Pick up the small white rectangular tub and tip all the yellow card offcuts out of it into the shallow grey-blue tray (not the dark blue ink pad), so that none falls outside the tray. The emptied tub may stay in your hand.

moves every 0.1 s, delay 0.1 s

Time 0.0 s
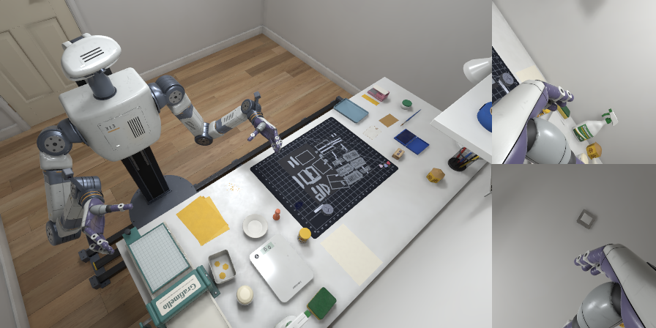C555 R416671319595483476475496403096t515488623i521606624m504606625r487607622l472604602e329747345 L521708420473493404405489528096t515512623i521394624m504394625r487393622l472396602e449765482

hold
B500500494
B500500480
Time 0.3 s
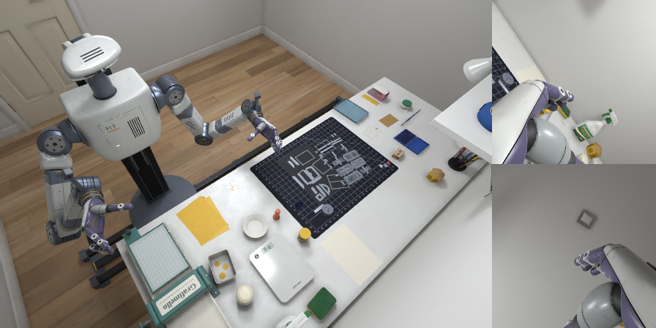C555 R416671318595483475475496403096t515488623i521606624m504606625r487607622l472604602e329747345 L521708420473493404405489528096t515512623i521394624m504394625r487393622l472396602e449765482

B500500461
B500500446
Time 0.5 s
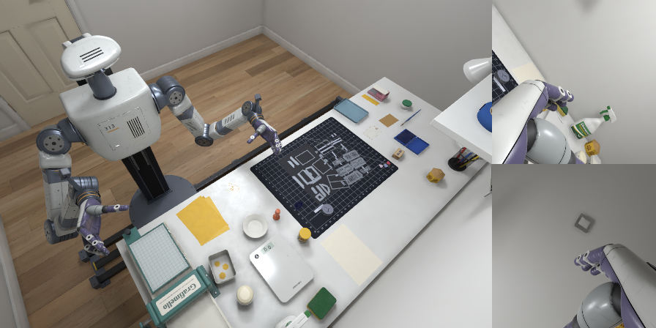C555 R412671317594483472471496404096t515488623i521606624m504606625r487607622l472604602e327747346 L520708415469493405406489531096t515512623i521394624m504394625r487393622l472396602e450765480

B500500438
B500500439
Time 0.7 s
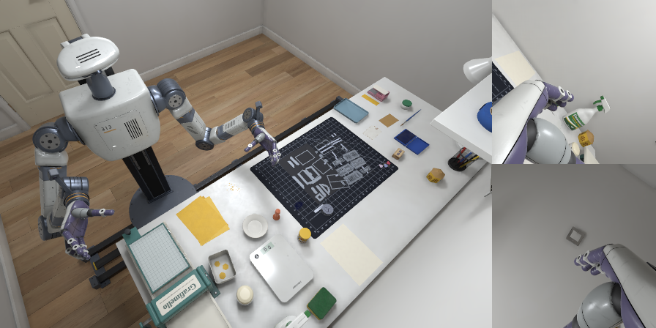C555 R400671314592483464463496407096t515488623i521606624m504606625r487607622l472604602e319747349 L516708402461493408409489539096t515512623i521394624m504394625r487393622l472396602e452765474

B500500446
B500500461
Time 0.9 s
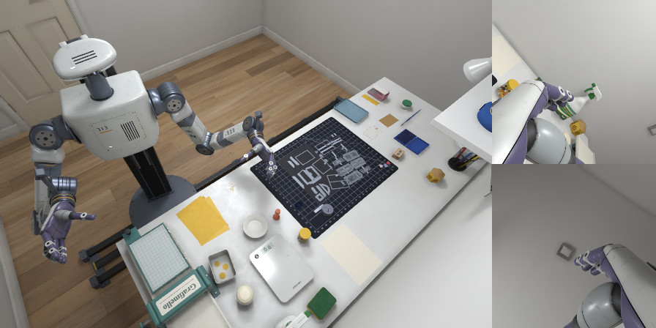C555 R388671311588483456455496411096t515488623i521606624m504606625r487607622l472604602e310747354 L511708389453493412413489547096t515512623i521394624m504394625r487393622l472396602e454765466

B500500481
hold
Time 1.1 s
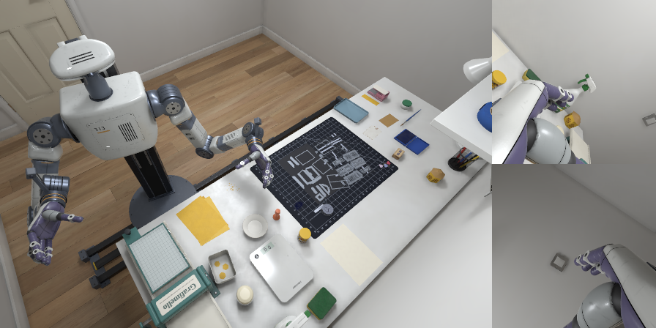C555 R381671311586483452451496413096t515488623i521606624m504606625r487607622l472604602e304747358 L508708382449493414415489552096t515512623i521394624m504394625r487393622l472396602e455765460

hold
hold
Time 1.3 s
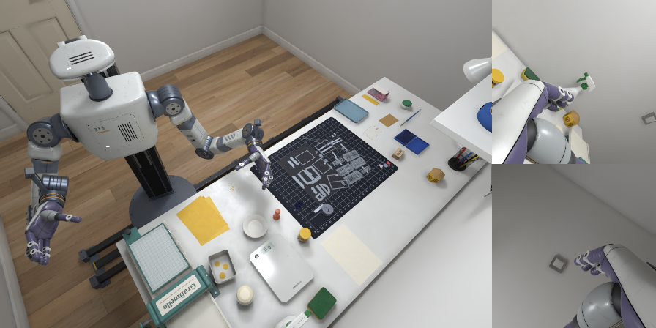C555 R381671311586483452451496413096t515488623i521606624m504606625r487607622l472604602e303747359 L508708382449493414415489552096t515512623i521394624m504394625r487393622l472396602e455765460

hold
hold
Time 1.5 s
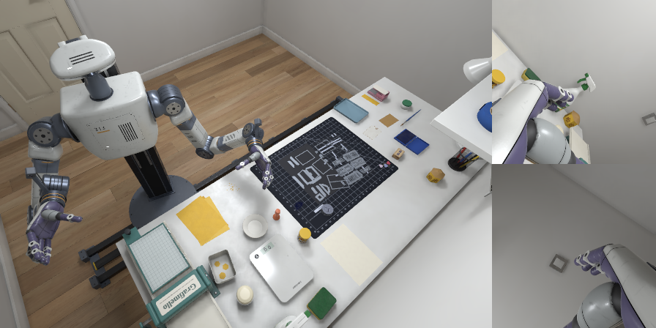C555 R381671311586483452451496413096t515488623i521606624m504606625r487607622l472604602e303747359 L508708382449493414415489552096t515512623i521394624m504394625r487393622l472396602e455765460

L491506488502502495500t500491501i500509501m500509500r500510500l500507504
L482513476504504490500t500489501i500512501m500512500r500512500l500509505
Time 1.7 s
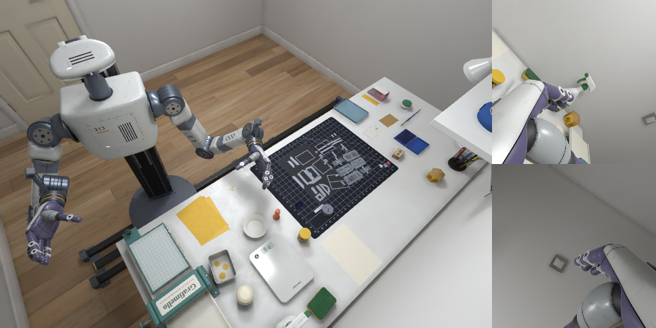C555 R381671311586483452451496413096t515488623i521606624m504606625r487607622l472604602e303747359 L508708382449493414415489552096t515512623i521395624m504394625r487394622l472396602e455765460

L474519464507505486500t500486501i500513500m500512500r500512500l501509504
L471521460508506484500t500488500i500511500m500512500r500512500l501510504
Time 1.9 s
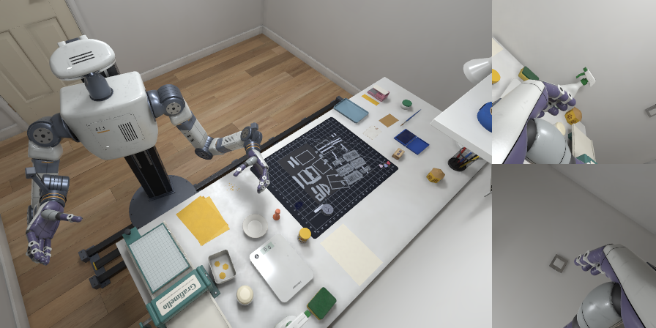C555 R381671311586483452451496413096t515488623i521606624m504606625r487607622l472604602e303747359 L502713374445503416416496555079t515500624i521407625m504405625r488405622l472404607e454766459

L469523459508507482500t500488500i500512500m500512500r500512500l500508502
L470523460508507482500t500488500i500512500m500512500r500512500l500516501
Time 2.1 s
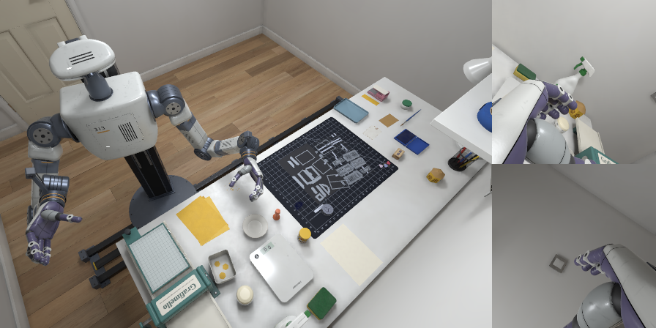C555 R381671311586483452450496413096t515488623i521606624m504606625r487607622l472604602e303747359 L496717366442514420419502559064t515493624i521414625m504413625r488413622l473411609e453766457

L472523462509507482500t500488500i500512500m500512500r500512500
L473522463509507481500t500490500i500512500m500512500r500512500l500511500e505498488
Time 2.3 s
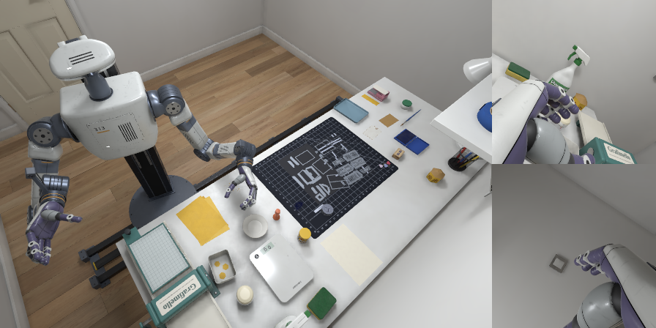C555 R381671311586483452450496413096t515488623i521606624m504606625r487607622l472604602e303747359 L492721361441522422421507562053t515487625i521420625m504419625r488419622l473419609e454766457

L474522465509507481500t500491500i500505500m500507500r500505500
L475521467509507481500t500498500i500505500m500505500r500505500l500505500
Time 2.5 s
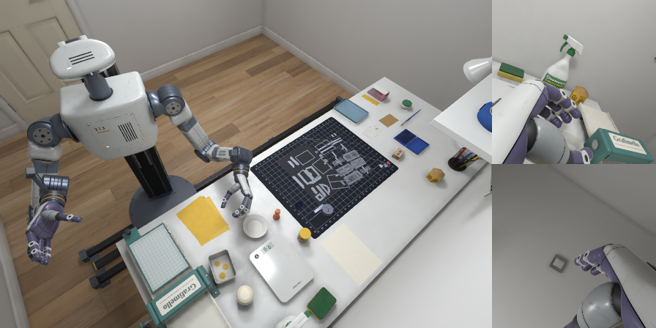C555 R381671311586483452450496413096t515488623i521606624m504606625r487607622l472604602e303747359 L487726354441535427426513566039t515481625i521428625m504426625r488426622l472425609e455765455

L478520470509507481500t500497500m500503500
L480519472508507481500m500501500r500503500l500501500
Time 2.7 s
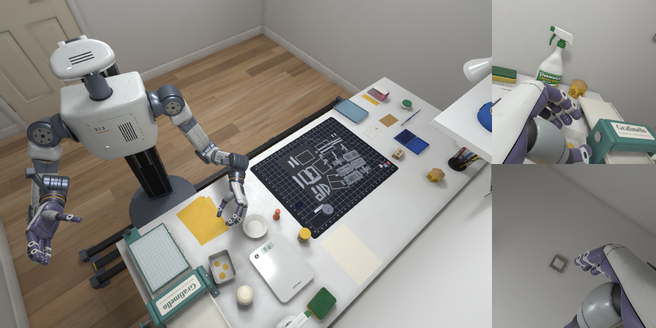C555 R381671311586483452450496413096t515488623i521606624m504606625r487607622l472604602e303747359 L482731348443546432431517570034t515479625i521430625m504429625r488428622l472428609e456765452

L481519474508507482500t501488498i500506499m500503499
L482519475509507482500t500496499i500502499m500502499
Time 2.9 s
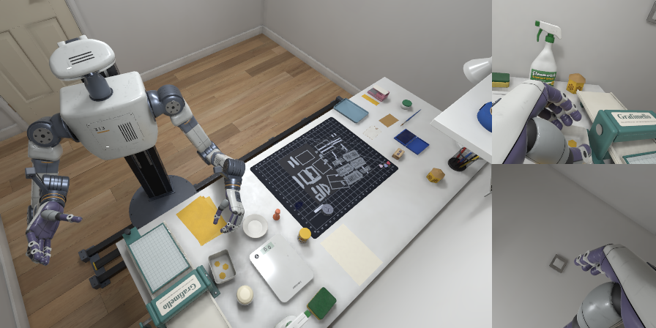C555 R381671311586483452451496413096t515488623i521606624m504606625r487607622l472604602e303747359 L478735343446557438437522575031t515477625i521431625m504430625r488430622l472428609e458764450

L484519478509507482500t500501500i500498500m500501500
L486518480509507481500
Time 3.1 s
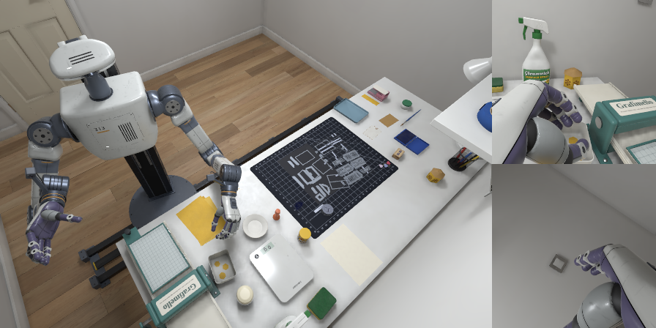C555 R381671311586483452450496413096t515488623i521606624m504606625r487607622l472604602e303747359 L475740337452569446445525580026t515473624i521433625m504431625r488430622l472428609e462762446

L487518482508507481500
L488517483508507482500
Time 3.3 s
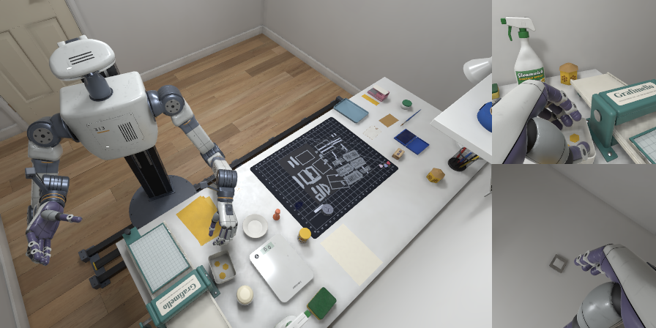C555 R381671311586483452450496413096t515488623i521606624m504606625r487607622l472604602e303747359 L472744334459578452452527584029t515475624i521431625m504431625r488430622l472428609e464760443

L489517486508507482500
L492516488508507482500
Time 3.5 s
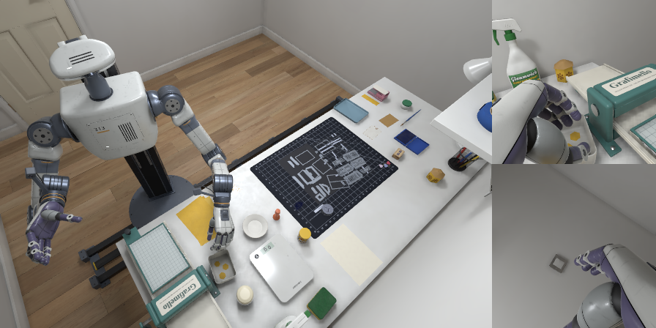C555 R381671311586483452451496413096t515488623i521606624m504606625r487607622l472604602e303747359 L471746332464583457458527587030t515475624i521431625m504431625r488430622l472428609e465760442

L494515490508506482500
L495514492507506484500
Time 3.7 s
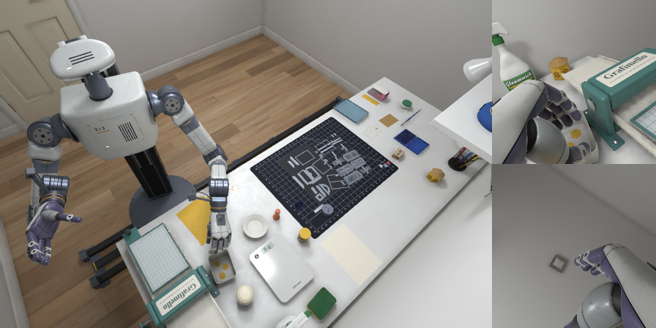C555 R381671311586483452451496413096t515488623i521606624m504606625r487607622l472604602e303747359 L470750330473589463465527590030t515475624i521431625m504431625r488430622l472428609e467758440

L496512495507505486500
L498510497506505488500
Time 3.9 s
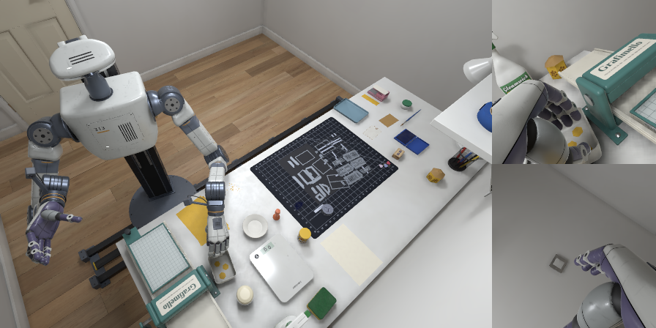C555 R381671311586483452451496413096t515488623i521606624m504606625r487607622l472604602e303747359 L469753328481593468472526592030t515475624i521430625m504431625r488430622l472428609e469757438

L500505498503503492500
L500503499
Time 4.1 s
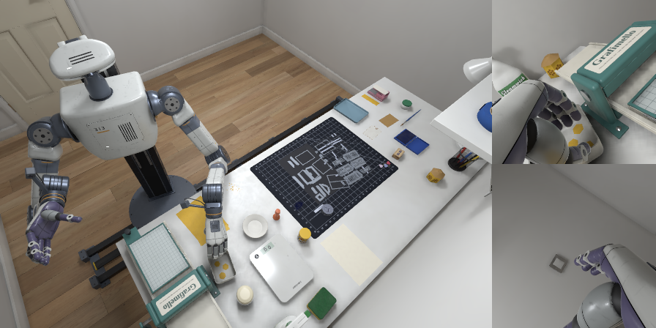C555 R381671311586483452451496413096t515488623i521606624m504606625r487607622l472604602e303747359 L469755328489595473477524594030t515475624i521430625m504431625r488430622l472428609e471755436

hold
hold
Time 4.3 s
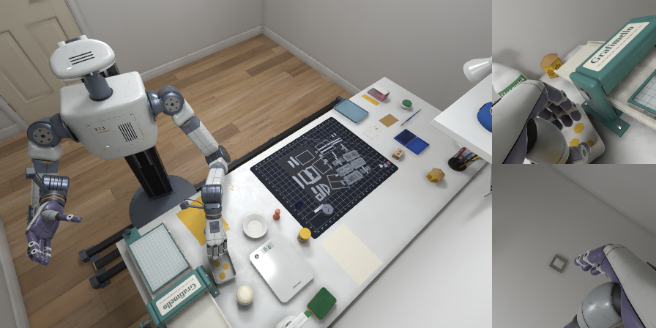C555 R381671311586483452451496413096t515488623i521606624m504606625r487607622l472604602e303747359 L469755328489596473477525594030t515475624i521430625m504431625r488430622l472428609e471755436

hold
L503510501
L506519502500500501500
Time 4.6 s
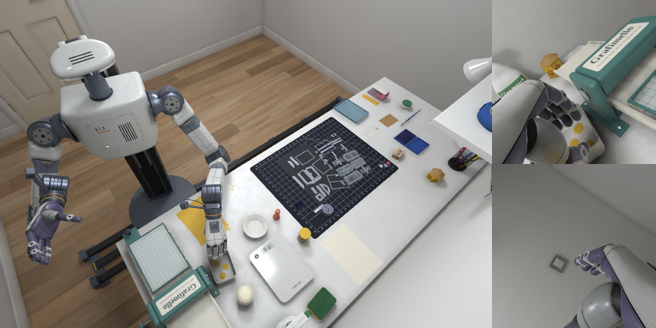C555 R381671311586483452451496413096t515488623i521606624m504606625r487607622l472604602e303747359 L469755328489595472477525594030t515475624i521430625m504431625r488430622l472428609e470755436

L507524502
L505522500
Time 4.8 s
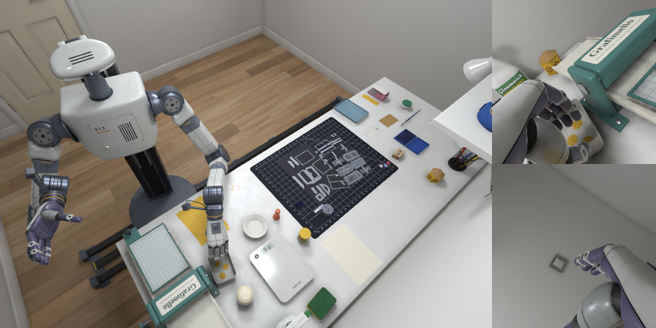C555 R381671311586483452451496413096t515488623i521606624m504606625r487607622l472604602e303747359 L471760328488595473477524594030t515475624i521430625m504431625r488430622l472428609e470756439

L502521499
L501519498
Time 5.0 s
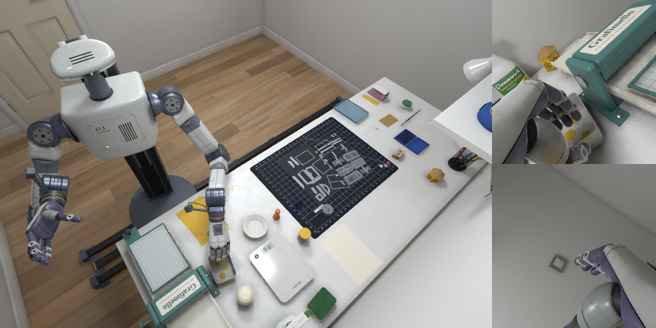C555 R381671311586483452451496413096t515488623i521606624m504606625r487607622l472604602e303747359 L471765328488595473477524594030t515475624i521430625m504431625r488430622l472428609e469757440

L501517498
L501516498
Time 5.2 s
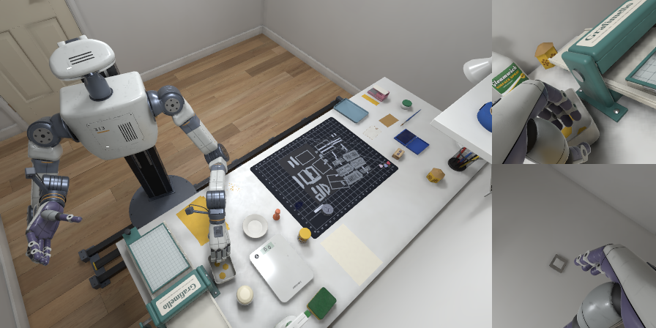C555 R381671311586483452451496413096t515488623i521606624m504606625r487607622l472604602e303747359 L471767328488595473477524594030t515475624i521430625m504431625r488430622l472428609e469758440

L501515499
L501512499e495503501
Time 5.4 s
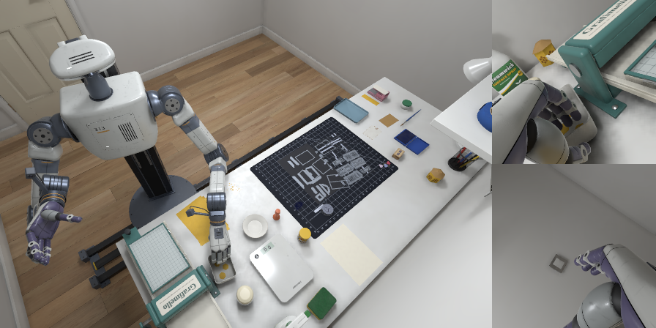C555 R381671311586483452451496413096t515488623i521606624m504606625r487607622l472604602e303747359 L472770328488595473477524594030t515475624i521430625m504431625r488430622l472428609e468758441

L501508499e496503500
Le497502499
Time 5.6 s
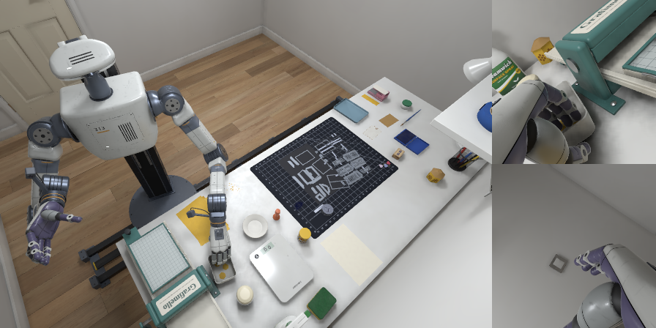C555 R381671311586483452451496413096t515488623i521606624m504606625r487607622l472604602e303747359 L472772327488595473477524594030t515475624i521430625m504431625r488430622l472428609e467759442

hold
hold
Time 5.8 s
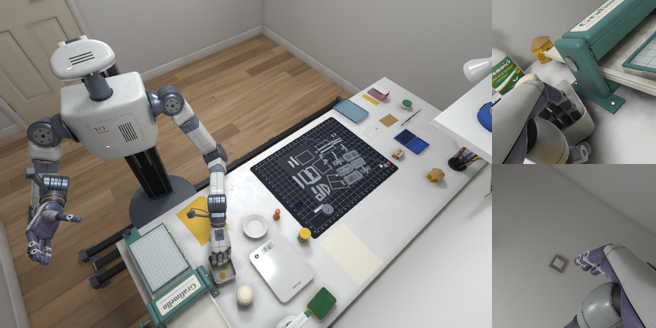C555 R381671311586483452451496413096t515488623i521606624m504606625r487607622l472604602e303747359 L472773327488595473477524594030t515475624i521430625m504431625r488430622l472428609e467759441

Lt500496500i500504500m500505500r500505500l500505500
hold
Lt500496500i500505500m500505500r500505500l500505500
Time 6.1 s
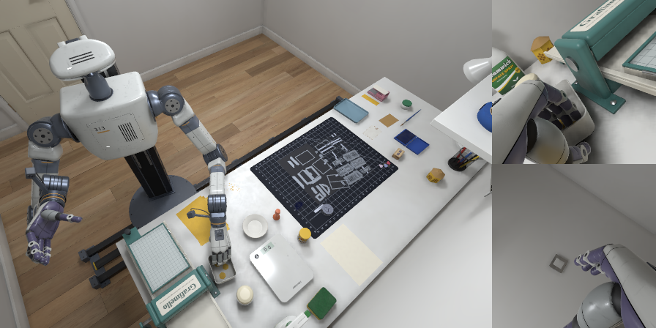C555 R381671311586483452451496413096t515488623i521606624m504606625r487607622l472604602e303747359 L472773327488595472477524594028t515475624i521431625m504432625r488431622l472429609e467759441

Lt500496500i500505500m500505500r500505500l500505500
Li500505500m500505500r500505500l500505500
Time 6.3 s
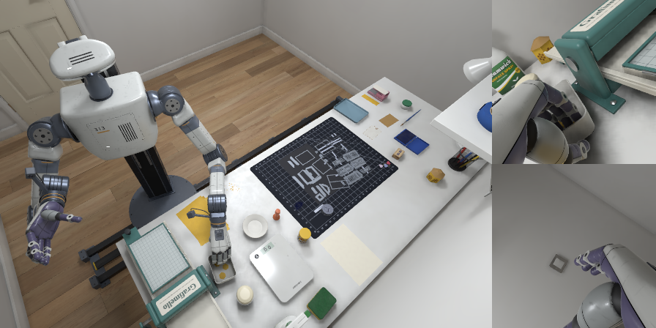C555 R381671311586483452451496413096t515488623i521606624m504606625r487607622l472604602e303747359 L472773327488595473477524594021t515472624i521435625m504436625r488435622l472433609e467759441

Lt500496500i500505500m500505500r500505500l500505500
Lt500496500i500505500m500505500r500505500l500505500
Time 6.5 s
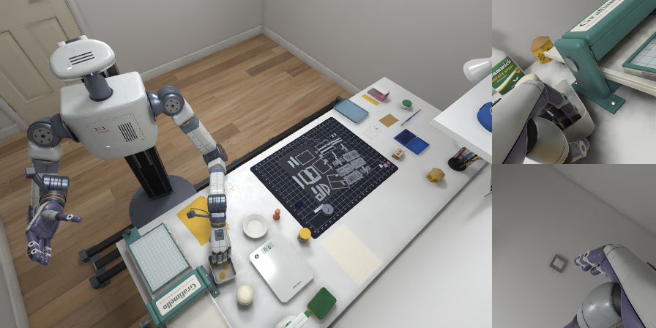C555 R381671311586483452451496413096t515488623i521606624m504606625r487607622l472604602e303747359 L472773327488595473477524594016t515470624i521438625m504439625r488438622l472436609e467759441

Lt500496500i500505500m500505500r500505500l500506500
Lt499496500i500505500m500505500r500506500l500506500
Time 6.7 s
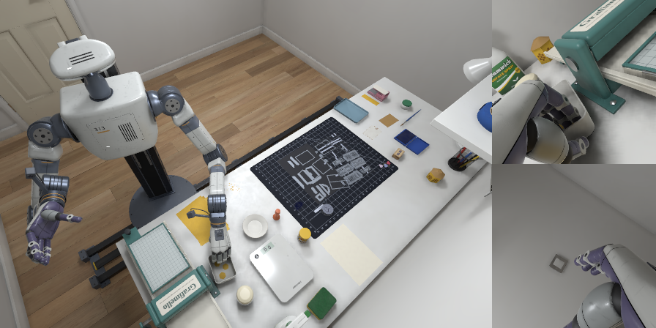C555 R381671311586483452451496413096t515488623i521606624m504606625r487607622l472604602e303747359 L472773327488595473477524594011t516467624i521441625m504442625r488441622l472439609e467759441

Lt499496500i500505500m500505500r500506500l500506500
Lt500496500i500505500m500504500
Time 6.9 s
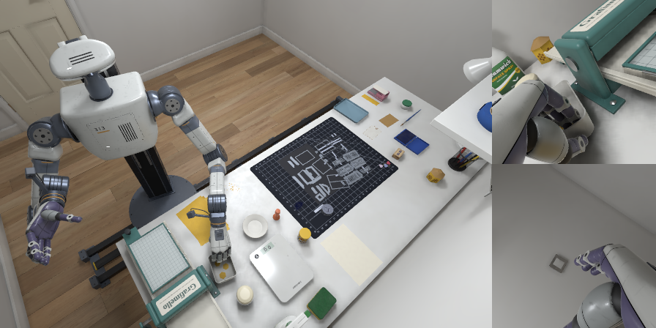C555 R381671311586483452451496413096t515488623i521606624m504606625r487607622l472604602e303747359 L472773327488595473477524594005t515465624i521444626m504445625r488445622l472443609e467759441

Lt500495500i500504500
Lt501494498i500504498m500501499r500504500l500504500
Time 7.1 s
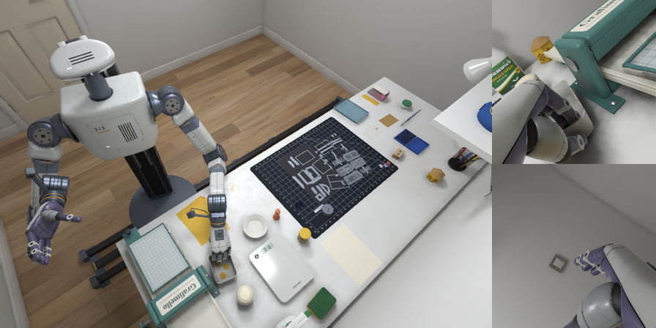C555 R381671311586483452451496413096t515488623i521606624m504606625r487607622l472604602e303747359 L472773327488595472477524594001t515463625i521446626m504449626r488448622l472447609e467759441

Lt502483493i499510495m500504497
Lt503472487i499515493m500507496
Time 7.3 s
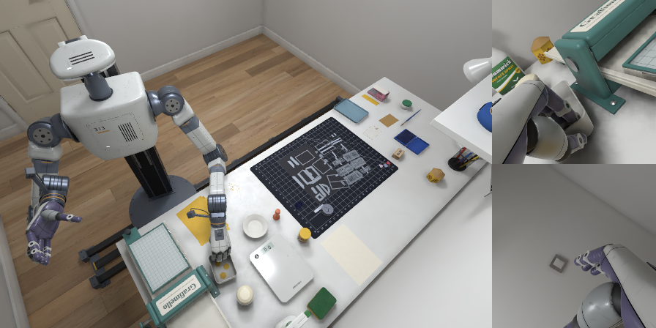C555 R381671311586483452451496413096t515488623i521606624m504606625r487607622l472604602e303747359 L472773327488595472477524594000t515463625i521447626m504449625r487449622l472448610e467759441

Lt503471486i498517492
L500498500i498518492m501508496r501505497
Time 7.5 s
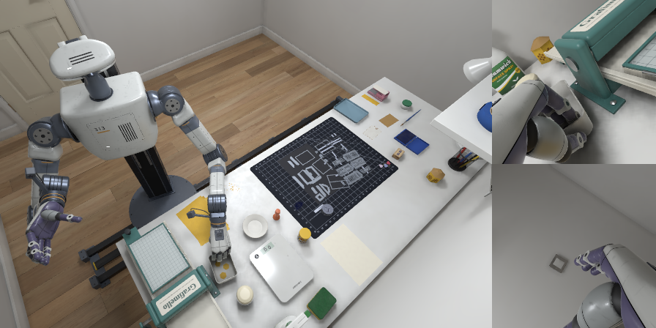C555 R381671311586483452451496413096t515488623i521606624m504606625r487607622l472604602e303747359 L472773327488595473477524594000t516460624i523447626m503450624r487451622l473450609e467759441

L500490500l498500500
L501479501i495517492
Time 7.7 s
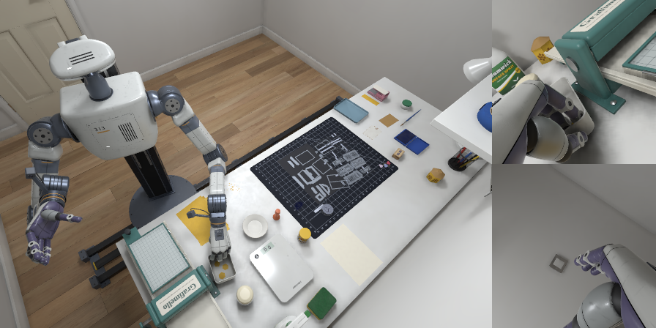C555 R381671311586483452451496413096t515488623i521606624m504606625r487607622l472604602e303747359 L472773327488595473477524594000t517461624i524448625m503450624r487452622l474450609e467759441

L503467502i502519491r500501500l500501500
L505460505t500481492i502517493m501505498r500498501
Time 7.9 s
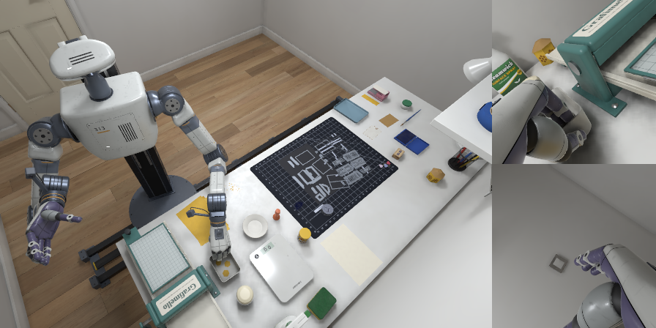C555 R381671311586483452451496413096t515488623i521606624m504606625r487607622l472604602e303747359 L472769327488595472477524594000t517459623i517446626m504450624r488455620l472450609e468758441

L510457509t498483492i500516493m500504498
L515457512t498483493i501515494r500501499
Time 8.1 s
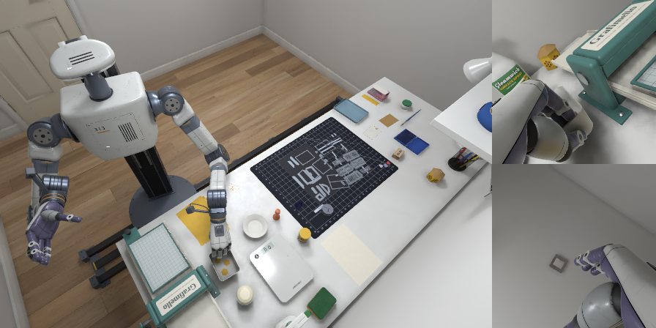C555 R381671311586483452451496413096t515488623i521606624m504606625r487607622l472604602e303747359 L473762328488595472477524594000t517459623i519446626m504450625r488454621l472451609e470757439

L520462516
L520469517
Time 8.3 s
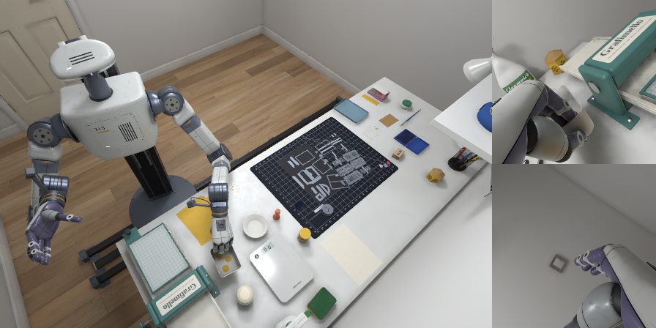C555 R381671311586483452451496413096t515488623i521606624m504606625r487607622l472604602e303747359 L475754330488595472477525594000t517460623i521446626m504450625r488453621l473451609e473754438

L515481513
L506492506500501500500
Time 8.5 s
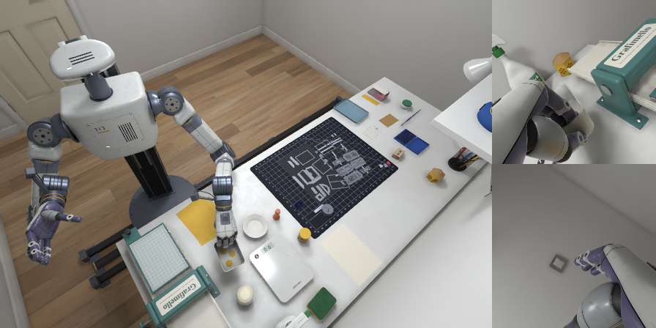C555 R381671311586483452451496413096t515488623i521606624m504606625r487607622l472604602e303747359 L479747334488595472477524594000t517460624i521447626m503450625r487453621l473451609e477752439

Lt497482492i499514494
hold
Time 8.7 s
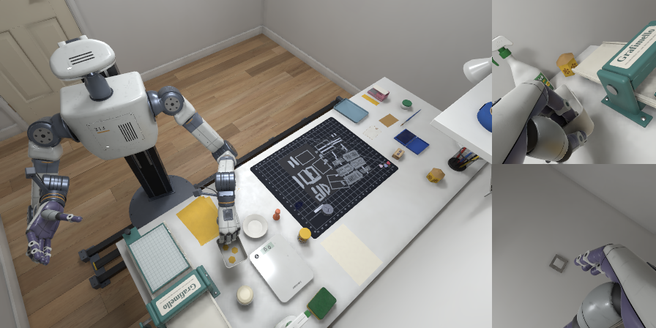C555 R381671311586483452451496413096t515488623i521606624m504606625r487607622l472604602e303747359 L481745335488595472477524594000t517460624i521447626m503450625r487453621l473451609e479751440

hold
B499502502
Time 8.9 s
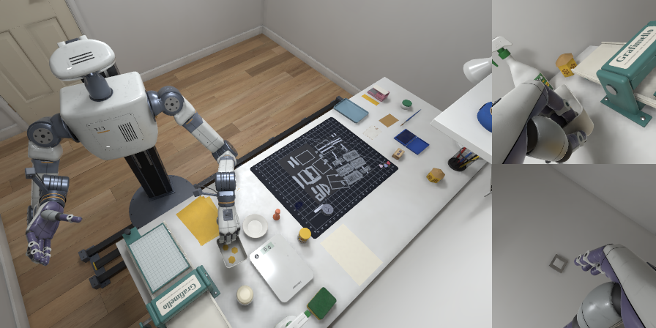C555 R381671311586483452451496413096t515488623i521606624m504606625r487607622l472604602e303747359 L481745335488595473478524594000t517460623i520447626m503450625r487453621l473451609e479751440

B498507508
Lt496482493 B496515517
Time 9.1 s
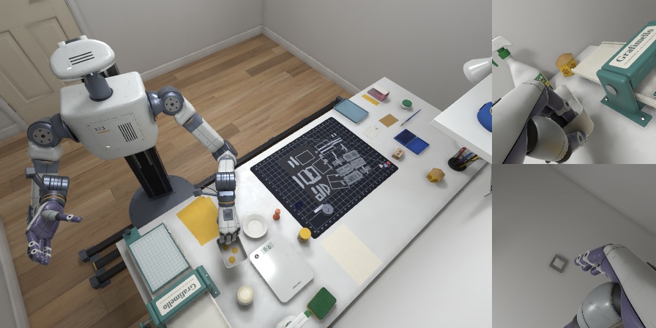C555 R381671311586483452451496413096t515488623i521606624m504606625r487607622l472604602e304747359 L481745336488595473478524594000t517460623i520447626m503450625r487453621l473451609e479751440

B494525526
B492533534
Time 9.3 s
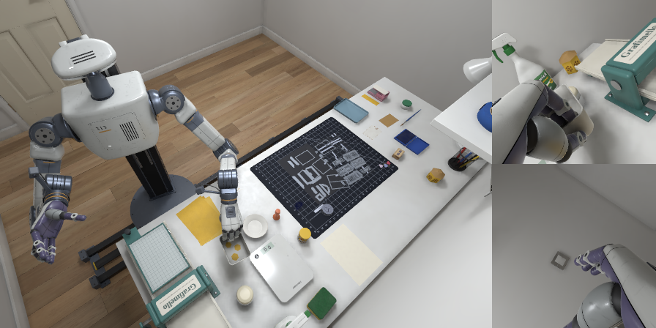C555 R385671312587482454453497412096t515488623i521606624m504606625r487607622l472604602e308747359 L485745339489596472476524594000t516460623i520447626m503450625r487453621l473451609e481751444

B491541542
B491548549
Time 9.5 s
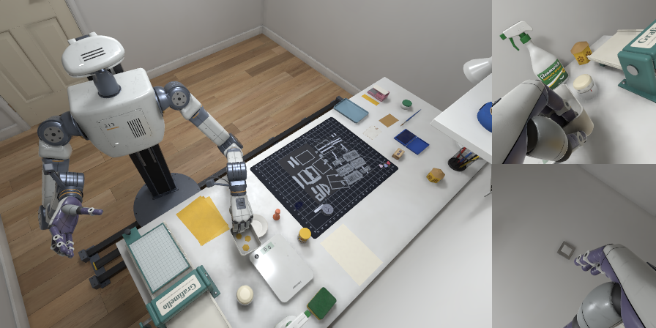C555 R398671317589483458457497410096t515488623i521606624m504606625r487607622l472604602e318747360 L496745349490595472471524593000t516460624i520447626m503450625r487453621l473451609e487751453

B491556556
Lt495482492r501503499 B492561560
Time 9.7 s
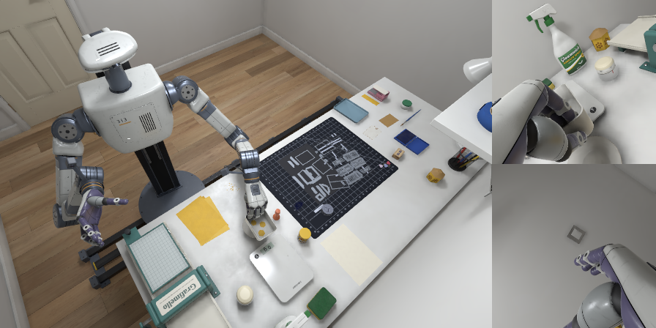C555 R415671325592482464463497407096t515488623i521606624m504606625r487607622l472604602e333747362 L511745364492595471465524590000t516460624i520447626m503450625r487453621l473451609e495751467

B495566564
B498570568
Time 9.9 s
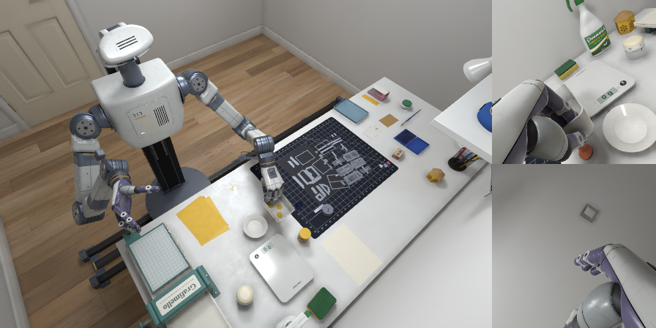C555 R443671339595483474473496404096t515488623i521606624m504606625r487607622l472604602e362747368 L534745388495595470455524586000t516460624i520447626m503450625r487453621l473451609e509751494

B501573570
B504573571
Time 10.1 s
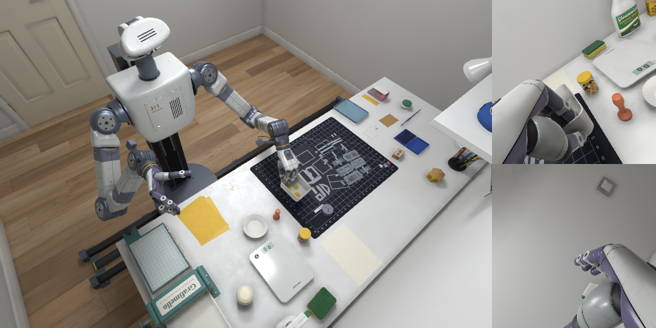C555 R468671353597483484483496401096t515488623i521606624m504606625r487607622l472604602e385747374 L554745411498595470447524581000t516460624i520447626m503450625r488453621l473451609e518751514

B508572570
B512569568
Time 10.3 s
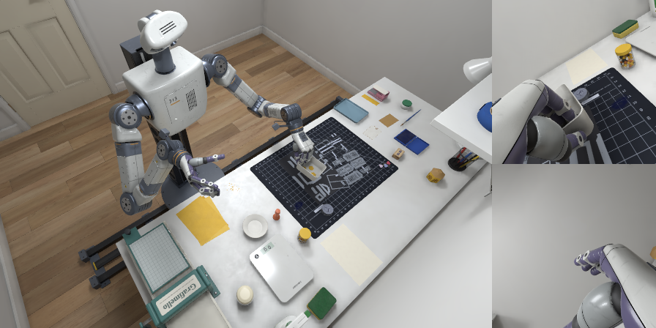C555 R487671366598483492491496400096t515488623i521606624m504606625r487607622l472604602e397747378 L568745430501595470441524577000t516460624i520447626m503450625r488453621l473451609e523751524

L500500499 B515564564
Lt494482492m501504498r501504498 B516559561
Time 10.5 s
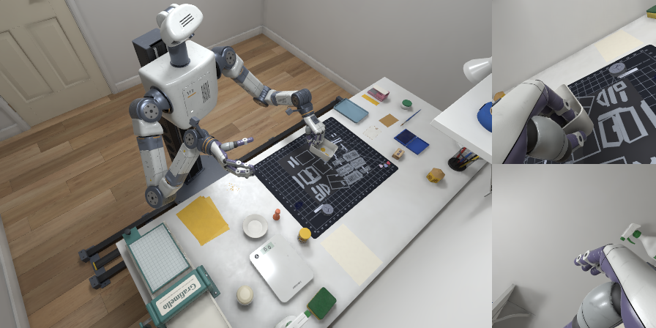C555 R511671383598483502501496400096t515488623i521606624m504606625r487607622l472604602e420747385 L585745454503595470433525570000t516460624i520447626m503450625r488453621l473451609e530751543

B517553556
B517547550
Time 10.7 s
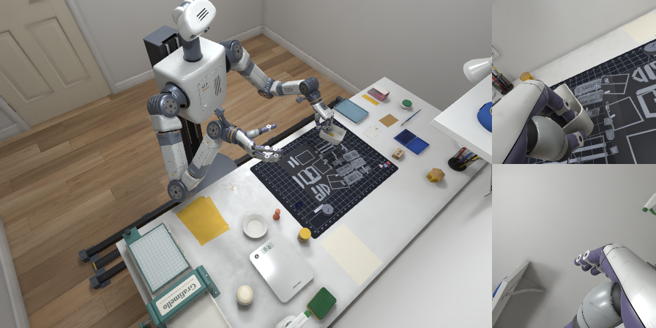C555 R532671398598483510510496401096t515488623i521606624m504606625r487607622l472604602e441747392 L599745476506595470427524564000t516460624i520447626m504450625r488453621l473451609e536751560

B516539543
B515531535
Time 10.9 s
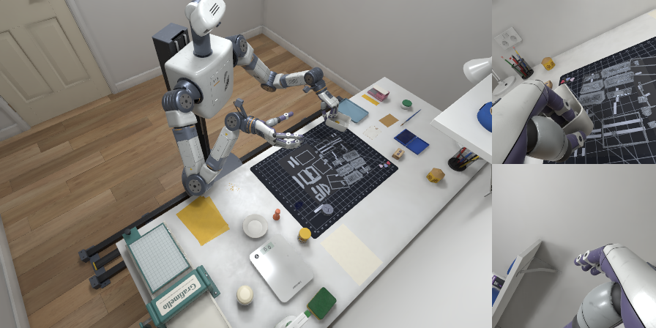C555 R548671412597483518517496402096t515488623i521606624m504606625r487607622l472604602e458747399 L609745495508595471423525558000t516460624i520447626m504450625r488453621l473451609e541751574

B512523527
B508515518
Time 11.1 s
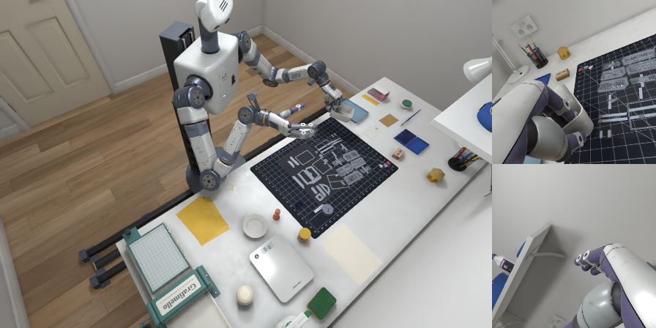C555 R560671422596483523523496403096t515488623i521606624m504606625r487607622l472604602e470747404 L616745508510595471420524554000t516460624i520447626m504450625r488453621l473451609e543751583

Lt493483492 B504507509
hold
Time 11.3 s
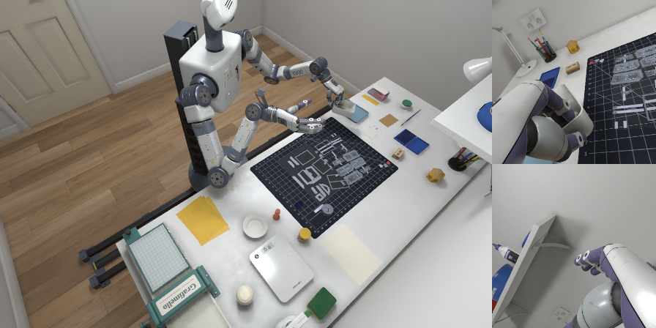C555 R566671428595483526526496403096t515488623i521606624m504606625r487607622l472604602e477747407 L620746515510595472418524552000t516460624i520447626m504450625r488453621l473451609e544751588

hold
hold
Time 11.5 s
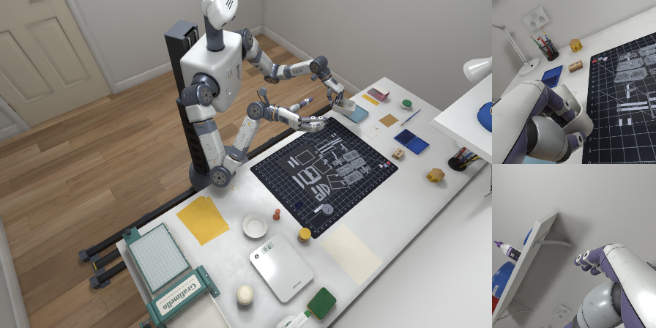C555 R567671428595483526526496404096t515488623i521606624m504606625r487607622l472604602e478747408 L620745516511595472418524551000t515460624i520447626m504450625r488453621l473451609e545751589

hold
hold
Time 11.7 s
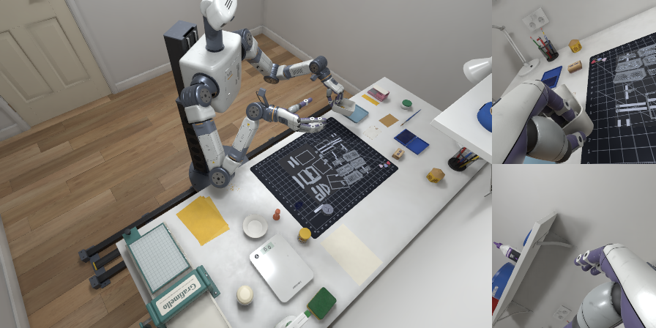C555 R566671428595483526526496404096t515488623i521606624m504606625r487607622l472604602e477747408 L620745516511595472418524551000t515460624i520447626m504450625r488453621l473451609e545751589

hold
hold
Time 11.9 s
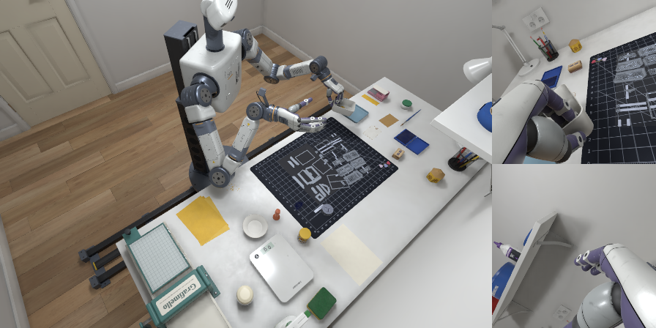C555 R566671428595483526526496404096t515488623i521606624m504606625r487607622l472604602e477747408 L620745516511595472418524551000t515460624i520447626m504450625r488453621l473451609e545751589

L507496511506501500500
L515492524512503500500
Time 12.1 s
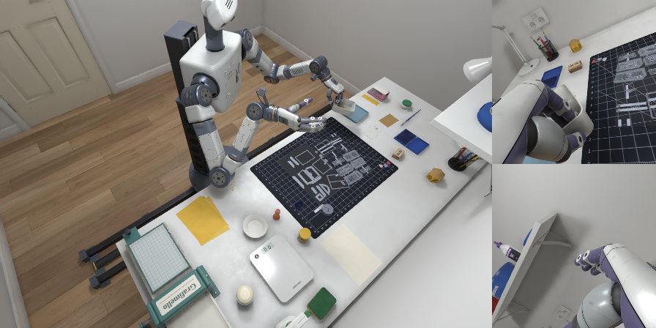C555 R566671428595483526526496404096t515488623i521606624m504606625r487607622l472604602e477747408 L620745516511595472418524551000t515460624i520447626m504450625r488453621l473451609e545751589

L522488534516505500500t493481492i500515493
L523488536518507501500t493483493m500503499
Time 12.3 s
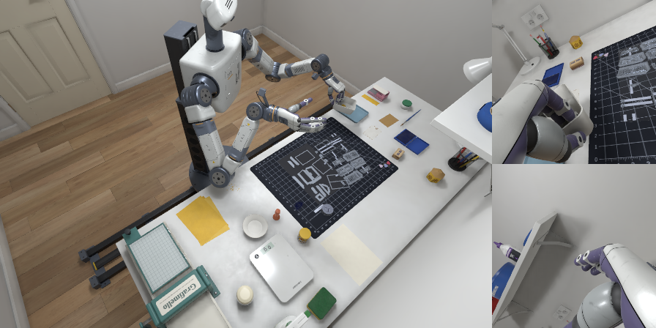C555 R566671428595483526526496404096t515488623i521606624m504606625r487607622l472604602e477747408 L622744520511597479419521554000t515460624i520447626m504450625r488453621l473451609e548748591

L524487537519508501500i499514494
L524487535519509501500t493479491i497511495r501506497
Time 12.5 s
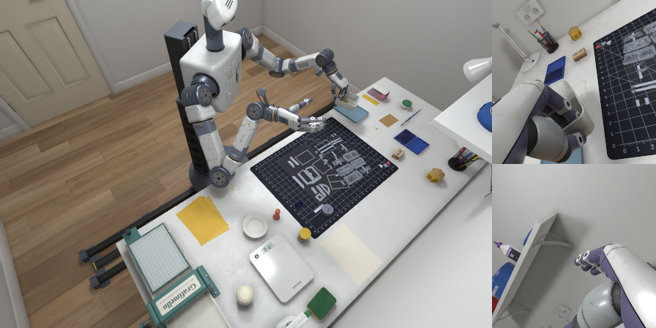C555 R566671428595483526526496404096t515488623i521606624m504606625r487607622l472604602e477747408 L627742528509599490421514560000t515462624i523448625m504450625r488452622l473451609e553742593

L524490533518511502500t493480492i497510496
L524492530517512502500t495478490i497512495m501504498
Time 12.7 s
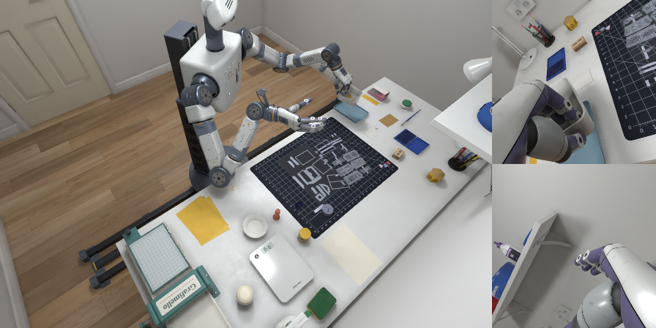C555 R566671428595483526526496404096t515488623i521606624m504606625r487607622l472604602e477747408 L631739535508600502425505565000t515462624i523448625m504450625r488452622l473451609e557736595

L523496527516513501500t495476488i498515493m501505497r502507496
L523498525516514501500t496473487i498518492m501506497r502507496
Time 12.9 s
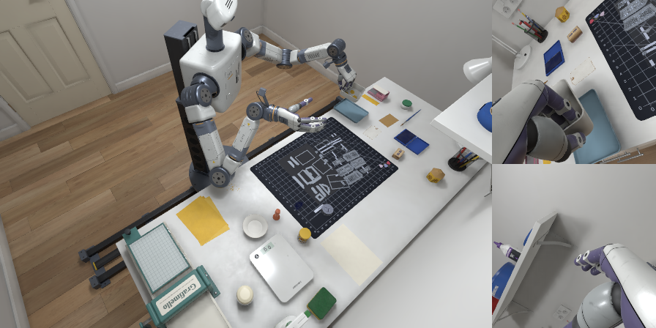C555 R566671428595483526526496404096t515488623i521606624m504606625r487607622l472604602e477747408 L636738541507599513430496571000t514461624i521447626m504450625r487453622l473451609e561730596

L521502522515515501500t496474487i498518491
L521504521514516500500i497517492r501506497
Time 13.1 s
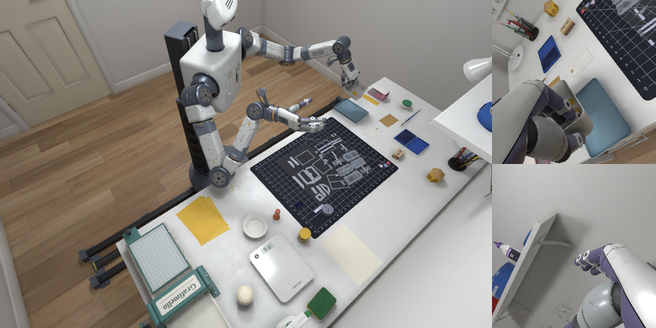C555 R566671428595483526526496404096t515488623i521606624m504606625r487607622l472604602e477747408 L640738547508597523437487577000t515461624i522448625m504450625r488453621l473451609e564726596

L519506518513517500500t496473487m500505497
L519506516512518499500
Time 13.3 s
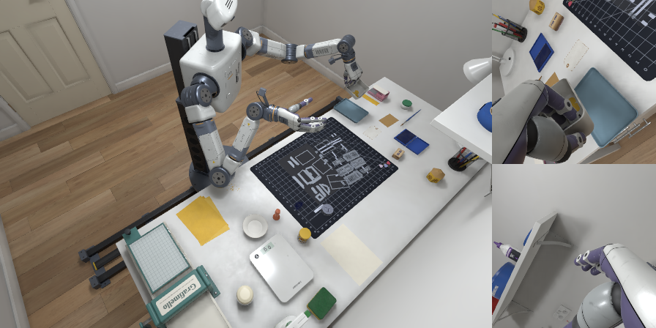C555 R566671428595483526526496404096t515488623i521606624m504606625r487607622l472604602e477747408 L644738551510595531446479581000t515461624i523449625m505450625r488453621l473451609e567722595

L518507514511518499500
L518507512510518498500m500505498r502507496
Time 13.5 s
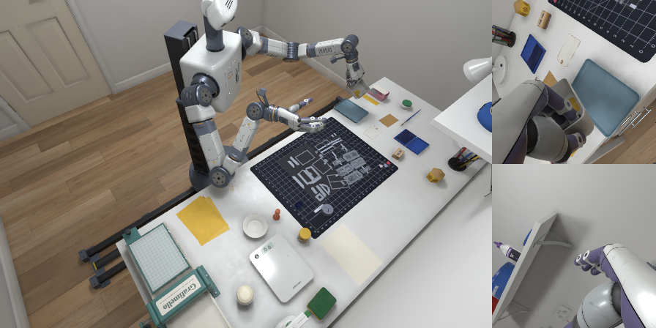C555 R566671428595483526526496404096t515488623i521606624m504606625r487607622l472604602e477747408 L648739555514592537455473585000t515461624i523448625m504450625r487453621l473451609e569719594

L517507510510518498500
L516507509509519498500
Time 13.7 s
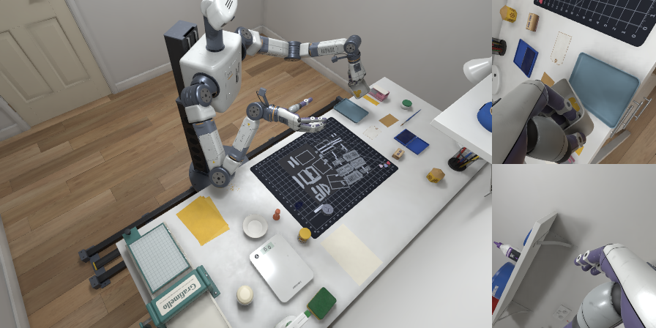C555 R566671428595483526526496404096t515488623i521606624m504606625r487607622l472604602e477747408 L652741557520589541466467588000t515461624i523448625m504450625r488453621l473451609e570717593

L515508508509519498500
L515507506508520497500
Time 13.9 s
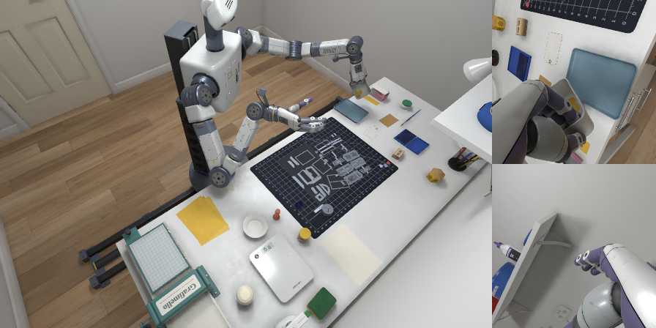C555 R566671428595483526526496404096t515488623i521606624m504606625r487607622l472604602e477747408 L655742559526586544476461589000t515461624i523448625m504450625r488453621l473451609e571716592

L514507503509520496500
L513506502508519496500t496476489i497514493m500504498r501506496
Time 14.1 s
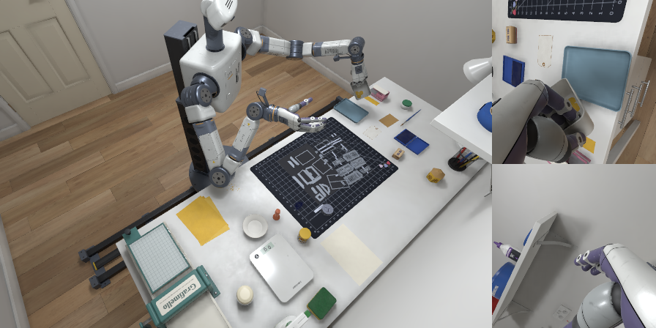C555 R566671428595483526526496404096t515488623i521606624m504606625r487607622l472604602e477747408 L659743561533583545488457589000t515461624i523448625m504450625r488453621l473451609e572714591

L511507500508519495500t496477490i497514494
L510507499507519495500t495480491i497512494m500503498
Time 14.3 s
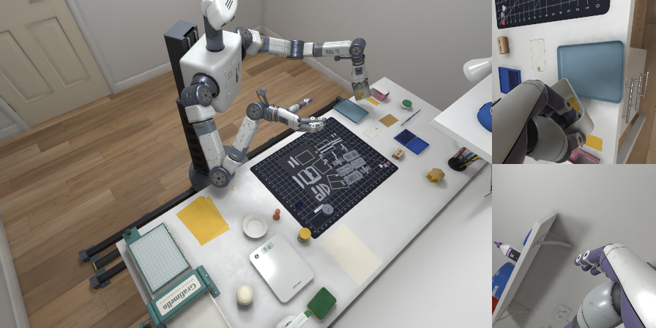C555 R566671428595483526526496404096t515488623i521606624m504606625r487607622l472604602e477747408 L662745561543579544500451587000t515461624i523448625m504450625r488452621l473451609e573714590

L509507497508519495500t495481492r501505497
L508507497508519494500t495480491i498513494
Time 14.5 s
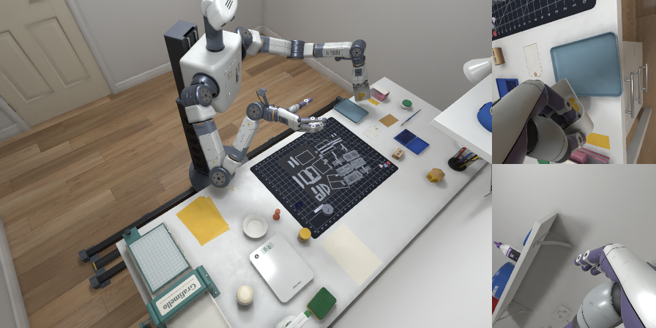C555 R566671428595483526526496404096t515488623i521606624m504606625r487607622l472604602e477747408 L664746561549576543507447585000t515461624i522448625m504450625r488453621l473451609e573714590

L507506496507519493500t495482493m501503499r500504498
L506506496507518493500
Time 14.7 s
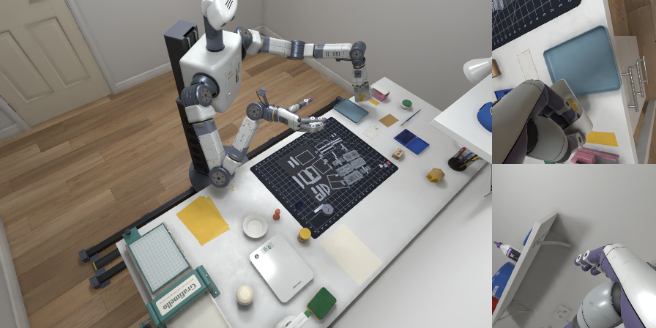C555 R566671428595483526526496404096t515488623i521606624m504606625r487607622l472604602e477747408 L666747560559570539518441579000t514461624i522448625m504450625r489452621l473451609e573714590

L505505496507518492500i498513495
L503505495507518491500t496481492i498512495r501506497
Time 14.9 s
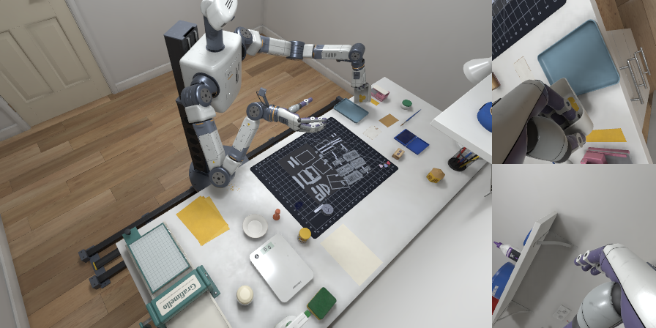C555 R566671428595483526526496404096t515488623i521606624m504606625r487607622l472604602e477747408 L667748559565567536523438575000t514462624i522448625m504450625r488452621l473451609e572715590

L501504495507517490500t496479491i498513494
L500503495507516489500t496481492i499512494
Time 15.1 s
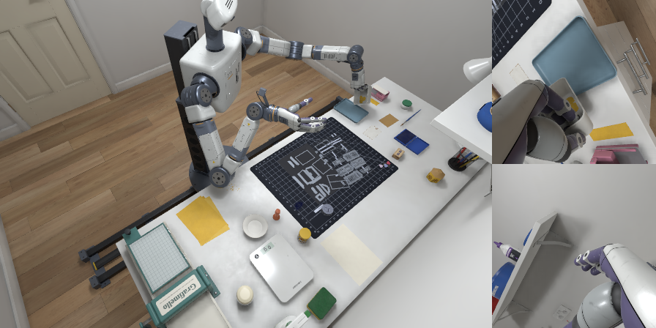C555 R566671428595483526526496404096t515488623i521606624m504606625r487607622l472604602e477747408 L668749558573561530528433569000t514462624i521448625m504449626r487452621l473451609e571716592

L497502495507515488500
L495502495507514486500
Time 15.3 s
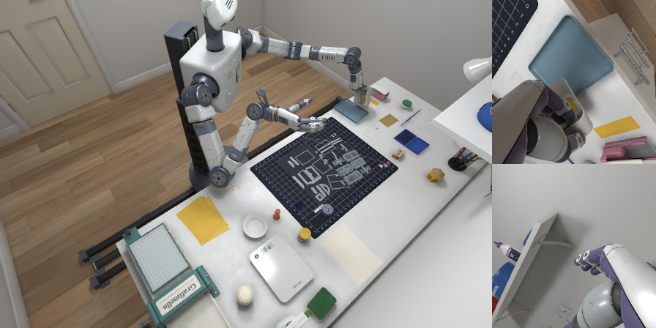C555 R566671428595483526526496404096t515488623i521606624m504606625r487607622l472604602e477747408 L669749557580554525530428562000t514461624i521448625m504450625r487453621l473451609e570717594

L493500496507512485500
L490500496507511483500
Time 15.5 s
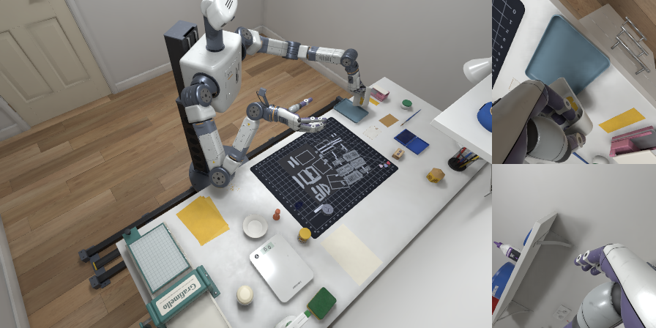C555 R566671428595483526526496404096t515488623i521606624m504606625r487607622l472604602e477747408 L668749555588543518528421554000t514461624i521448625m504450625r487453621l473451609e566720600

L488499496507509482500t497478490i498514494m500504498r502506497
L486500496507507481500t497481492i498512495m500503498
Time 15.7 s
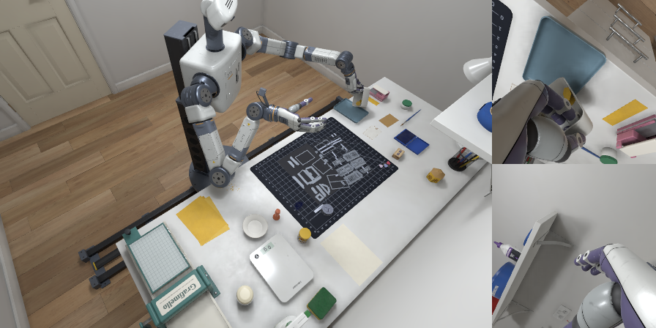C555 R566671428595483526526496404096t515488623i521606624m504606625r487607622l472604602e477747408 L667748555592535515524417550000t514461624i522448625m504450625r487453621l473451609e564720602

L484501497506505481500
L483503497506504480500i500514494r501504497
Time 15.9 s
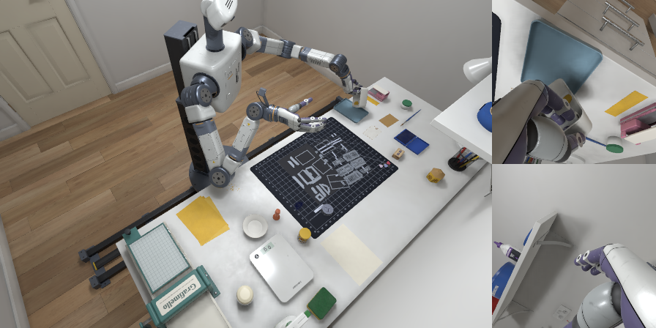C555 R566671428595483526526496404096t515488623i521606624m504606625r487607622l472604602e477747408 L664748554597523511516412545000t514461624i520447625m504450625r488453620l473451609e560722607

L482504496506502480500
L482505496506501480500
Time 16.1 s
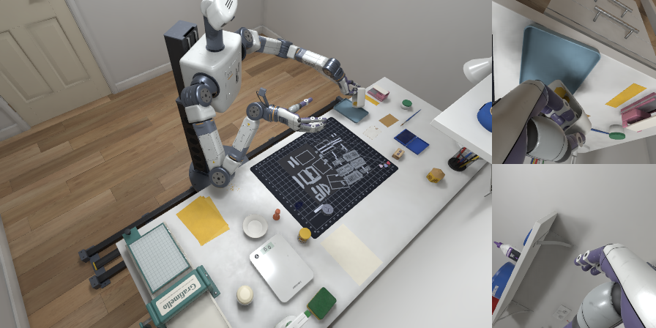C555 R566671428595483526526496404096t515488623i521606624m504606625r487607622l472604602e477747408 L660748553599506509502408540000t514461624i520447625m504450625r489454620l473451609e555725612

L483506496505500481500t497480492r500502498
L485506497504499483500t497482493r500502499
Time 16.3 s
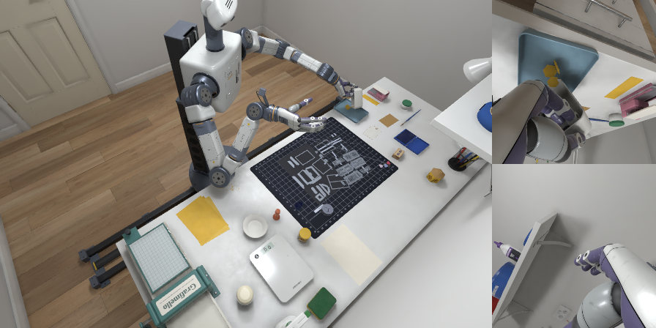C555 R566671428595483526526496404096t515488623i521606624m504606625r487607622l472604602e477747408 L658748552600496509493407537000t514461624i520447625m504450625r489453620l473451609e553726613

L490504498502499489500
hold
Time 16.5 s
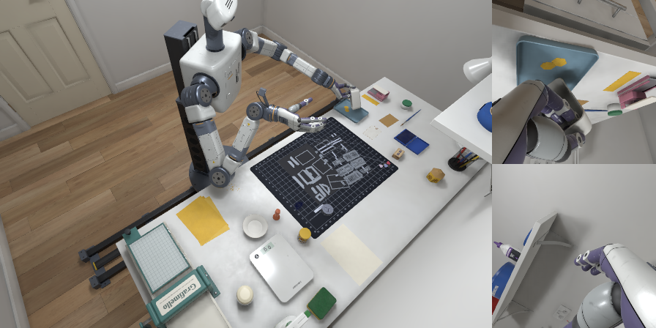C555 R566671428595483526526496404096t515488623i521606624m504606625r487607622l472604602e477747408 L655749552598484509482408535000t514461624i520447625m504449625r488452620l473451609e550730613

Lr501504498
hold
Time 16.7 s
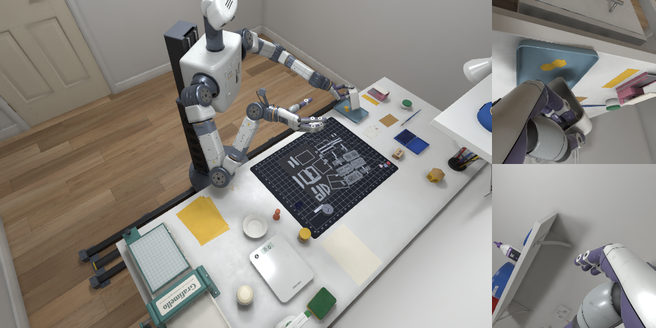C555 R566671428595483526526496404096t515488623i521606624m504606625r487607622l472604602e477747408 L653749551598480509478408534000t514461624i520447625m504449625r488452620l473451609e548732613

hold
L499494499494497502500r500503498
L499488499489494504500
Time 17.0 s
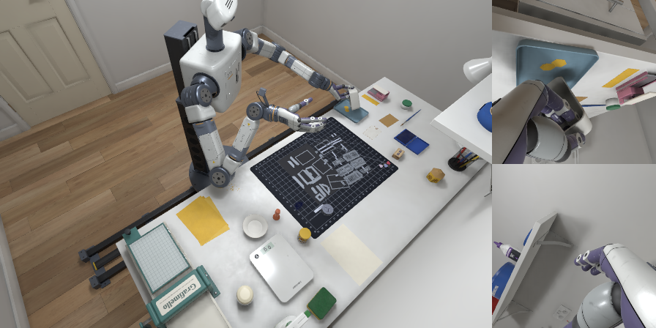C555 R566671428595483526526496404096t515488623i521606624m504606625r487607622l472604602e477747408 L654749551598480509478408534000t514461624i520447625m504449625r488452620l473451609e548732613

L498483497484491506500
L498484497483491508500
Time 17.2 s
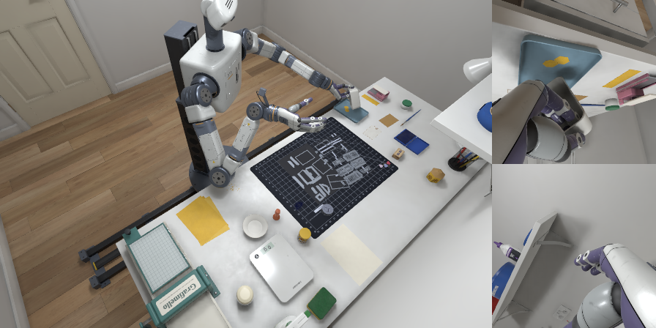C555 R566671428595483526526496404096t515488623i521606624m504606625r487607622l472604602e477747408 L653746551598484515479411541000t514461624i520447625m504449625r488452620l473451609e549732612

L497485497482491508500
L496486497483491508500
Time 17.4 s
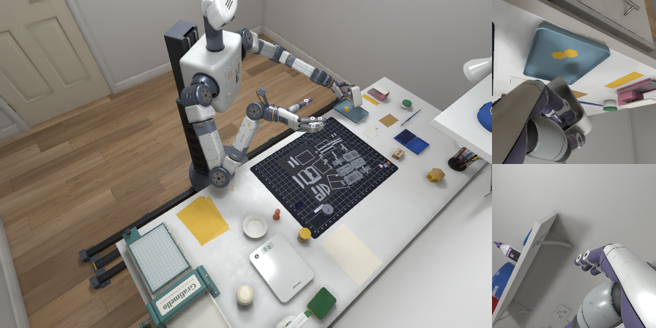C555 R566671428595483526526496404096t515488623i521606624m504606625r487607622l472604602e477747408 L653744551597492523481415550000t514461624i520447625m504449625r488452620l473451609e550732611

L495487496483491508500
L494488495483491508500
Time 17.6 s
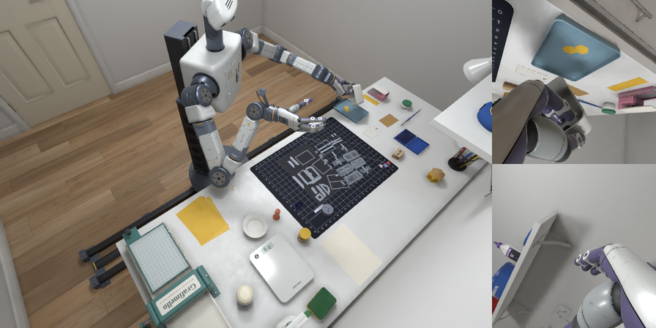C555 R566671428595483526526496404096t515488623i521606624m504606625r487607622l472604602e477747408 L652742551596498528482419556000t514461624i520447625m504449625r488452620l473451609e551732610

L493489495482490507500
L493490495482490507500
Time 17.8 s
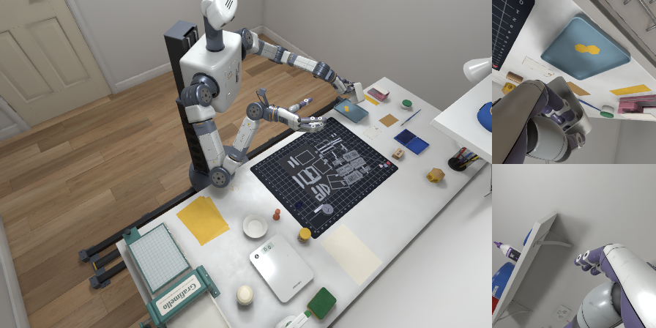C555 R566671428595483526526496404096t515488623i521606624m504606625r487607622l472604602e477747408 L651740550594507533483425564000t514461624i520447625m504449625r488452620l473451609e552732608

L493492496483491508500e502508489
L492492496483491508500
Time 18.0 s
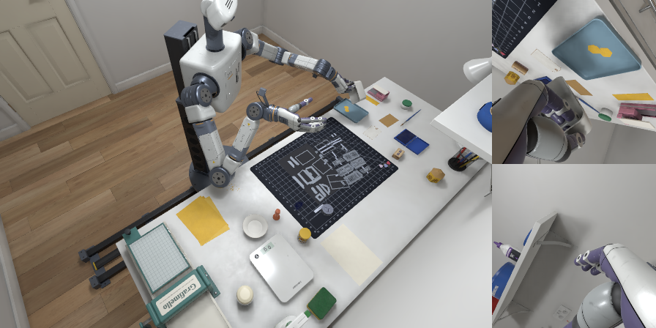C555 R566671428595483526526496404096t515488623i521606624m504606625r487607622l472604602e477747408 L649738549591515538481433572000t514461624i520448625m504449625r488452620l473451609e552734606

L491494495483491508500
L491494495483491507500t498481492
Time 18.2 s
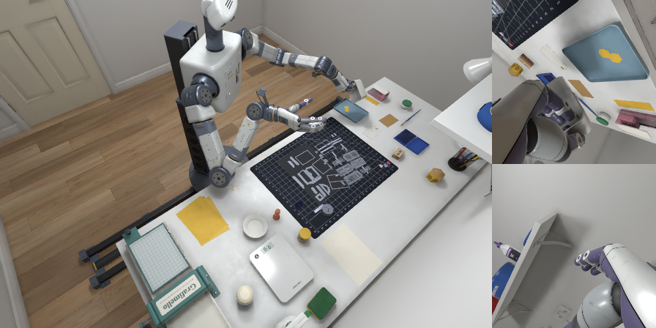C555 R566671428595483526526496404096t515488623i521606624m504606625r487607622l472604602e478747408 L647737548587527541480442579000t514461624i520448625m504449625r488452620l473451609e553736603

L491495495483491507500
L491495496482491507500
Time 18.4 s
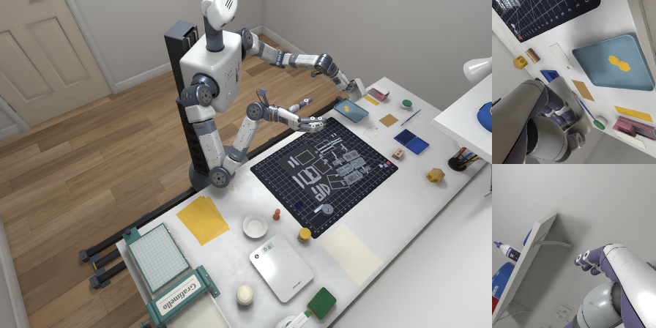C555 R566671428595483526526496404096t515488623i521606624m504606625r487607622l472604602e478747408 L646737548584534543479449583000t514461624i520448625m504449625r488452620l473451609e553736602

L490497495482491508500
L490497496483491508500
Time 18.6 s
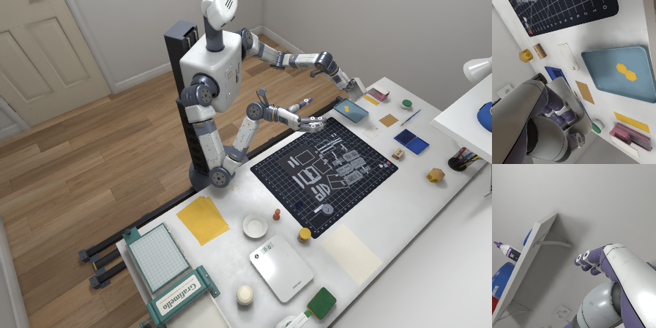C555 R566671428595483526526496404096t515488623i521606624m504606625r487607622l472604602e478747408 L644736547580543543476458587000t514461624i520447625m504449625r488452620l473451609e553737601

L490498495483490508500
L490498496483490508500
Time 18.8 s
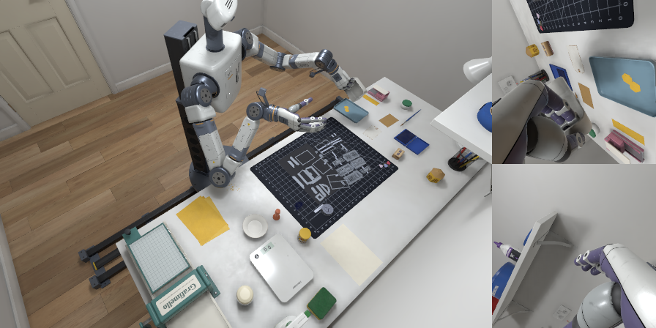C555 R566671428595483526526496404096t515488623i521606624m504606625r487607622l472604602e478747408 L642736546574552542473467590000t514461624i520447625m504449625r488452620l473451609e553739599

L490499495483491508500
L490500496483491507500
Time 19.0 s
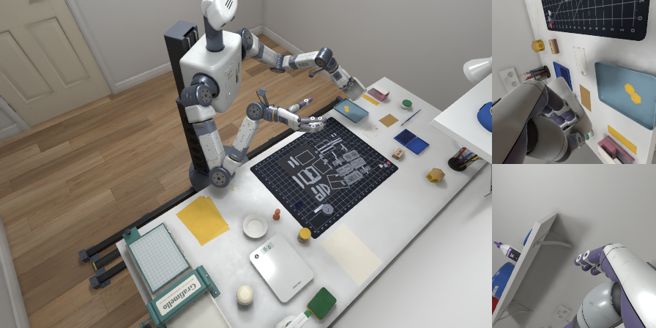C555 R566671428595483526526496404096t515488623i521606624m504606625r487607622l472604602e478747408 L639736545567563540467478592000t514461624i520447625m504449625r488452620l473451609e552741596

L490500496482491507500
L491501496482491508500
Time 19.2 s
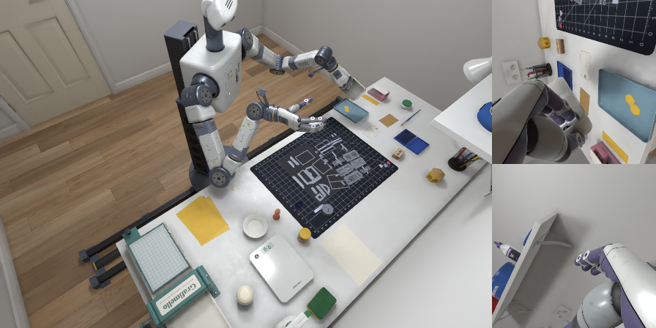C555 R566671428595483526526496404096t515488623i521606624m504606625r487607622l472604602e478747408 L637736544563568537464484592000t514461624i520447625m504449625r488452620l473451609e552742596

L491501496483491508500e493511488
L491502497483491508500e493512487
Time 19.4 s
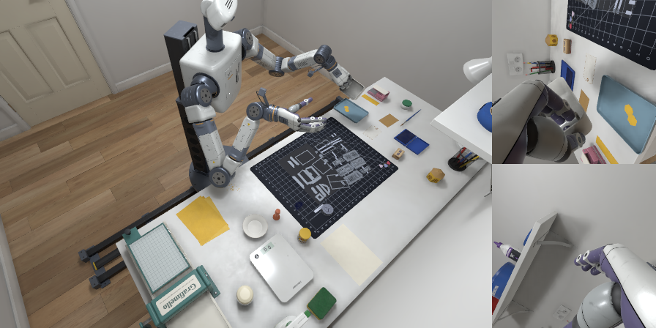C555 R566671428595483526526496404096t515488623i521606624m504606625r487607622l472604602e478747408 L635736543557576531459494591000t514461624i520447625m504449625r488452620l473451609e551744594

L491502497483491508500t499481492r501502499
L492502498483491507500
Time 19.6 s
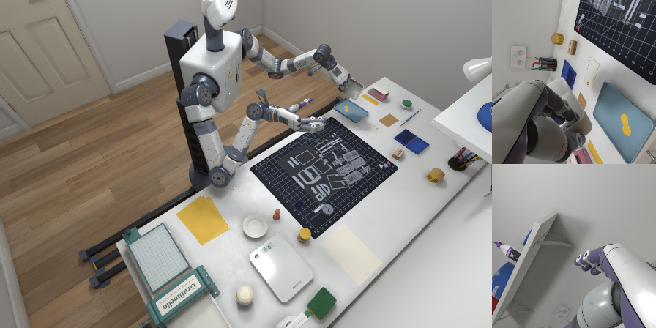C555 R566671428595483526526496404096t515488623i521606624m504606625r487607622l472604602e477747408 L633737542551582526453502588000t514461624i520447625m504449625r488452620l473451609e549746591

L493502498483490507500
L493503498483491508500
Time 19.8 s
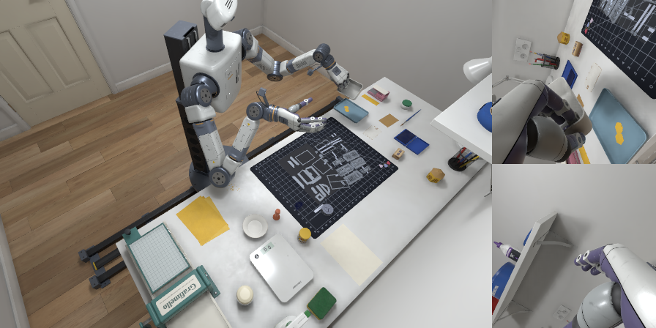C555 R566671428595483526526496404096t515488623i521606624m504606625r487607622l472604602e478747408 L631738541546587519448509585000t514461624i520447625m504449625r488451620l473451609e548748590

L494504499483491508500
L495504499483491508500
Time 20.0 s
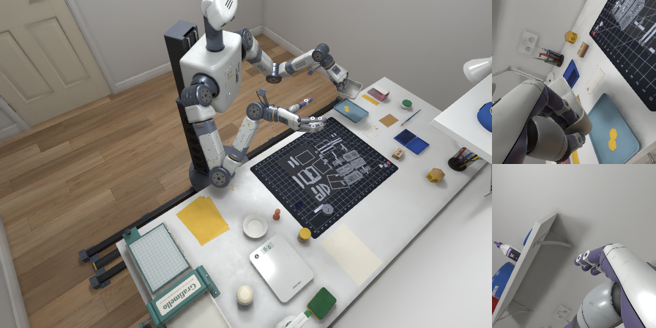C555 R566671428595483526526496404096t515488623i521606624m504606625r487607622l472604602e478747408 L630738541540591511442516580000t514461624i520447625m504449625r488451620l473451609e546750588

L495504500483491507500
L495504499483491507500
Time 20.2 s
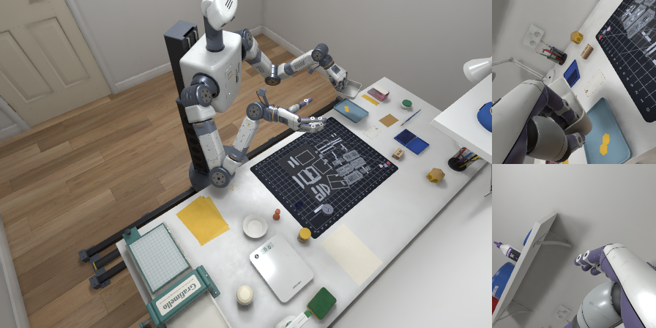C555 R566671428595483526526496404096t515488623i521606624m504606625r487607622l472604602e478747408 L629739540535594503436522574000t514461624i520447625m504449625r488451620l473451609e544752586

L497503500483491507500
L498503501483491508500
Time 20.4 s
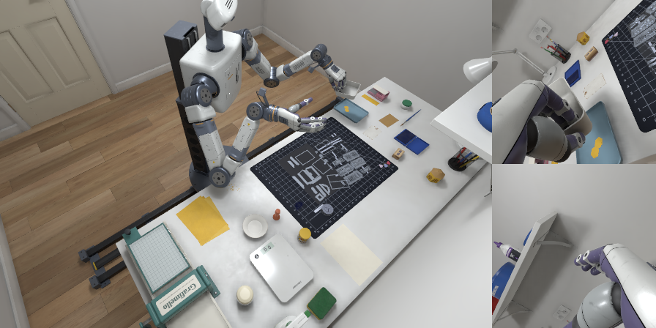C555 R566671428595483526526496404096t515488623i521606624m504606625r487607622l472604602e478747408 L627740540529595491429528565000t514461624i520447625m504449625r488451620l473451609e541755583

L499504501483491508500e491509485
L499504502485492507500e491508485
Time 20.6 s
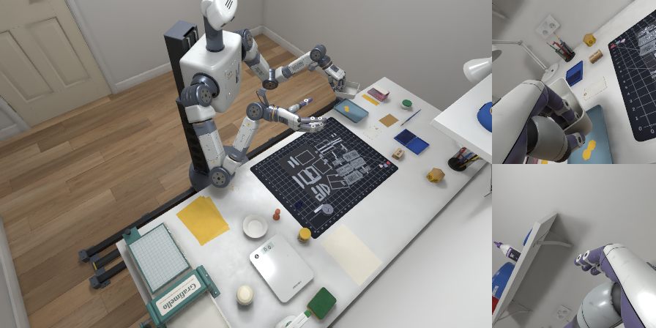C555 R566671428595483526526496404096t515488623i521606624m504606625r487607622l472604602e478747408 L627741539526595484426530560000t514461624i520447625m504449625r488451620l473451609e540756582

L500502501490495504500
hold
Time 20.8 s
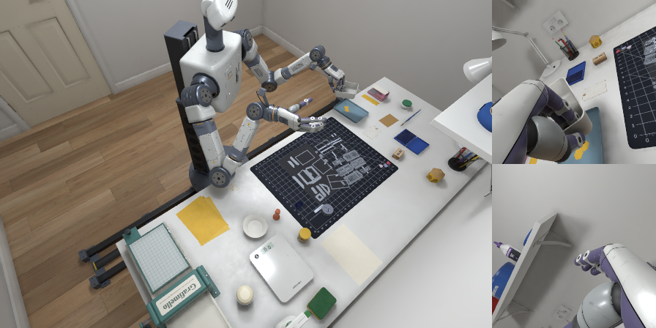C555 R566671428595483526526496404096t515488623i521606624m504606625r487607622l472604602e478747408 L627741539523594475421532552000t514461624i520447625m504449625r488451620l473451609e538758578

L500500500
hold
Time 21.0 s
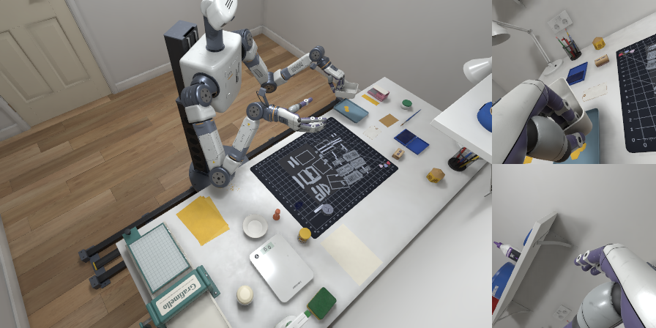C555 R566671428595483526526496404096t515488623i521606624m504606625r487607622l472604602e477747408 L627741540522594472419533549000t514461624i520447625m504449625r488451620l473451609e538758577

hold
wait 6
Lt500482492m500504498r500501499
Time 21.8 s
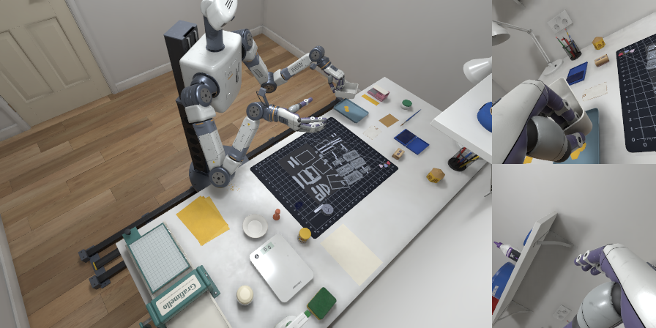C555 R566671428595483526526496404096t515488623i521606624m504606625r487607622l472604602e477747408 L627742540522594473419533549000t514461624i520447625m504449625r488451620l473451609e538758578

hold
hold
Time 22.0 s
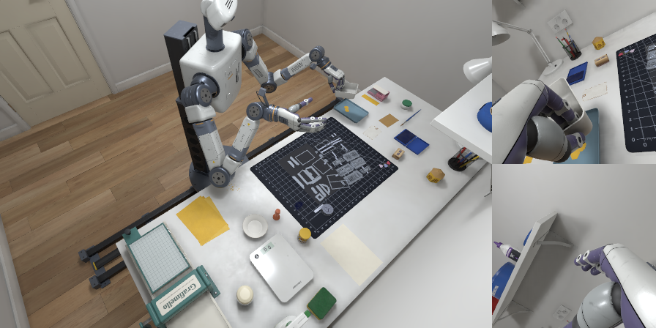C555 R566671428595483526526496404096t515488623i521606624m504606625r487607622l472604602e477747408 L627742540522594473419533549000t514461624i520447625m504449625r488451620l473451609e538758578

hold
hold
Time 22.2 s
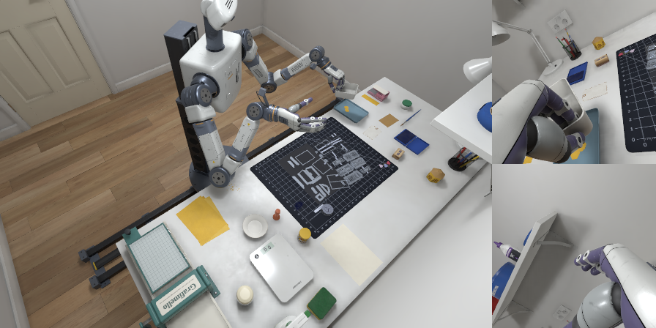C555 R566671428595483526526496404096t515488623i521606624m504606625r487607622l472604602e477747408 L627742540522594473419533549000t514461624i520447625m504449625r488451620l473451609e538758578

hold
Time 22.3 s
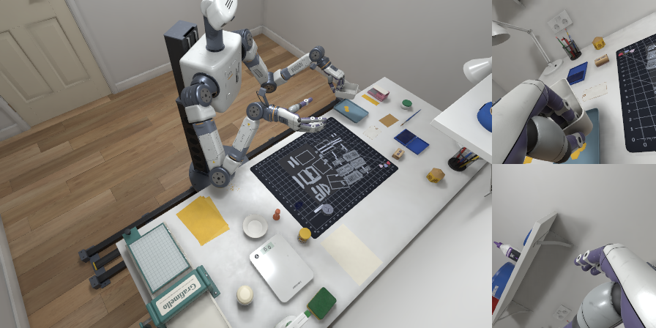C555 R566671428595483526526496404096t515488623i521606624m504606625r487607622l472604602e477747408 L627742540522594473419533549000t514461624i520447625m504449625r488451620l473451609e538758578

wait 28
Lt500482493i500513495r500501500
hold
hold
hold
hold
hold
hold
hold
hold
hold
hold
hold
hold
hold
Lr500502499l499500500
hold
hold
hold
hold
hold
hold
hold
hold
hold
hold
hold
hold
hold
hold
hold
hold
hold
hold
hold
hold
hold
hold
hold
hold
hold
hold
Lt501483493l498500500
hold
hold
hold
hold
hold
hold
hold
hold
Ll500500499
hold
hold
hold
hold
hold
hold
hold
hold
hold
hold
hold
hold
hold
Lt500483494l498500500
hold
hold
hold
hold
hold
hold
hold
hold
hold
hold
hold
hold
hold
hold
hold
hold
hold
hold
hold
hold
hold
hold
hold
hold
hold
hold
Lt499483493i500514494l500500501
hold
hold
Li497510496r501502499l499501499
hold
hold
Li498512495
hold
hold
hold
hold
hold
hold
hold
hold
hold
Li498512494l500501500
done
